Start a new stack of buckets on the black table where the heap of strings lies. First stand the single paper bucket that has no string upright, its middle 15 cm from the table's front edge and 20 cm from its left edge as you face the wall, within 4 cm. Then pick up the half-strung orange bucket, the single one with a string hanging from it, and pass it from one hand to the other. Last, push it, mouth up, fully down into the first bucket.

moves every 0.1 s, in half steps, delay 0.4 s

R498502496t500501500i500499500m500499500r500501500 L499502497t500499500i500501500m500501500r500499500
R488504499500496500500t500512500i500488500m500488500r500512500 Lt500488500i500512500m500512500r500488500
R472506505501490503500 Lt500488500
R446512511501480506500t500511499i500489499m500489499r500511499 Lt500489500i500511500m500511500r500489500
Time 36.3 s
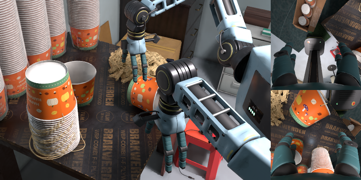C539 R507660484500600500535500406112t519434631i519566631m481566631r481434631e574586512 L526648380500600500466500594112t519566631i519434631m481434631r481566631e570605316

R420520520503470509500t500511499i500490499m500490499r500510499 Lt500489500i500511500m500511500r500489500
R399528527505462511500t500512500i500489500m500489500r500511500 Lt500489500i500511500m500511500r500489500
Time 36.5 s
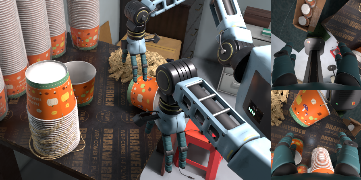C539 R507661484500600500535500406112t519435631i519565631m481565631r481435631e574587512 L526648380500600500466500594112t519565631i519435631m481435631r481565631e570605316

R382534530505456513500t500513500i500488500m500488500r500512500 Lt500489500i500511500m500511500r500489500
R377540534504454515500t500513500i500488500m500488500r500512500 Lt500489500i500511500m500511500r500489500
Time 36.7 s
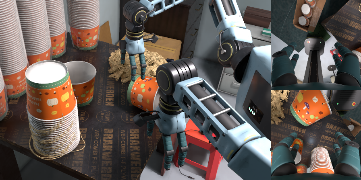C539 R504661484499600500538500407094t519445631i519555632m481555632r481445632e573587513 L526648380500600500466500594094t519555631i519444631m481444631r481556631e570605316

R377544534504456515500t500512500i500488500m500488500r500512500 Lt500489500i500511500m500511500r500489500
R388544532504460515500t500511500i500488500m500488500r500512500 Lt500489500i500511500m500511500r500489500
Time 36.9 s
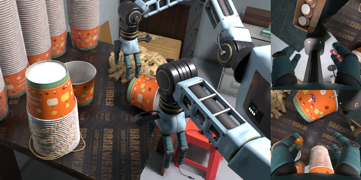C539 R500662486498600500543501410085t519450631i519551631m481551631r481449631e569590513 L526648380500600500466500594086t519551631i519448631m481448631r481552631e570605316

R403540528503464514500t500505500i500490500m500490500r500510500 Lt500495500i500511500m500511500r500488500
R419534522504470512500t500503500i500495500m500495500r500505500 Lt500495500i500505500m500505500r500495500
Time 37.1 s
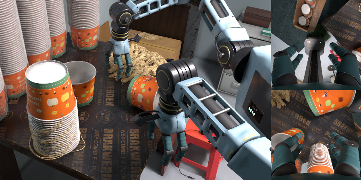C539 R488665489494600501557504418066t519460631i519543631m481543631r481457631e563594513 L526648380500600500466500594069t519541631i519456632m481456632r481544631e570605316

R438526516502478511500t500502500 Li500505499m500505499r500495499
R457518509502486508500t500509498i500489497m500489497r500511497 Lt500490498i500514497m500514497r500487497
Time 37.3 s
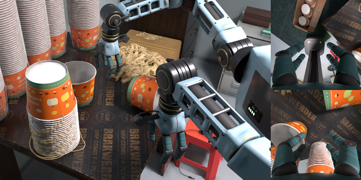C539 R481668491492600500564506423055t519466631i519538631m481538631r481462631e556598512 L526648380500600500466500594059t519536631i519461632m481461632r481539632e570605316

R476510503501492506500t500501500i500497500m500497500r500503500 Lt500497499i500504499m500504499r500496499
Ri500500501 Lt500501500i500499500m500499500r500501500
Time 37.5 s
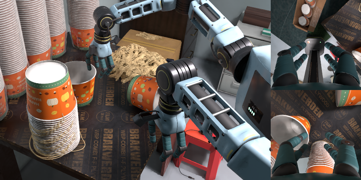C539 R471672494488599500573509432042t519472631i519530631m481530631r481470631e551601510 L526648380500600500466500594045t519531632i519469632m481469632r481531632e570605316

R497502498t500496501i500503501m500503501r500497501
Li500497501m500497501r500503501
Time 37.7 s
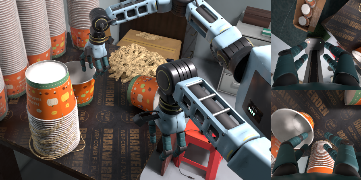C539 R466674496486599499577511437040t519473631i519529631m481529631r481471631e547602508 L526648380500600500466500594040t519528631i519471631m481471631r481529631e570605316

hold
hold
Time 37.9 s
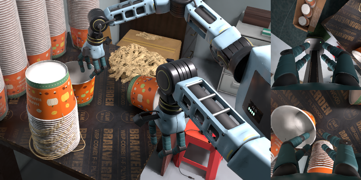C539 R464675496485599499578512439033t519476630i519524630m481524630r481476630e546602507 L526648380500600500466500594031t519524630i519477630m481477630r481523630e570605316

hold
R498502496 L499504494
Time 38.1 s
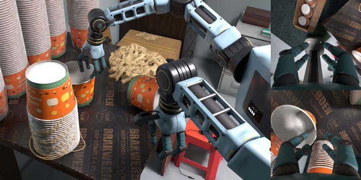C539 R464675496484599499578512439036t519474631i519526631m481526631r481474631e546602507 L526648380500600500466500594036t519526631i519474631m481474631r481526630e570605316

L497504493
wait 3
R499504497t500501500i500499500m500499500r500501500
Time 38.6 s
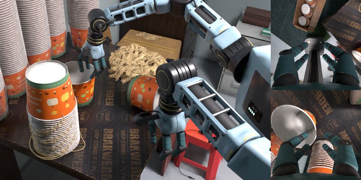C539 R464675496484599499578512439038t519473631i519527631m481526631r481473631e546602507 L526648380500600500466500594038t519527631i519473631m481473631r481527631e570605316

R499512497t500505500i500495500m500495500r500505500
R498526499
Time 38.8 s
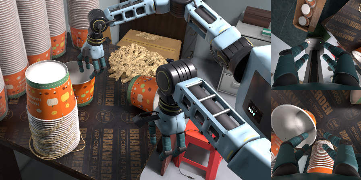C539 R464675496484599499578512439038t519473631i519527631m481526631r481473631e546602507 L526648379500600500466500594038t519527631i519473631m481473631r481527631e570605316

R497544501t500505500i500495500m500495500r500505500
R495558504t500505500i500495500m500495500r500505500
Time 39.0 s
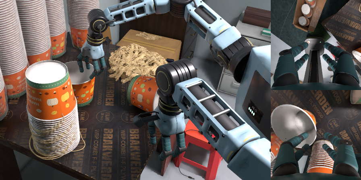C539 R464675496484599499578512439038t519473631i519527631m481526631r481473631e546602507 L526648379500600500466500594038t519527631i519473631m481473631r481527631e570605316

R493564503t500505500i500495500m500495500r500505500
R493560503t500505500i500495500m500495500r500505500
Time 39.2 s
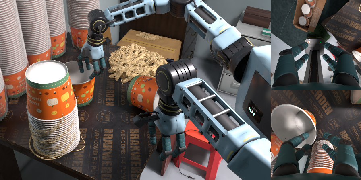C539 R464676496484599499578512439032t519476631i519524631m481524631r481476631e546602507 L526648379500600500466500594038t519527631i519473631m481473631r481527631e570605316

R494548501t500505500i500495500m500495500r500505500
R497536501t500505500i500495500m500495500r500505500
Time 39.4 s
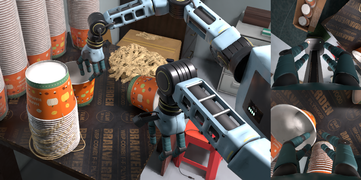C539 R464678496484599500578512439028t519478631i519522631m481522631r481478631e545603506 L526648379500600500466500594038t519527631i519473631m481473631r481527631e570605316

R498524499t500505500i500495500m500495500r500505500
Rt500505500i500495500m500495500r500505500
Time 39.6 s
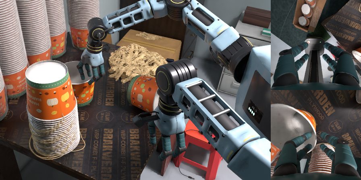C539 R463685497484599500578512439020t519482631i519519631m481518631r481482631e543605506 L526648379500600500466500594038t519527631i519473631m481473631r481527631e570605316

Rt500505500i500495500m500495500r500505500
Rt500505500i500495500m500495500r500505500
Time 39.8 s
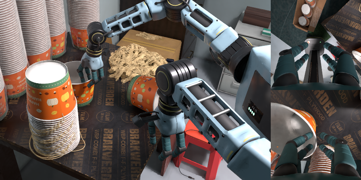C539 R463688497484599499578512439016t519484631i519516631m481516631r481484631e542606505 L526648379500600500466500594038t519527631i519473631m481473631r481527631e570605316

Rt500505500i500495500m500495500r500505500
Ri500495500m500495500r500505500
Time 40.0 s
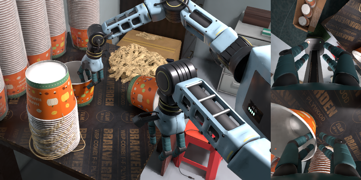C539 R463690497484599500578512439008t519488631i519513631m481513631r481487631e541607505 L526648379500600500466500594038t519527631i519473631m481473631r481527631e570605316

Rt500511494i500483491m500484491r500517491
Rt500522485i500467476m500468477r500532477
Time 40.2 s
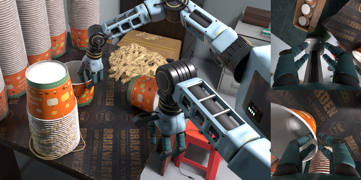C539 R463691497484599499578512439004t519491631i519511631m481510631r481489631e541607505 L526648379500600500466500594038t519527631i519473631m481473631r481527631e570605316

Rt500529477i500459461m500459462r500541462
Ri500460463m500461464r500539464
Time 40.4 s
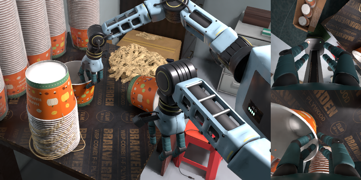C539 R463691497484599499578512439000t519494631i519508632m481507631r481492631e541607505 L526648379500600500466500594038t519527631i519473631m481473631r481527631e570605316

Rt500528479
Rt500527480i500461464
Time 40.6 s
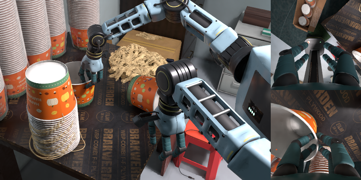C539 R463691497484599499578512439000t519495631i519506631m481506631r481494631e541607505 L526648379500600500466500594038t519527631i519473631m481473631r481527631e570605316

hold
hold
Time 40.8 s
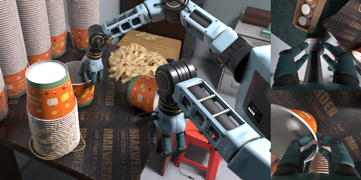C539 R463691497484599499578512439000t518496630i519505630m481505630r481495630e541607505 L526648379500600500466500594038t519527631i519473631m481473631r481527631e570605316

R506482492
R516466484500496500500
R543452476500484500500
R573452468500470500500
R601466460500456500500e590518570
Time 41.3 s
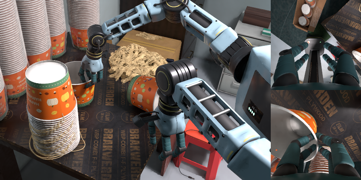C539 R463691497484599499578512439000t518496629i519505630m481505630r481495630e541607505 L526648379500600500466500594038t519527631i519473631m481473631r481527631e570605316

R615484453500444500500e594502558
R621498445501436498500
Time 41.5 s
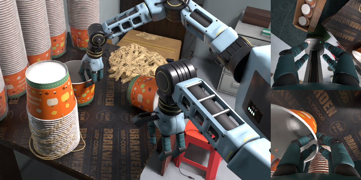C539 R463688497484599499578512439000t518496629i519505630m481505630r481495630e543606506 L526648379500600500466500594038t519527631i519473631m481473631r481527631e570605316

R621504441499434497500 L498504496
R612504437501434496500
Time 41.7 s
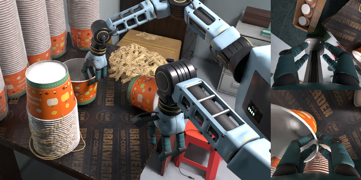C539 R468684495484599498582513444000t518496629i519505630m481505630r481495630e548605510 L526648379500600500466500594038t519527631i519473631m481473631r481527631e570605316

R601504431501434496500
R585502423499432497500
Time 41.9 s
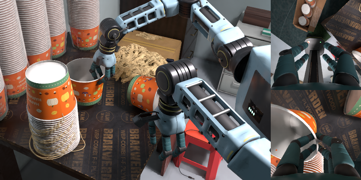C539 R477682492483598496589514457000t518496629i519505630m481505630r481495630e556606515 L526648379500600500466500594038t519527631i519473631m481473631r481527631e570605316

R570502413499432497500
R556504405499432497500
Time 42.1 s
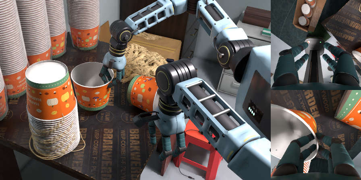C539 R487682487484598494596514474000t518496629i519505630m481505630r481495630e562602517 L526648379500600500466500594038t519527631i519473631m481473631r481527631e570605316

R546506403499436497500
R537522411499444497500
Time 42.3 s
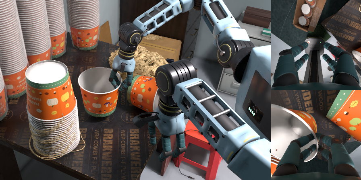C539 R496682482485599491599514492000t518496629i519505630m481505630r481495630e566598517 L526648379500600500466500594038t519527631i519473631m481473631r481527631e570605316

R530538426498456499500
R522548447498470499500
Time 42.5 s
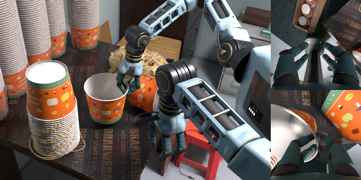C539 R502682476487599489598514511000t518496629i519505630m481505630r481495630e568597517 L526648379500600500466500594038t519527631i519473631m481473631r481527631e570605316

R512548465
R506534480
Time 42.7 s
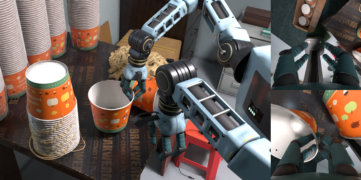C539 R506682468490599487595513529000t518496629i519505630m481505630r481495630e567599517 L526648379500600500466500594038t519527631i519473631m481473631r481527631e570605316

R501520488500498500500
hold
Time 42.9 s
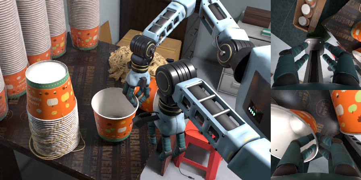C539 R509683463492599486591513539000t518496629i519505630m481505630r481495630e563603518 L526648379500600500466500594038t519527631i519473631m481473631r481527631e570605316

R499504494
hold
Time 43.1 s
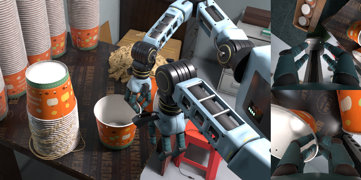C539 R510687459494599485588513547000t518496629i519505630m481505630r481495630e561607518 L526648379500600500466500594038t519527631i519473631m481473631r481527631e570605316

hold
Rt501516491i500475483m500475483r500525483
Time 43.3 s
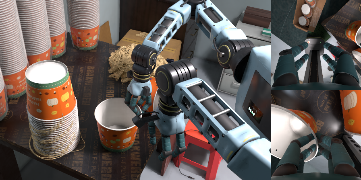C539 R511690458494599485587513548000t518496629i519505630m481505630r481495630e561609518 L526648379500600500466500594038t519527631i519473631m481473631r481527631e570605316

Rt500502499i500497499m500497499r500503499
Rt500498500i500502500m500502500r500498500
Rt500496500i500504500m500504500r500496500
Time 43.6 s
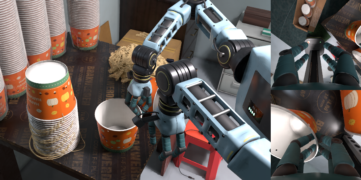C539 R511691458494599485587513548000t518496629i519505630m481505630r481495630e561609518 L526648379500600500466500594038t519527631i519473631m481473631r481527631e570605316

Rt500491500i500509500m500509500r500491500
Rt500477501i500523500m500523500r500476500
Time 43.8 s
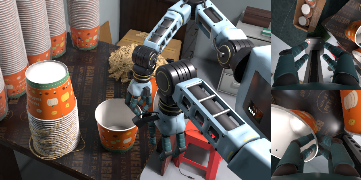C539 R511691458494599485587513548000t518495630i519506630m481505630r481495630e561609518 L526648379500600500466500594038t519527631i519473631m481473631r481527631e570605316

Rt500478501i500522500m500522500r500477500
Rm500516500r500484500
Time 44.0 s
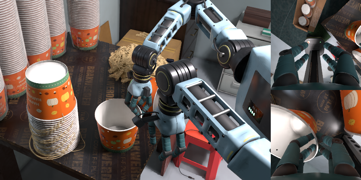C539 R511691458494599485587513548000t518493630i519508631m481507631r481493631e561609518 L526648379500600500466500594038t519527631i519473631m481473631r481527631e570605316

Ri500507500
hold
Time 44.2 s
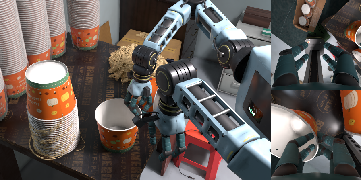C539 R511691458494599485587513548009t518487630i519513631m481512631r481488631e561609518 L526648379500600500466500594038t519527631i519473631m481473631r481527631e570605316

hold
hold
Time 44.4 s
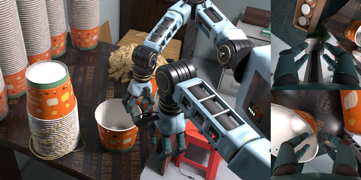C539 R511691458494599485587513548040t518471631i519528631m481527631r481472631e561609518 L526648379500600500466500594038t519527631i519473631m481473631r481527631e570605316

hold
hold
R496504492
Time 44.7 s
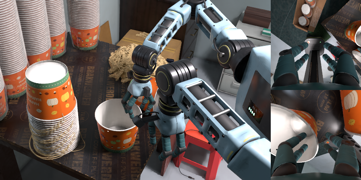C539 R511691458494599485587513548048t518468631i519532631m481532631r481468631e561609518 L526648379500600500466500594038t519527631i519473631m481473631r481527631e570605316

hold
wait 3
R499496494 L499498497
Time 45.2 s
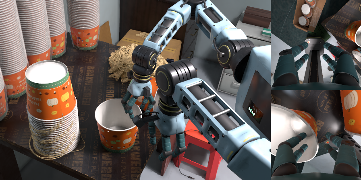C539 R511691458494599485587513548048t518468631i519532631m481532631r481468631e561609518 L526648379500600500466500594038t519527631i519473631m481473631r481527631e570605316

R499488494e503476499 L499488497e495482511
R498474496e503462499 L499474497e495468511
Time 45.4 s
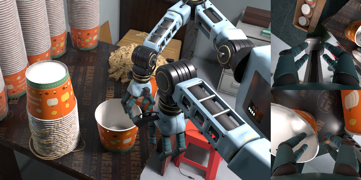C539 R511691457494599485587513548048t518468631i519532631m481532631r481468631e560610519 L526648379500600500466500594038t519527631i519473631m481473631r481527631e570605316

R496462495e503450499 L499462497e495454511
R496450495e504438498 L499450497e496446512
R497438493e507432497 L498438496e495440514
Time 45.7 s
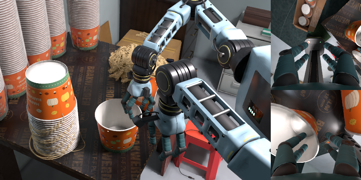C539 R511691457494599485587513548048t518468631i519532631m481532631r481468631e560610519 L526648379500600500466500594038t519527631i519473631m481473631r481527631e570605316

R499436494e508428498 L498436496e495438514
R499440494e507432500 L499440497e496440512
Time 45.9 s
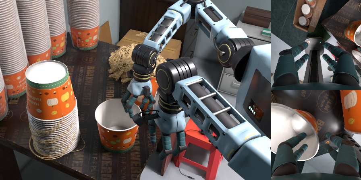C539 R511689457494599485587513548048t518468631i519532631m481532631r481468631e560608519 L526647379500600500466500594038t519527631i519473631m481473631r481527631e570603316

R499446494e506434499 L499446497e496442512
R496450495e506438499 L499450497e495444511
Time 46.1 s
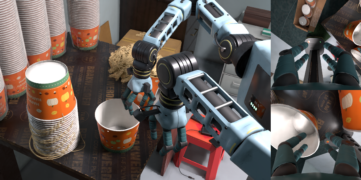C539 R511686457494599485587513548048t518468631i519532631m481532631r481468631e560604519 L526644379500600500466500594038t519527631i519473631m481473631r481527631e570599316

R496450495e506438499 L498450496e495444511
R496450495e504438501 L498450496e495444511
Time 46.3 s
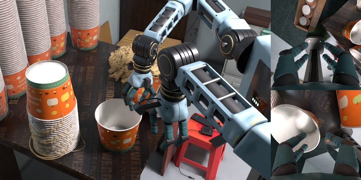C539 R511681457494599485587513548048t518468631i519532631m481532631r481468631e561599518 L526638379500600500466500594038t519527631i519473631m481473631r481527631e570595316

R497448493e504436501 L499448497e495442511
R499446494e506434499 L499446497e495440511
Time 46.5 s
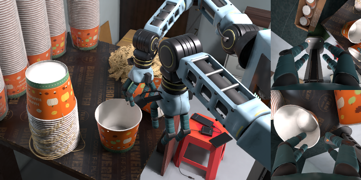C539 R511674457494599485587513548048t518468631i519532631m481532631r481468631e561594518 L526632379500600500466500594038t519527631i519473631m481473631r481527631e570590316

R499446494e506432499 L499446497e495440514
R497448493e506434499 L498448496e495442514
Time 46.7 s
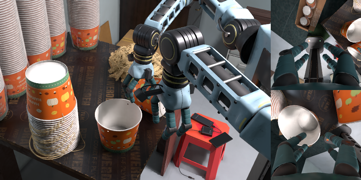C539 R511670458494599485587513548048t518468631i519532631m481532631r481468631e561590518 L526628379500600500466500594038t519527631i519473631m481473631r481527631e570586316

R497452493e504438498 L498452496e494446513
R496450495e506438499 L498450496e494444513
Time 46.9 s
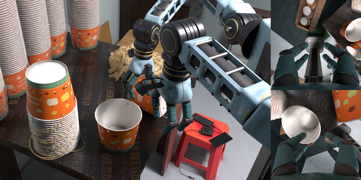C539 R511667458494599485587513548048t518468631i519532631m481532631r481468631e561586518 L526625379500600500466500594038t519527631i519473631m481473631r481527631e570581316

R496450495e504438501 L499450497e494444513
R496446495e506434499 L499446497e494440513
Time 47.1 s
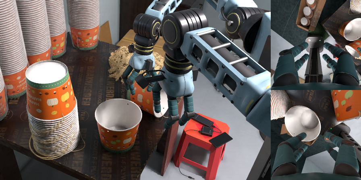C539 R511661458494599485587513548048t518468631i519532631m481532631r481468631e561581518 L526619379500600500466500594038t519527631i519473631m481473631r481527631e570577316

R497446493e506432499 L499446497e494440513
R497446493e506432499 L498446496e495440514
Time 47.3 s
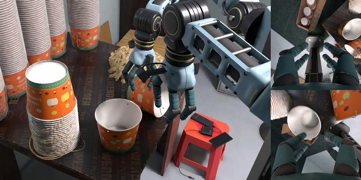C539 R511658457494599485587513548048t518468631i519532631m481532631r481468631e561577518 L526615379500600500466500594038t519527631i519473631m481473631r481527631e570572316

R497450493e506436499 L498448496e494444513
R497456493e503440499 L498456496e495446511
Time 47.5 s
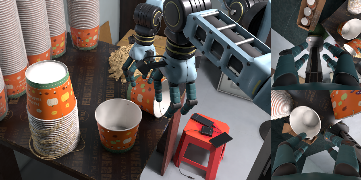C539 R511652458494599485587513548048t518468631i519532631m481532631r481468631e561572518 L526610379500600500466500594038t519527631i519473631m481473631r481527631e570568316

R497468493e502450501 L499468497e493454510
R497480493 L499482497
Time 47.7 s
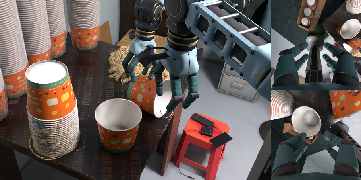C539 R511648458494599485587513548048t518468631i519532631m481532631r481468631e561568518 L526606379500600500466500594038t519527631i519473631m481473631r481527631e570563316

hold
hold
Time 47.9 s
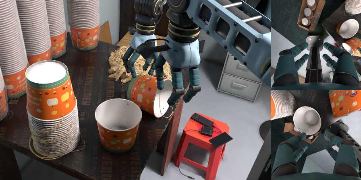C539 R511643458494599485587513548048t518468631i519532631m481532631r481468631e560563518 L526601379500600500466500594038t519527631i519473631m481473631r481527631e570559316

hold
R507518493509496501500
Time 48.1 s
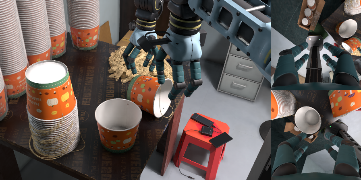C539 R511640458494599485587513548048t518468631i519532631m481532631r481468631e560560519 L526598379500600500466500594038t519527631i519473631m481473631r481527631e570555316

R520538492518492503500
R540570489531484504500
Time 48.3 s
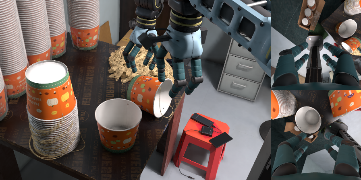C539 R511639458494599485587513548048t518468631i519532631m481532631r481468631e560559519 L526597380500600500466500594038t519527631i519473631m481473631r481527631e570554316

R554594489541478507500
R563612493549476510500 L498502496
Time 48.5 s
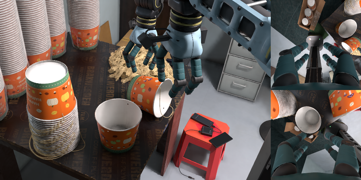C539 R511639458494599485587513548048t518468631i519532631m481532631r481468631e560558519 L526597379500600500466500594038t519527631i519473631m481473631r481527631e570553316

R571622493554476513500
R575628491559474514500
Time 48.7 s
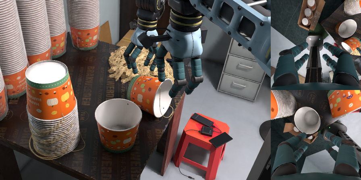C539 R512641458493599488586512550048t518468631i519532631m481532631r481468631e559560519 L526597379500600500466500594038t519527631i519473631m481473631r481527631e570553316

R576628485559474514500e521644439
R572622484555474512500e507604441
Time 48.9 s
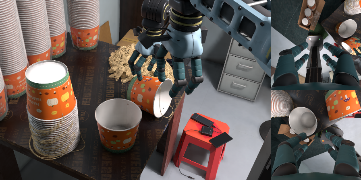C539 R517648457493600498582507556048t518468631i519532631m481532631r481468631e558572519 L526597379500600500466500594038t519527631i519473631m481473631r481527631e570553316

R569612485551474511500e481566443
R564608488546476510500e444536437
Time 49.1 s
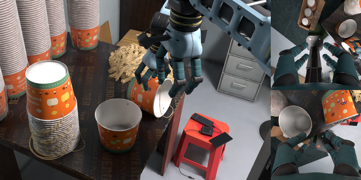C539 R522658458490599512578501562048t518468631i519532631m481532631r481468631e560592518 L526597380500600500466500594038t519527631i519473631m481473631r481527631e570553316

R563610493545476509500e423524422
R559610499545476509500e425528409
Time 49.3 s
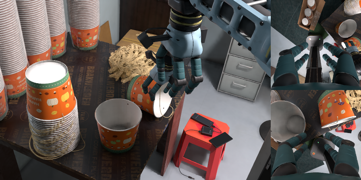C539 R528669458485595527574493567048t518468631i519532631m481532631r481468631e562606512 L526596380500600500466500594038t519527631i519473631m481473631r481527631e570553316

R552604502540478508500e447536405
R545592502536480508500e472540410
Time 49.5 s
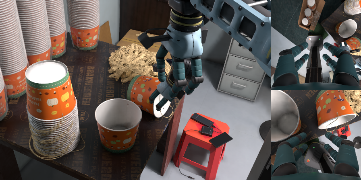C539 R534678457480590539569485570048t518468631i519532631m481532631r481468631e562614507 L526596379500600500466500594038t519527631i519473631m481473631r481527631e570553316

R536572501528484505500e488534426
R528552498520490502500e495526443
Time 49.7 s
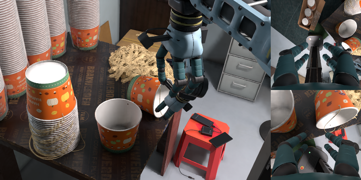C539 R539687457475584549565478572048t518468631i519532631m481532631r481468631e556617500 L526596379500600500466500594038t519527631i519473631m481473631r481527631e570553316

R515532496512494501500e497512469
hold
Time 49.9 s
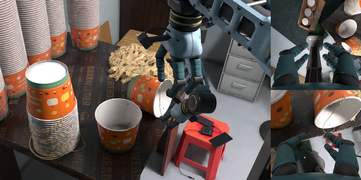C539 R544696457469576557561470573048t518468631i519532631m481532631r481468631e550620491 L526597379500600500466500594038t519527631i519473631m481473631r481527631e570553316

hold
hold
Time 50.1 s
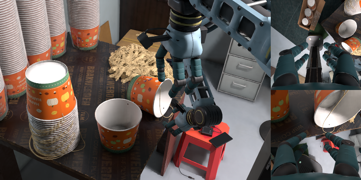C539 R547702457465570562558465573048t518468631i519532631m481532631r481468631e549624484 L526596379500600500466500594038t519527631i519473631m481473631r481527631e570553316

hold
hold
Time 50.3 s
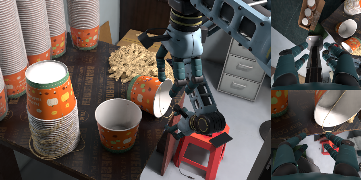C539 R549705457463567565557462573048t518468631i519532631m481532631r481468631e549625480 L526596379500600500466500594038t519527631i519473631m481473631r481527631e570553316

hold
R500500500
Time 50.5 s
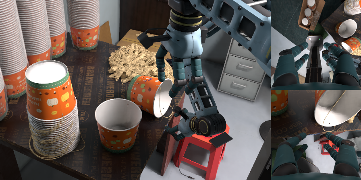C539 R549706457462566565557461573048t518468631i519532631m481532631r481468631e549626479 L526596379500600500466500594038t519527631i519473631m481473631r481527631e570553316

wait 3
R498502499t500501500i500499500m500499500r500501500
R489502505t500505500i500495500m500495500r500505500
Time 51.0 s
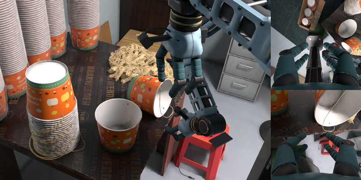C539 R549706457463567565557461573048t518468631i519532631m481532631r481468631e549626479 L526597379500600500466500594038t519527631i519473631m481473631r481527631e570553316

R479502512e485484511
R462502523t500505500i500495500m500495500r500505500e470470511
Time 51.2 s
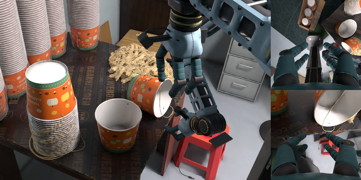C539 R549706458463567565557461573048t518468631i519532631m481532631r481468631e549625479 L526597379500600500466500594038t519527631i519473631m481473631r481527631e570553316

R448504532t500505500i500495500m500495500r500505500e459460510
R438504540501500503500t500505500i500495500m500495500r500505500e455452512
R431504547t500505500i500495500m500495500r500505500e460452519
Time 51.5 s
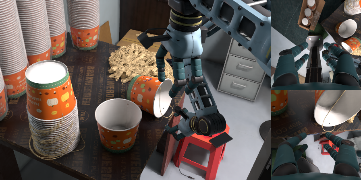C539 R549706458463567565557461573045t518470631i519531631m481531631r481469631e549625479 L526597379500600500466500594038t519527631i519473631m481473631r481527631e570553316

R431504550t500505500i500495500m500495500r500505500
R433506551t500505500i500495500m500495500r500505500
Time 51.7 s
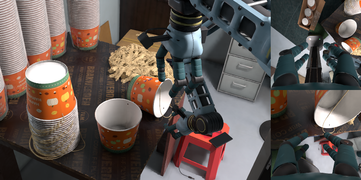C539 R547706460463567565557461573038t518473631i519527631m481528631r481472631e547624480 L526596379500600500466500594038t519527631i519473631m481473631r481527631e570553316

R442506545t500505500i500495500m500495500r500505500
R449506538t500505500i500495500m500496500r500505500
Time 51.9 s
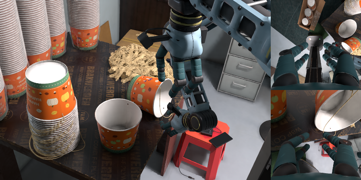C539 R542706463462566565557461573032t518476631i519525631m481525631r481475631e543620480 L526597379500600500466500594038t519527631i519473631m481473631r481527631e570553316

R461504529t500505500i500495500m500496500r500505500
R468504522t500505500i500495500m500496500r500505500
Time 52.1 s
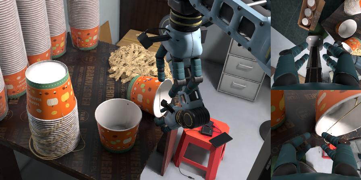C539 R538707466462566565557462573028t518479631i519522631m481523631r481477631e540617481 L526597379500600500466500594038t519527631i519473631m481473631r481527631e570553316

Rt500505500i500495500m500496500r500505500
R491502506t500505500i500495500m500496500r500505500
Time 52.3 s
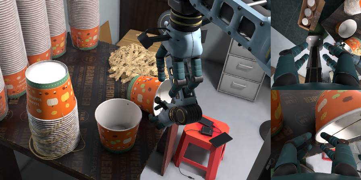C539 R531707471462566565557462573020t518483631i519519631m481519631r481481631e539614483 L526596379500600500466500594038t519527631i519473631m481473631r481527631e570553316

Rt500505500i500495500m500496500r500505500
Rt500505500i500495500m500496500r500505500
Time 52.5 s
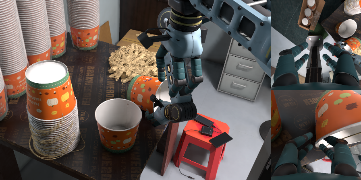C539 R528708474462566565557462573014t518486631i519516631m481517631r481484631e539613485 L526596379500600500466500594038t519527631i519473631m481473631r481527631e570553316

Rt500504500i500495500m500496500r500505500
Rt500501500i500497500m500496500r500505500
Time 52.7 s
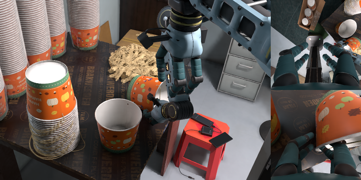C539 R526708476462566565557462573008t518489631i519513631m481514631r481487631e539612486 L526596379500600500466500594038t519527631i519473631m481473631r481527631e570553316

Ri500500499m500495500
Rt500507497i500490496m500492497r500508497
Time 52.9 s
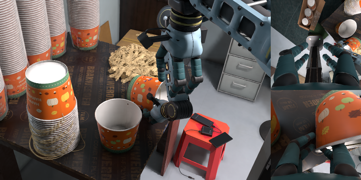C539 R526708476462566565557462573002t518492631i519510631m481512631r481490631e539612486 L526596379500600500466500594038t519527631i519473631m481473631r481527631e570553316

Rt500519489i500472483m500475485r500525484
Rt500528480i500460468m500462469r500538468
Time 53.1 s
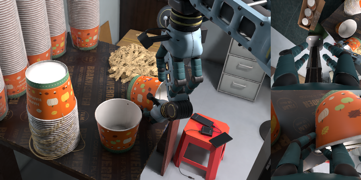C539 R526708476462566565557462573000t518494631i519508632m481510631r481493631e539612486 L526596379500600500466500594038t519527631i519473631m481473631r481527631e570553316

Rt500530477i500457461m500459463r500540462
hold
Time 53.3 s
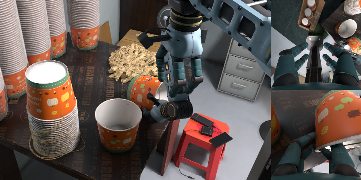C539 R526708476462566565557462573000t518494632i519508631m481508632r481494631e539612486 L526596379500600500466500594038t519527631i519473631m481473631r481527631e570553316

Rt500529479m500460464r500539463
hold
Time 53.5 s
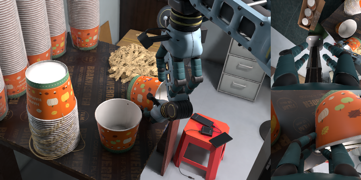C539 R526708476462566565557462573000t518496630i519506631m481507631r481496630e539612486 L526596379500600500466500594038t519527631i519473631m481473631r481527631e570553316

R498494496498500499500t500528479
R498480496497502498500
R497460498495502494500 L499502502503498499500
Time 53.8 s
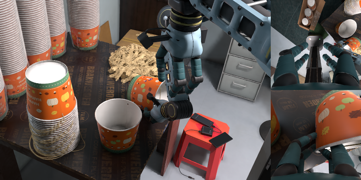C539 R526708476462566565557462573000t519497630i519506631m481506630r481496630e539612486 L526596379500600500466500594038t519527631i519473631m481473631r481527631e570553316

R496438499491504492500 L499504512507492497500
R496412502488506489500 L499504529512486494500
R495388507483510486500t499526481 L500506546517478490500
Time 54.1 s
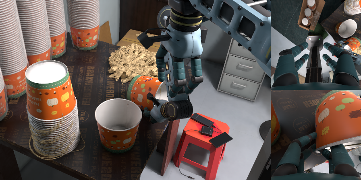C539 R526708476462566564557462573000t519497630i519506631m481506630r481496630e539612486 L526596379500600500466500594038t519527631i519473631m481473631r481527631e570553316

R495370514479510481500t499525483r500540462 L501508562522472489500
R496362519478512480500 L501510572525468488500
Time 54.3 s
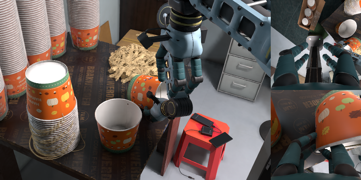C539 R525705476463568564557462573000t519497630i519506631m481506630r481496630e538610488 L526597380500600500465500594038t519527631i519473631m481473631r481527631e570554316

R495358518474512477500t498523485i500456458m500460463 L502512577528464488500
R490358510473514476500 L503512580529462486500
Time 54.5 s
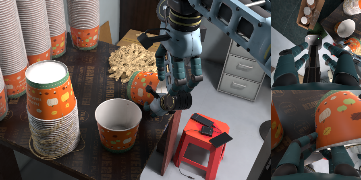C539 R525701476465570562556463574000t519498628i519507631m481506630r481496630e538605493 L526597381501600502463499593038t519527631i519473631m481473631r481527631e569554317

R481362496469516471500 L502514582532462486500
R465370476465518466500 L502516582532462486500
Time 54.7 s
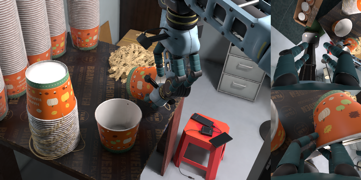C539 R525688477471576558557465574000t520500627i519508632m481506630r481497630e540597501 L526597387504600508456494589038t519527631i519473631m481473631r481527631e568555319

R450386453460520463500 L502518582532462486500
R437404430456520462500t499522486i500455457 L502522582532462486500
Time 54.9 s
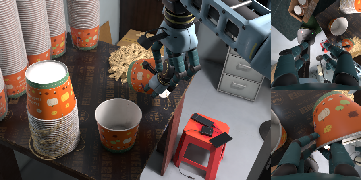C539 R525677479478582553557467575000t519500627i519508632m481506630r481497630e545588509 L527598393506599516447490584038t519527631i519473631m481473631r481527631e567557321

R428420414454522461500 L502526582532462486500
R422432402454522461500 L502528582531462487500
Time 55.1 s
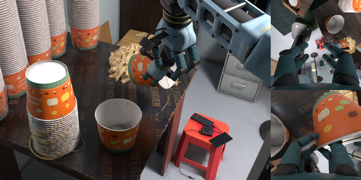C539 R524666480486587547558469575000t519500627i519508632m481506630r481497630e552581515 L527599401508597524438486577038t519527631i519473631m481473631r481527631e565559323

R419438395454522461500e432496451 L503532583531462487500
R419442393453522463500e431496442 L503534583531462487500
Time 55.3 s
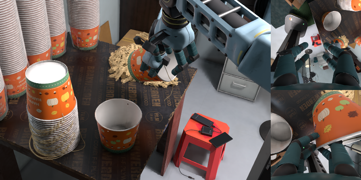C539 R521656477497592538559471575000t519500627i519508632m481506630r481497630e554578517 L527600408509594534429482568038t519527631i519473631m481473631r481527631e564561324

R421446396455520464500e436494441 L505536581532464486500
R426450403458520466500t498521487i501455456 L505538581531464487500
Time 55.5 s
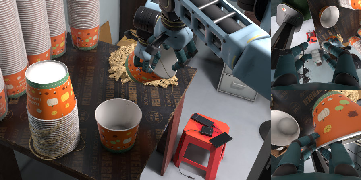C539 R518651472506595529560473575000t519500628i519508632m481506630r481497630e551577516 L527601413509591540423480561038t519527631i519473631m481473631r481527631e563564326

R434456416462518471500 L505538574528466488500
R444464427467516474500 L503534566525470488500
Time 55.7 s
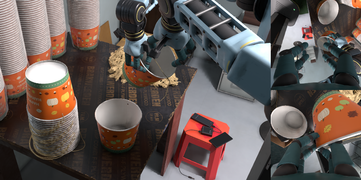C539 R510644462522597513563476574000t519500628i519508632m481506630r481497630e545577511 L528604422507586550415479548038t519527631i519473631m481473631r481527631e563567327

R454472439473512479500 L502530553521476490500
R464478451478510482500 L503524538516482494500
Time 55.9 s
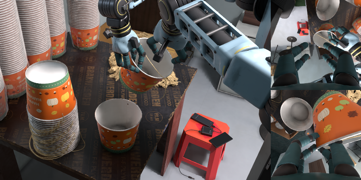C539 R505641456530595502564478574000t519500628i519508632m481506630r481497630e539577506 L528606428505583556411478540038t519527631i519473631m481473631r481527631e562569329

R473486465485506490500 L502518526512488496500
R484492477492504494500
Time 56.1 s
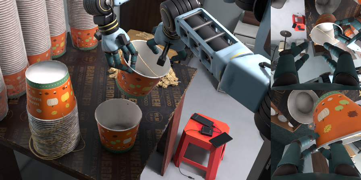C539 R499635447541590487566481572000t519499628i519508632m481506630r481497630e534577500 L528609436501577564406480526038t519527631i519473631m481473631r481527631e561572330

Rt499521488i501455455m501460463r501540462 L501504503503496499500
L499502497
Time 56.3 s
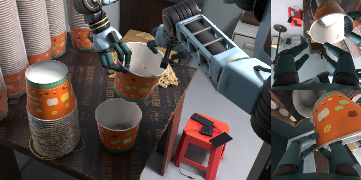C539 R495633441546586478568482571000t519499628i519508632m481506630r481497630e531578496 L528612442499573569403481518038t519527631i519473631m481473631r481527631e561575332

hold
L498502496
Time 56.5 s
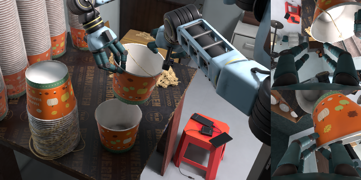C539 R493631439549583474568483571000t519499628i519508632m481506630r481497630e529578493 L528613444497570571403482514038t519527631i519473631m481473631r481527631e561576333

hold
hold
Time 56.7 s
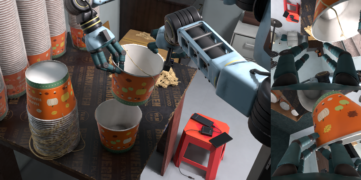C539 R492630437550582471569483571000t519499628i519508632m481506630r481497630e528578492 L529614445496569572402482512038t519527631i519473631m481473631r481527631e561576333

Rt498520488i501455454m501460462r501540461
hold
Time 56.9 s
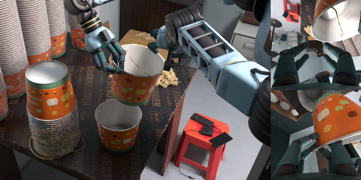C539 R492630437550582471569483571000t519499628i519508632m481506630r481497630e528578492 L529614445496569572402482512038t519527631i519473631m481473631r481527631e561576333

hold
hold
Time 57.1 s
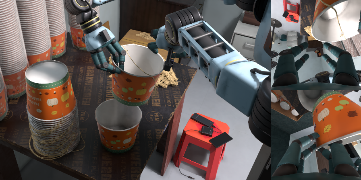C539 R492630437550582471569483570000t519499628i519508632m481506630r481497630e528578492 L529614445496569572402482512038t519527631i519473631m481473631r481527631e561576333

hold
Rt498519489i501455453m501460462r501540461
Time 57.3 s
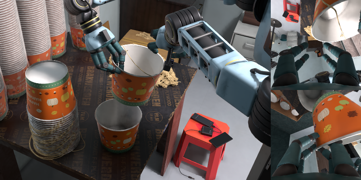C539 R492630437550582471569483570000t519499628i519508632m481506630r481497630e528578492 L529614445496569572402482512038t519527631i519473631m481473631r481527631e561576333

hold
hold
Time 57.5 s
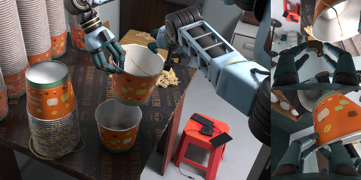C539 R492630437549582471569483570000t519499628i519508632m481506630r481497630e528578492 L529614445496569572402482512038t519527631i519473631m481473631r481527631e561576333

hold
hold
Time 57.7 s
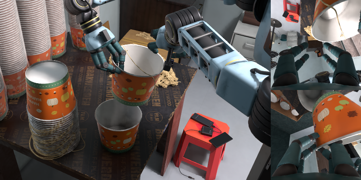C539 R492630437549582471569483570000t519499628i519508632m481506630r481497630e528578492 L529614445496569572402482512038t519527631i519473631m481473631r481527631e561576333

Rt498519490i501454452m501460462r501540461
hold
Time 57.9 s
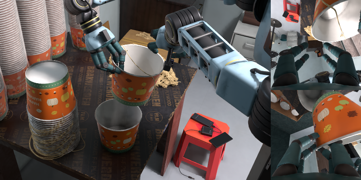C539 R492630437549582471569483570000t519499628i519508632m481506630r481497630e528578492 L529614445496569572402482512038t519527631i519473631m481473631r481527631e561576333

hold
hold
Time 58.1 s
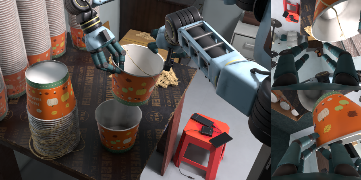C539 R492630437549582471569483570000t519499628i519508632m481506630r481497630e528578492 L529614445496569572402482512038t519527631i519473631m481473631r481527631e561576333

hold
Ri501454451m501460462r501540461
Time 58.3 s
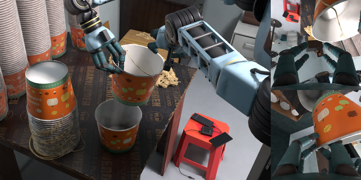C539 R492630437549582471569483570000t519499628i519508632m481506630r481497630e528578492 L529614445496569572402482512038t519527631i519473631m481473631r481527631e561576333

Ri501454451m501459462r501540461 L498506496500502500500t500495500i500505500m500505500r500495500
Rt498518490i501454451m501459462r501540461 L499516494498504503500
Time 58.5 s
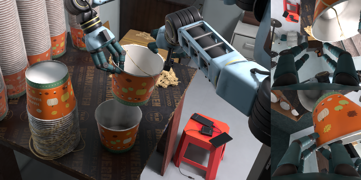C539 R492630437549582471569483570000t519499629i519508632m481506630r481497630e528578492 L529614445496569572402482512038t519527631i519473631m481473631r481527631e561576333

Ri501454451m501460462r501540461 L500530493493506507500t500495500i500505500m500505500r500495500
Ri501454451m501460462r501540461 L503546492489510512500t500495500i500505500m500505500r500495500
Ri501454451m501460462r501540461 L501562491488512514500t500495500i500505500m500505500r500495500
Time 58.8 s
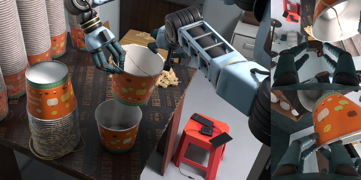C539 R492630437549582471569483570000t519499629i519508632m481506630r481497630e528578492 L529614445496569572402482512038t519527631i519473631m481473631r481527631e561576333

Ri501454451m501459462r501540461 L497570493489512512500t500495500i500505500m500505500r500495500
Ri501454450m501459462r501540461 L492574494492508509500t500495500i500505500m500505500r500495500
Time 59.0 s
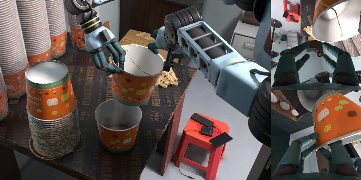C539 R492630437549582471569483570000t519499629i519508632m481506630r481497630e528578492 L529614445496569572402482513031t519523631i519476631m481476631r481524631e561577333

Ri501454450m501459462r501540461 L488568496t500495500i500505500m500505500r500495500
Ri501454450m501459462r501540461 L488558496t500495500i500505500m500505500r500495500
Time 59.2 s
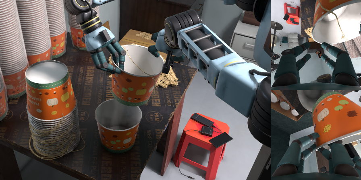C539 R492630437549582471569483570000t519499629i519508632m481506630r481497630e528578492 L529618445496571570403479515026t519521631i519478631m481478631r481522631e561577334

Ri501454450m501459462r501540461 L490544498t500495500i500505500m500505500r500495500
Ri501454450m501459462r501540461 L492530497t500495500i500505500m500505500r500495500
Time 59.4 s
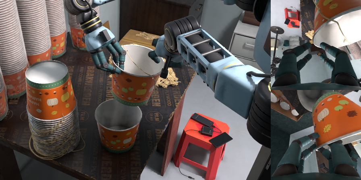C539 R492630437549582471569483570000t519499629i519508632m481506630r481497630e528578492 L529623444496573568405476519020t519517631i519481631m481481631r481519631e561578334

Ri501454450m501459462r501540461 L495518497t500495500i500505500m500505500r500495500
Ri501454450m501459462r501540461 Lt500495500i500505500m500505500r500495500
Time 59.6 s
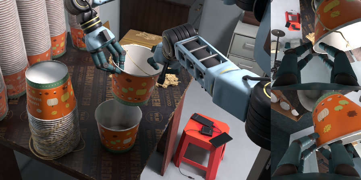C539 R492630437549582471569483570000t519499629i519508632m481506630r481497630e528578492 L528629444496574567406475522014t519514631i519484631m481484631r481516631e561581336

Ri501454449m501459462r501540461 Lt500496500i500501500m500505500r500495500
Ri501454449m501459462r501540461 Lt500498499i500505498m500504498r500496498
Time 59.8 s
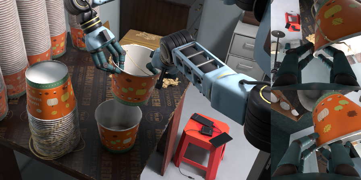C539 R492630437549582471569483570000t519499629i519508632m481506630r481497630e528578492 L527632444495575566406475522009t519512631i519486631m481486631r481514631e561583337

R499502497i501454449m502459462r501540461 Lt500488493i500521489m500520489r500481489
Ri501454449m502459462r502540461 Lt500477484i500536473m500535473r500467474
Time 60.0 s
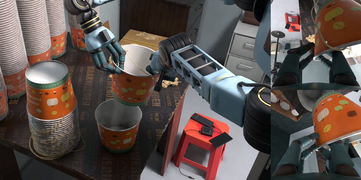C539 R492630437549582471569483570000t519499629i519508632m481506630r481497630e528578492 L527635445495575566406475522002t519508631i519490631m481490631r481510631e561584337

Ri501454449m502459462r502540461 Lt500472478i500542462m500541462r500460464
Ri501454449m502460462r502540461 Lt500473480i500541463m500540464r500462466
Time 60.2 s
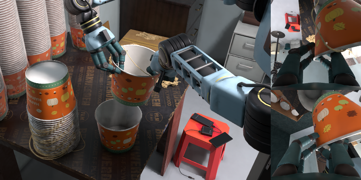C539 R492630437549582471569484571000t519499629i519508632m481506630r481497630e528578492 L526635445495575566406475522000t519506631i519491632m481492631r481508631e561584337

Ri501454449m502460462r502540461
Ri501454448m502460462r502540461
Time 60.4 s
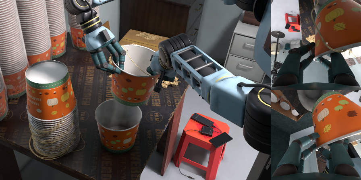C539 R492630437549582471569484571000t519499629i519508632m481506630r481497630e528578492 L527635444495575566406475522000t519504630i519492631m481494630r481505630e561584337

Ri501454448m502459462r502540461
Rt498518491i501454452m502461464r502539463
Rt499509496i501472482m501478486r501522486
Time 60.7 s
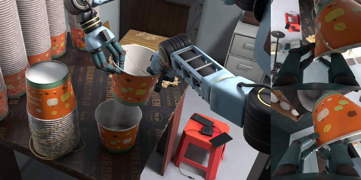C539 R492630437549582471569484570000t519499629i519508632m481506630r481497630e528578492 L527635445495575566406475522000t518503629i519493630m481494630r481504629e561584337

Rt500499500i500501500m500501500r500499500
Rt500498500i500502500m500502500r500498500
Rt500496500i500504499m500504500r500496500
Rt500487501i500510499m500511500r500488500
Rt499471501i500522498m500524500r500473499
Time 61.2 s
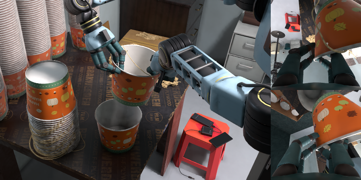C539 R492630437549582471569483570000t519499629i519508632m481507630r481496630e528578492 L527635445495575566406475522000t518503629i519493630m481494630r481504629e561584337

Ri500518499m500518500r500478500
Rt500486501i500511499m500511500r500487500
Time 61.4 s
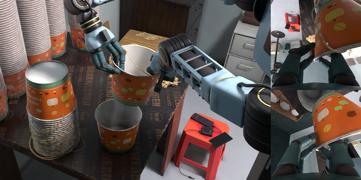C539 R492630437549582471569483570000t519497629i519511633m481509630r481494631e528578492 L527635445495575566406475522000t518503629i519493630m481494630r481504629e561584337

Rt500498501i500503500
hold
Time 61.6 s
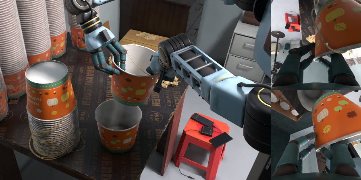C539 R492630437550582471569483570011t519489630i519516632m481515631r481487631e528578492 L526635444495575566406475522000t518503629i519493630m481494630r481504629e561584337

R498490496t500501500
R499472494
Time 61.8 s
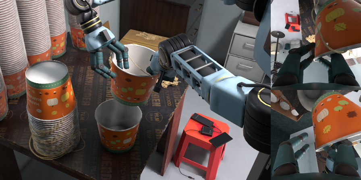C539 R492630437550582471569483570043t518470630i519529631m481528631r481472631e528578492 L526635444495575566406475522000t518503629i519493630m481494630r481504629e561584337

R497442486
R495414475
R491410457 L490500498499496497500
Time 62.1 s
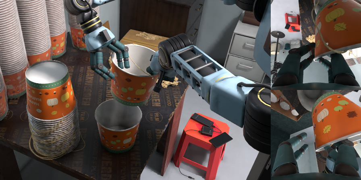C539 R492630437550582471569483570044t519470631i519530631m481529631r481470631e528578492 L526635444495575566406475522000t518503629i519493630m481494630r481504629e561584337

R482424441 L474496499500492493500
R477448435 L456494501499486487500
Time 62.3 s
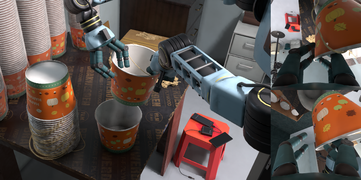C539 R492630437549582471569483570044t519470631i519530631m481530631r481470631e528578492 L526635444495575566406475522000t518503629i519493630m481494630r481504629e561584337

R478468441 L439492504500480483500
R484482457 L438492506498478482500
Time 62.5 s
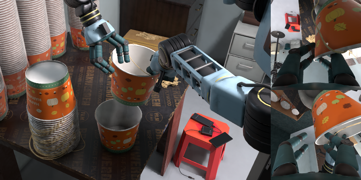C539 R492623436549582471569484570044t519470631i519530631m481530631r481470631e528576491 L526635445495575566406475522000t518503629i519493630m481494630r481504629e561584337

R490492476 L445492506499480484500
L463494504500486490500
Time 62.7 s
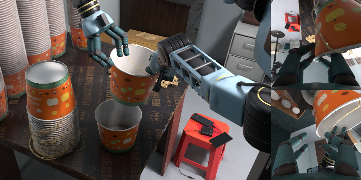C539 R491617433549582471569484570044t519470631i519530631m481530631r481470631e526574488 L526635445495575566405476521000t518503629i519493630m481494630r481504629e561584338

hold
hold
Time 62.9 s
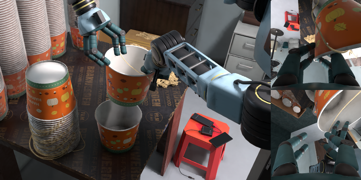C539 R489612428550582471569483571044t519470631i519530631m481530631r481470631e524573483 L522634445496575566404479517000t518503629i519493630m481494630r481504629e561584341

Lt501474481m500540463r500463468
hold
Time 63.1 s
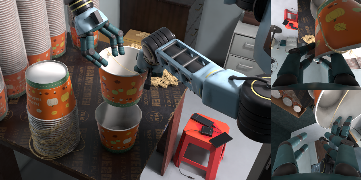C539 R488611424550582471569483570044t519470631i519530631m481530631r481470631e523572481 L516633446496576565401486510000t518503629i519493630m481494630r481504629e560584345

hold
hold
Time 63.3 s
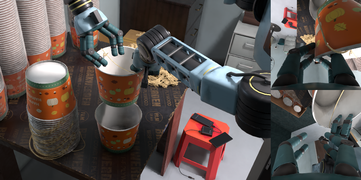C539 R488611424550582471569483570044t519470631i519530631m481530631r481470631e523572480 L513633446496576565401488507000t518503629i519493630m481494630r481504629e560584347

hold
hold
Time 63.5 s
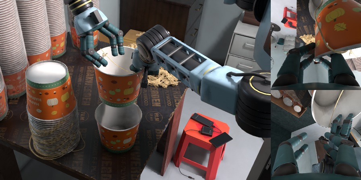C539 R488611424550582471569483570044t519470631i519530631m481530631r481470631e523572480 L513633446495576565401488507000t518503629i519493630m481494630r481504629e560584347

hold
hold
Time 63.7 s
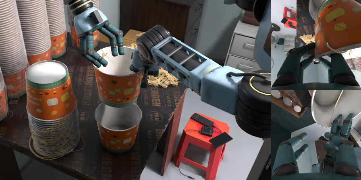C539 R488611424550582471569483570044t519470631i519530631m481530631r481470631e523572480 L513633446495576565401488507000t519503629i519493630m481495630r481504629e560584347

hold
R498504496 L498504496
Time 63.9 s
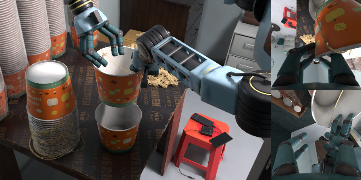C539 R488611424550582471569483570044t519470631i519530631m481530631r481470631e523572480 L513633446495576565401488507000t519503629i519493630m481495630r481504629e560584347

R498512496e505508511 L498512496e499504519
R498524496e505522511 L499524497e499518519
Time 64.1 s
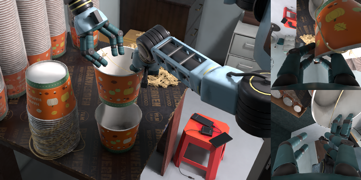C539 R488611424550582471569483570044t519470631i519530631m481530631r481470631e523572480 L513633446495576565401488507000t519503629i519493630m481495630r481504629e560584347

R499538497e505538511 L501538496e499532516
R499552497e505552511 L501552496e499548516
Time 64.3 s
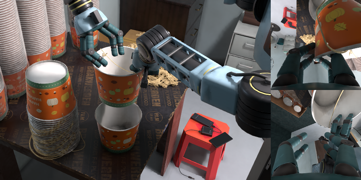C539 R488611424550582471569483570044t519470631i519530631m481530631r481470631e523572480 L513633446495576565401488507000t519503629i519493630m481495630r481504629e560584347

R498566496e505560511 L498566496e500560517
R498574496e503566509 L499572497e502566518
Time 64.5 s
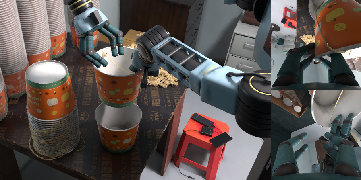C539 R488611424550582471569483570044t519470631i519530631m481530631r481470631e523572480 L513633446495576565401488507000t519503629i519493630m481495630r481504629e560584347

R498566496e503560509 L499566497e502560518
R499554497e505552511 L501554496e500550517
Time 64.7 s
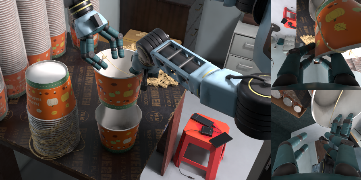C539 R488614424550582471569483570044t519470631i519530631m481530631r481470631e523575480 L513636446495576565401488507000t519503629i519493630m481495630r481504629e560587347

R499544497e505544511 L501544496e500542514
R499548497e503546509 L501546496e499544516
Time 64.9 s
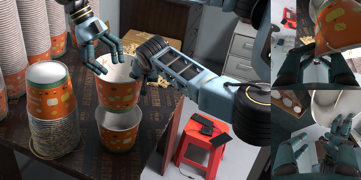C539 R488619424550582471569483570044t519470631i519530631m481530631r481470631e523579480 L513641446495576565401488507000t519503629i519493630m481495630r481504629e560591347

R498552496e503552509 L499552497e500550517
R497550498e503552509 L498550496e500550517
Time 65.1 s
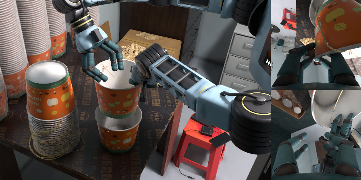C539 R488624424550582471569483571044t519470631i519530631m481530631r481470631e523585480 L513647446495576565401488507000t519503629i519493630m481495630r481504629e560597347

R497550498e503548509 L499548497e499546516
R499552497e503550509 L499550497e500548514
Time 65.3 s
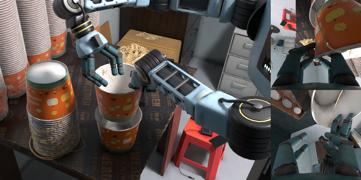C539 R488628424550582471569483571044t519470631i519530631m481530631r481470631e523588481 L513651446495576565401488507000t519503629i519493630m481495630r481504629e560600347

R499556497e503556509 L501556496e500554514
R499556497e503556509 L501556496e500554514
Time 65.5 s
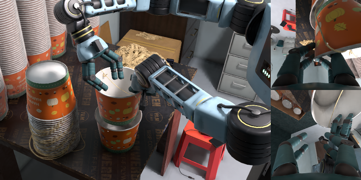C539 R488632424549582471569483570044t519470631i519530631m481530631r481470631e523592481 L513655446495576565401488507000t519503629i519493630m481495630r481504629e560604347

R498554496e503556509 L499554497e500554514
R498558496e503558509 L499556497e500556517
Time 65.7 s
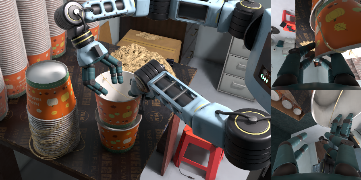C539 R488635424550582471569483570044t519470631i519530631m481530631r481470631e523596480 L513658446495576565401488507000t519503629i519493630m481495630r481504629e560608347

R498552496e503552509 L499552497e500550517
R499548497e503546509 L499546497e500544514
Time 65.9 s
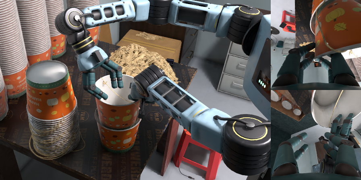C539 R488640424549582471569483570044t519470631i519530631m481530631r481470631e523600481 L513663446495576565401488507000t519503629i519493630m481495630r481504629e560612347

R499544497e503546509 L501544496e499546512
R498538499e503548509 L501538496e498544513
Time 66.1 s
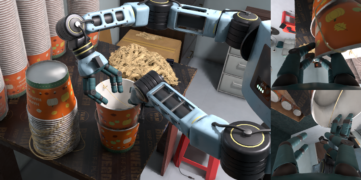C539 R488644424550582471569483570044t519470631i519530631m481530631r481470631e523605481 L513666446495576565401488507000t519503629i519493630m481495630r481504629e560617347

R498528499e503536507 L499528497e498532513
L499516497e499518516
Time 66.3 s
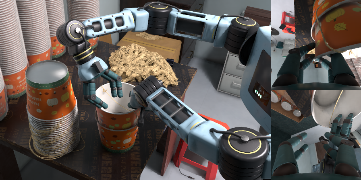C539 R488649424550582471569483570044t519470631i519530631m481530631r481470631e523609481 L513672446495576565401488507000t519503629i519493630m481495630r481504629e560621347

Li500541463m500540462
hold
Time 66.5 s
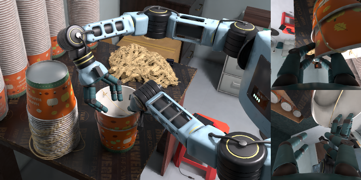C539 R488653424549582471569483570044t519470631i519530631m481530631r481470631e523613481 L513675446495576565401488507000t519503629i519493630m481495630r481504629e560625347

hold
R498504496
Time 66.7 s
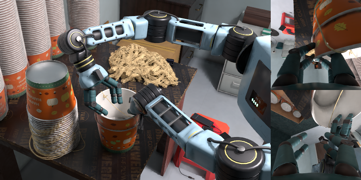C539 R488655424549582471569483570044t519470631i519530631m481530631r481470631e523616481 L513678446495576565401488507000t519503629i519493630m481495630r481504629e560628347

hold
hold
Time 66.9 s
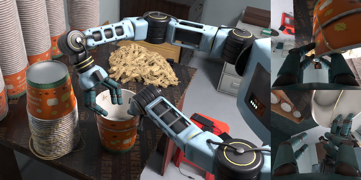C539 R488656424550582471569483570044t519470631i519530631m481530631r481470631e523617481 L513678446495576565401488507000t519503629i519493630m481495630r481504629e560629347

Lt500485491i500527483m500526482r500477485
Lt500499499i500503499m500503499r500498499
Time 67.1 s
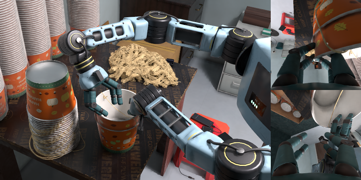C539 R488656424550582471569483570044t519470631i519530631m481530631r481470631e523616481 L513678446495576565401488507000t519503629i519493630m481495630r481504629e560629347

Lt500502500i500498500m500498500r500502500
Lt500503500i500496500m500496500r500503500
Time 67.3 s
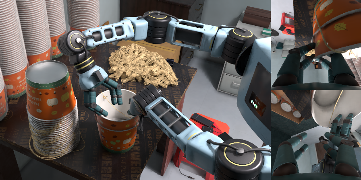C539 R488656424550582471569483570044t519470631i519530631m481530631r481470631e523616480 L513678446495576565401488507000t519503629i519493630m481495630r481504629e560629347

Lt500509500i500491500m500491500r500509500
Lt500515501i500486500m500486500r500515501
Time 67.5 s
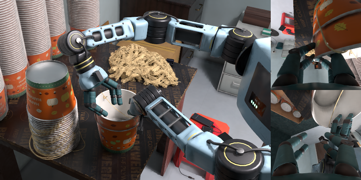C539 R488656424550582471569483570044t519470631i519530631m481530631r481470631e523616480 L513678446495576565401488507000t519503629i519493630m481494630r481504629e560629347

Lt500512501i500490500m500490500r500511501
Li500495500
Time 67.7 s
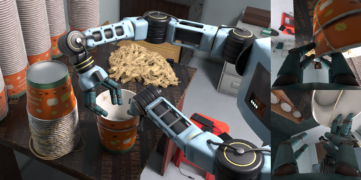C539 R488656424550582471569483570044t519470631i519530631m481530631r481470631e523616480 L513678446495576565401488507000t519505630i519492631m481493630r481506630e560629347

Lm500498500
hold
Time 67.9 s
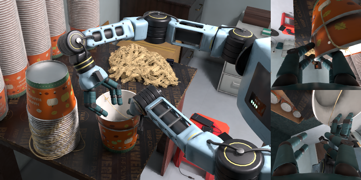C539 R488656424550582471569483570044t519470631i519530631m481530631r481470631e523616480 L513678446495576565401488507004t519509630i519488631m481489630r481509630e560629347

hold
hold
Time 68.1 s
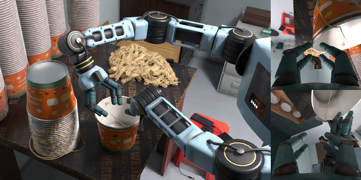C539 R488656424550582471569483570044t519470631i519530631m481530631r481470631e523616480 L513678446495576565401488507019t519517631i519482631m481483631r481517630e560629347

hold
Lt500497500i500503500m500502500r500497500
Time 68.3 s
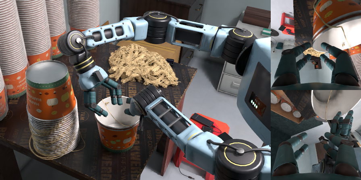C539 R488656424550582471569483570044t519470631i519530631m481530631r481470631e523616480 L513678446495576565401488507025t519521631i519479631m481480631r481520631e560629347

L501498496t500496500i500504500m500504500r500496500
L502494497t500496500r500496500
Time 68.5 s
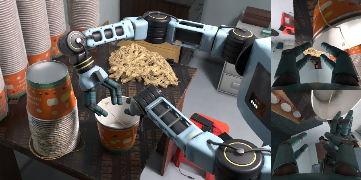C539 R488656424550582471569483570044t519470631i519530631m481530631r481470631e523616480 L513678446495576565401488507025t519521631i519479631m481480631r481520631e560629347

L503490495t500496500i500504500m500504500r500496500
L505488496t500496500i500504500m500504500r500496500
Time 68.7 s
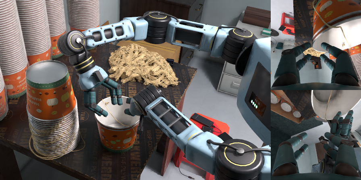C539 R488656424550582471569483570044t519470631i519530631m481530631r481470631e523616480 L513678446495576565401488507025t519521631i519479631m481479631r481520631e560629347

L503486495t500496500i500504500r500496500
L503486495t500496500i500504500m500504500r500496500
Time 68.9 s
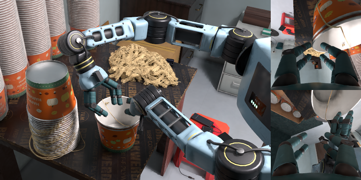C539 R488656424550582471569483570044t519470631i519530631m481530631r481470631e523616480 L513678446495576565401488507021t519518631i519481631m481481631r481518631e560629347

L503486495t500496500i500504500m500504500r500496500
L503488495t500496500i500504500r500496500
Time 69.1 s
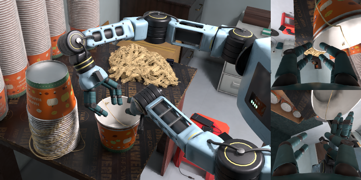C539 R488656424550582471569483570044t519470631i519530631m481530631r481470631e523616480 L513677446495576565401488507017t519516631i519483631m481483631r481516631e560628347

L503492495t500496500i500504500m500504500r500496500
L502500497t500496500i500504500m500504500r500496500
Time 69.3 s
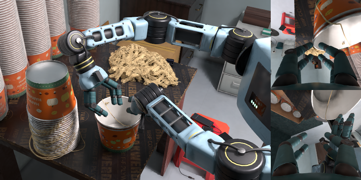C539 R488656424550582471569483570044t519470631i519530631m481530631r481470631e523616480 L514676446495576565401488507012t519513631i519486631m481486631r481513631e560628346

L501508498t500496500i500504500r500496500
L499514497t500497500i500504500m500504500r500496500
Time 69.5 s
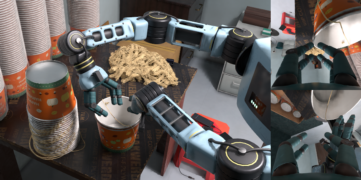C539 R488656424550582471569483570044t519470631i519530631m481530631r481470631e523616480 L514675446495576565401488507007t519511631i519488631m481488631r481511631e560627346

L499516497i500504500m500504500
L499518497t500496498i500506497m500505498r500494497
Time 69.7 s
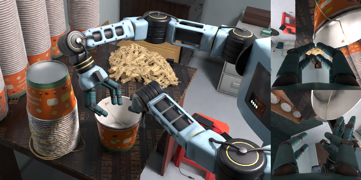C539 R488656424550582471569483570044t519470631i519530631m481530631r481470631e523616480 L514674446495576565401488507003t519509631i519490631m481489631r481510631e560627345

L499518497t500495498i500506497r500494497
L499518497m500505498
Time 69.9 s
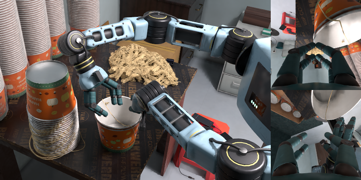C539 R488656424550582471569483570044t519470631i519530631m481530631r481470631e523616480 L515674446495576565401488507000t519506631i519492631m481492631r481507631e560627345

L499516497r500495498
L501516496
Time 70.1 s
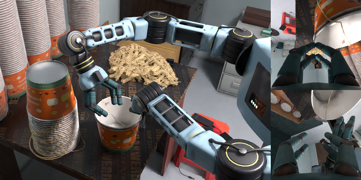C539 R488656424550582471569483570044t519470631i519530631m481530631r481470631e523616480 L515675446495576565401488507000t519506631i519492632m481492631r481506631e560627345

L501518496t500497499i500505498m500504498
L501518496
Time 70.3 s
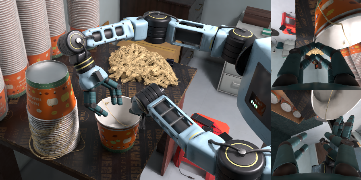C539 R488656424550582471569483570044t519470631i519530631m481530631r481470631e523616480 L515676446495576565401488507000t519506631i519493631m481493631r481506631e560628345

L499520497t500496498i500507497m500508496r500492496
L499500497t500495497i500507497
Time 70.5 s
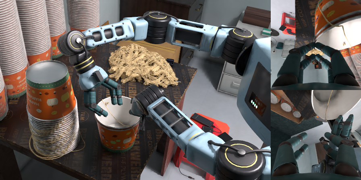C539 R488656424550582471569483570044t519470631i519530631m481530631r481470631e523616480 L514678446495576565401488507000t519505631i519493631m481493631r481505631e560629346

Lt500495498
L497496498t500494498i500508497m500509496r500491496
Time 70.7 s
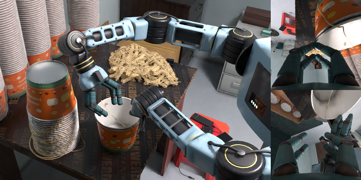C539 R488656424549582471569483570044t519470631i519530631m481530631r481470631e523616480 L515679446495576565401488507000t518504631i519494630m481493631r481505631e560629346

Lt500493497i500510496m500510496r500490496
Lt500492496i500511495m500511495r500489495
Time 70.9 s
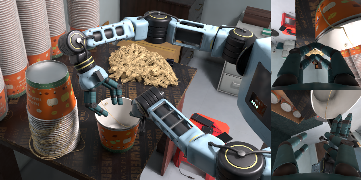C539 R488656424549582471569483570044t519470631i519530631m481530631r481470631e523616480 L515680446495576565401488507000t518504631i519495630m481493631r481505631e560630346

Lt500491496i500513494m500512494r500487494
Rt500496500i500503500m500504500r500496500 Lm500513494
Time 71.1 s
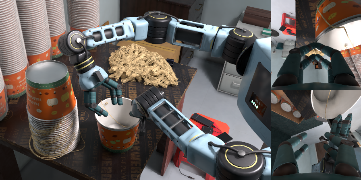C539 R488656424550582471569483570044t519470631i519530631m481530631r481470631e523617480 L515679446495576564401488507000t518505631i519494630m481493631r481505631e560629346

Rt500484500i500515500m500516500r500484500 L499490497t500502501i500502500m500502500r500498500
Rt500473500i500527500m500527500r500473500 L499474497t500531506i500472506m500472506r500530506
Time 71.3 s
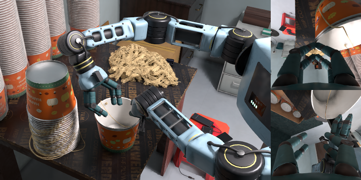C539 R487656424550582471569483570044t519470631i519530631m481530631r481470631e523617480 L514679446495576565401488507000t518505631i519494631m481493631r481505631e560629346

Rt500473500i500532499m500532500r500469500 L503448492t500550503i500446502m500446502r500556502
Rt500482500i500523499 L508428488t500553497i500445498m500446498r500556498
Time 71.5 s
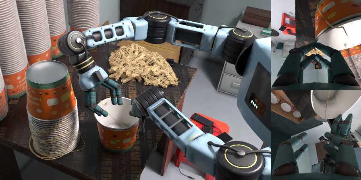C539 R488656424549582471569483570044t519470631i519530631m481530631r481470631e523616480 L515679446495576565401488507000t518505631i519494631m481493631r481505631e560629346

Rt500489499 L520416475
L532414461
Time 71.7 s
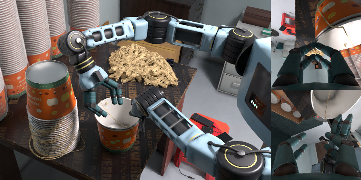C539 R488656424550582471569483570054t519464631i519534632m481534631r481465631e523616480 L515679446495576565401488507000t518505631i519493631m481493631r481505631e560629346

Rt500498500m500501500r500498500 L539424454m500493498
L538434456
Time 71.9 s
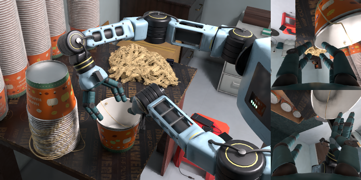C539 R488656424550582471569483570093t519445632i519554632m481554632r481446632e523616480 L515675446495576565401488507046t518533637i519471637m481470636r481529637e560627345

L532450461
L525464471
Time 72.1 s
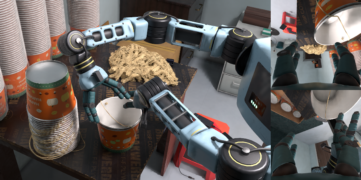C539 R488656424550582471569483570110t519437631i519563631m481564631r481437631e523616480 L515670445495576565401488506097t518558634i519445634m481445634r481555635e560623342

L514478480
L508490488
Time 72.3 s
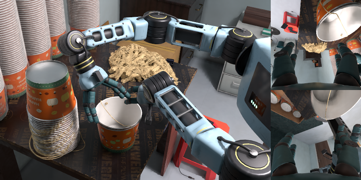C539 R488656424550582471569483570112t519434631i519566631m481566631r481434631e523616480 L519661441494576565401487506112t518566631i519435631m481435631r481565632e560619337

hold
hold
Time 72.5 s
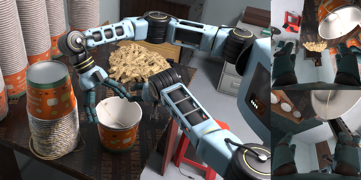C539 R488656424550582471569483570112t519434631i519566631m481566631r481434631e523617480 L522657438494576565401487506112t518566631i519434631m481434631r481565631e561617333

hold
hold
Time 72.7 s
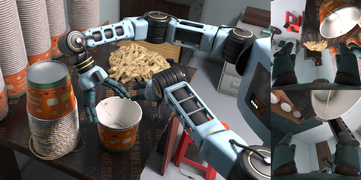C539 R488656424550582471569483570112t519434631i519566631m481566631r481434631e523617480 L524654436494576565401487506112t518566631i519434631m481434631r481566631e561615331

hold
hold
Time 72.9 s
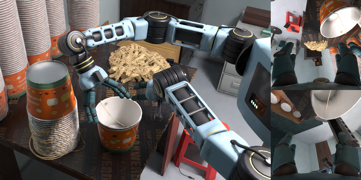C539 R488656424550582471569483570112t519434631i519566631m481566631r481434631e523617480 L524654436495576565401488506112t518566631i519434631m481434631r481566631e562615330

hold
hold
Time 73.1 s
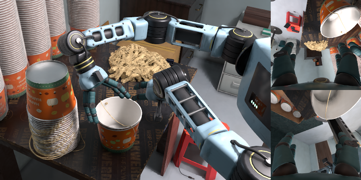C539 R488656424550582471569483570112t519434631i519566631m481566631r481434631e523617480 L524654436495576565401488507112t518566631i519434631m481434631r481566631e562615330

hold
hold
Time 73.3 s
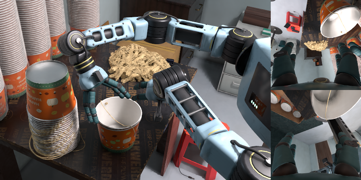C539 R488656424550582471569483570112t519434631i519566631m481566631r481434631e523616480 L524654436495576565401488507112t518566631i519434631m481434631r481566631e562615330

hold
hold
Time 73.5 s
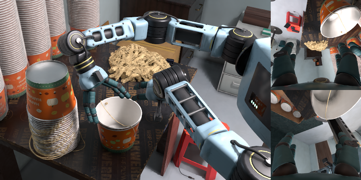C539 R488656424550582471569483570112t519434631i519566631m481566631r481434631e523616480 L524654436495576565401488507112t518566631i519434631m481434631r481566631e562615330

done
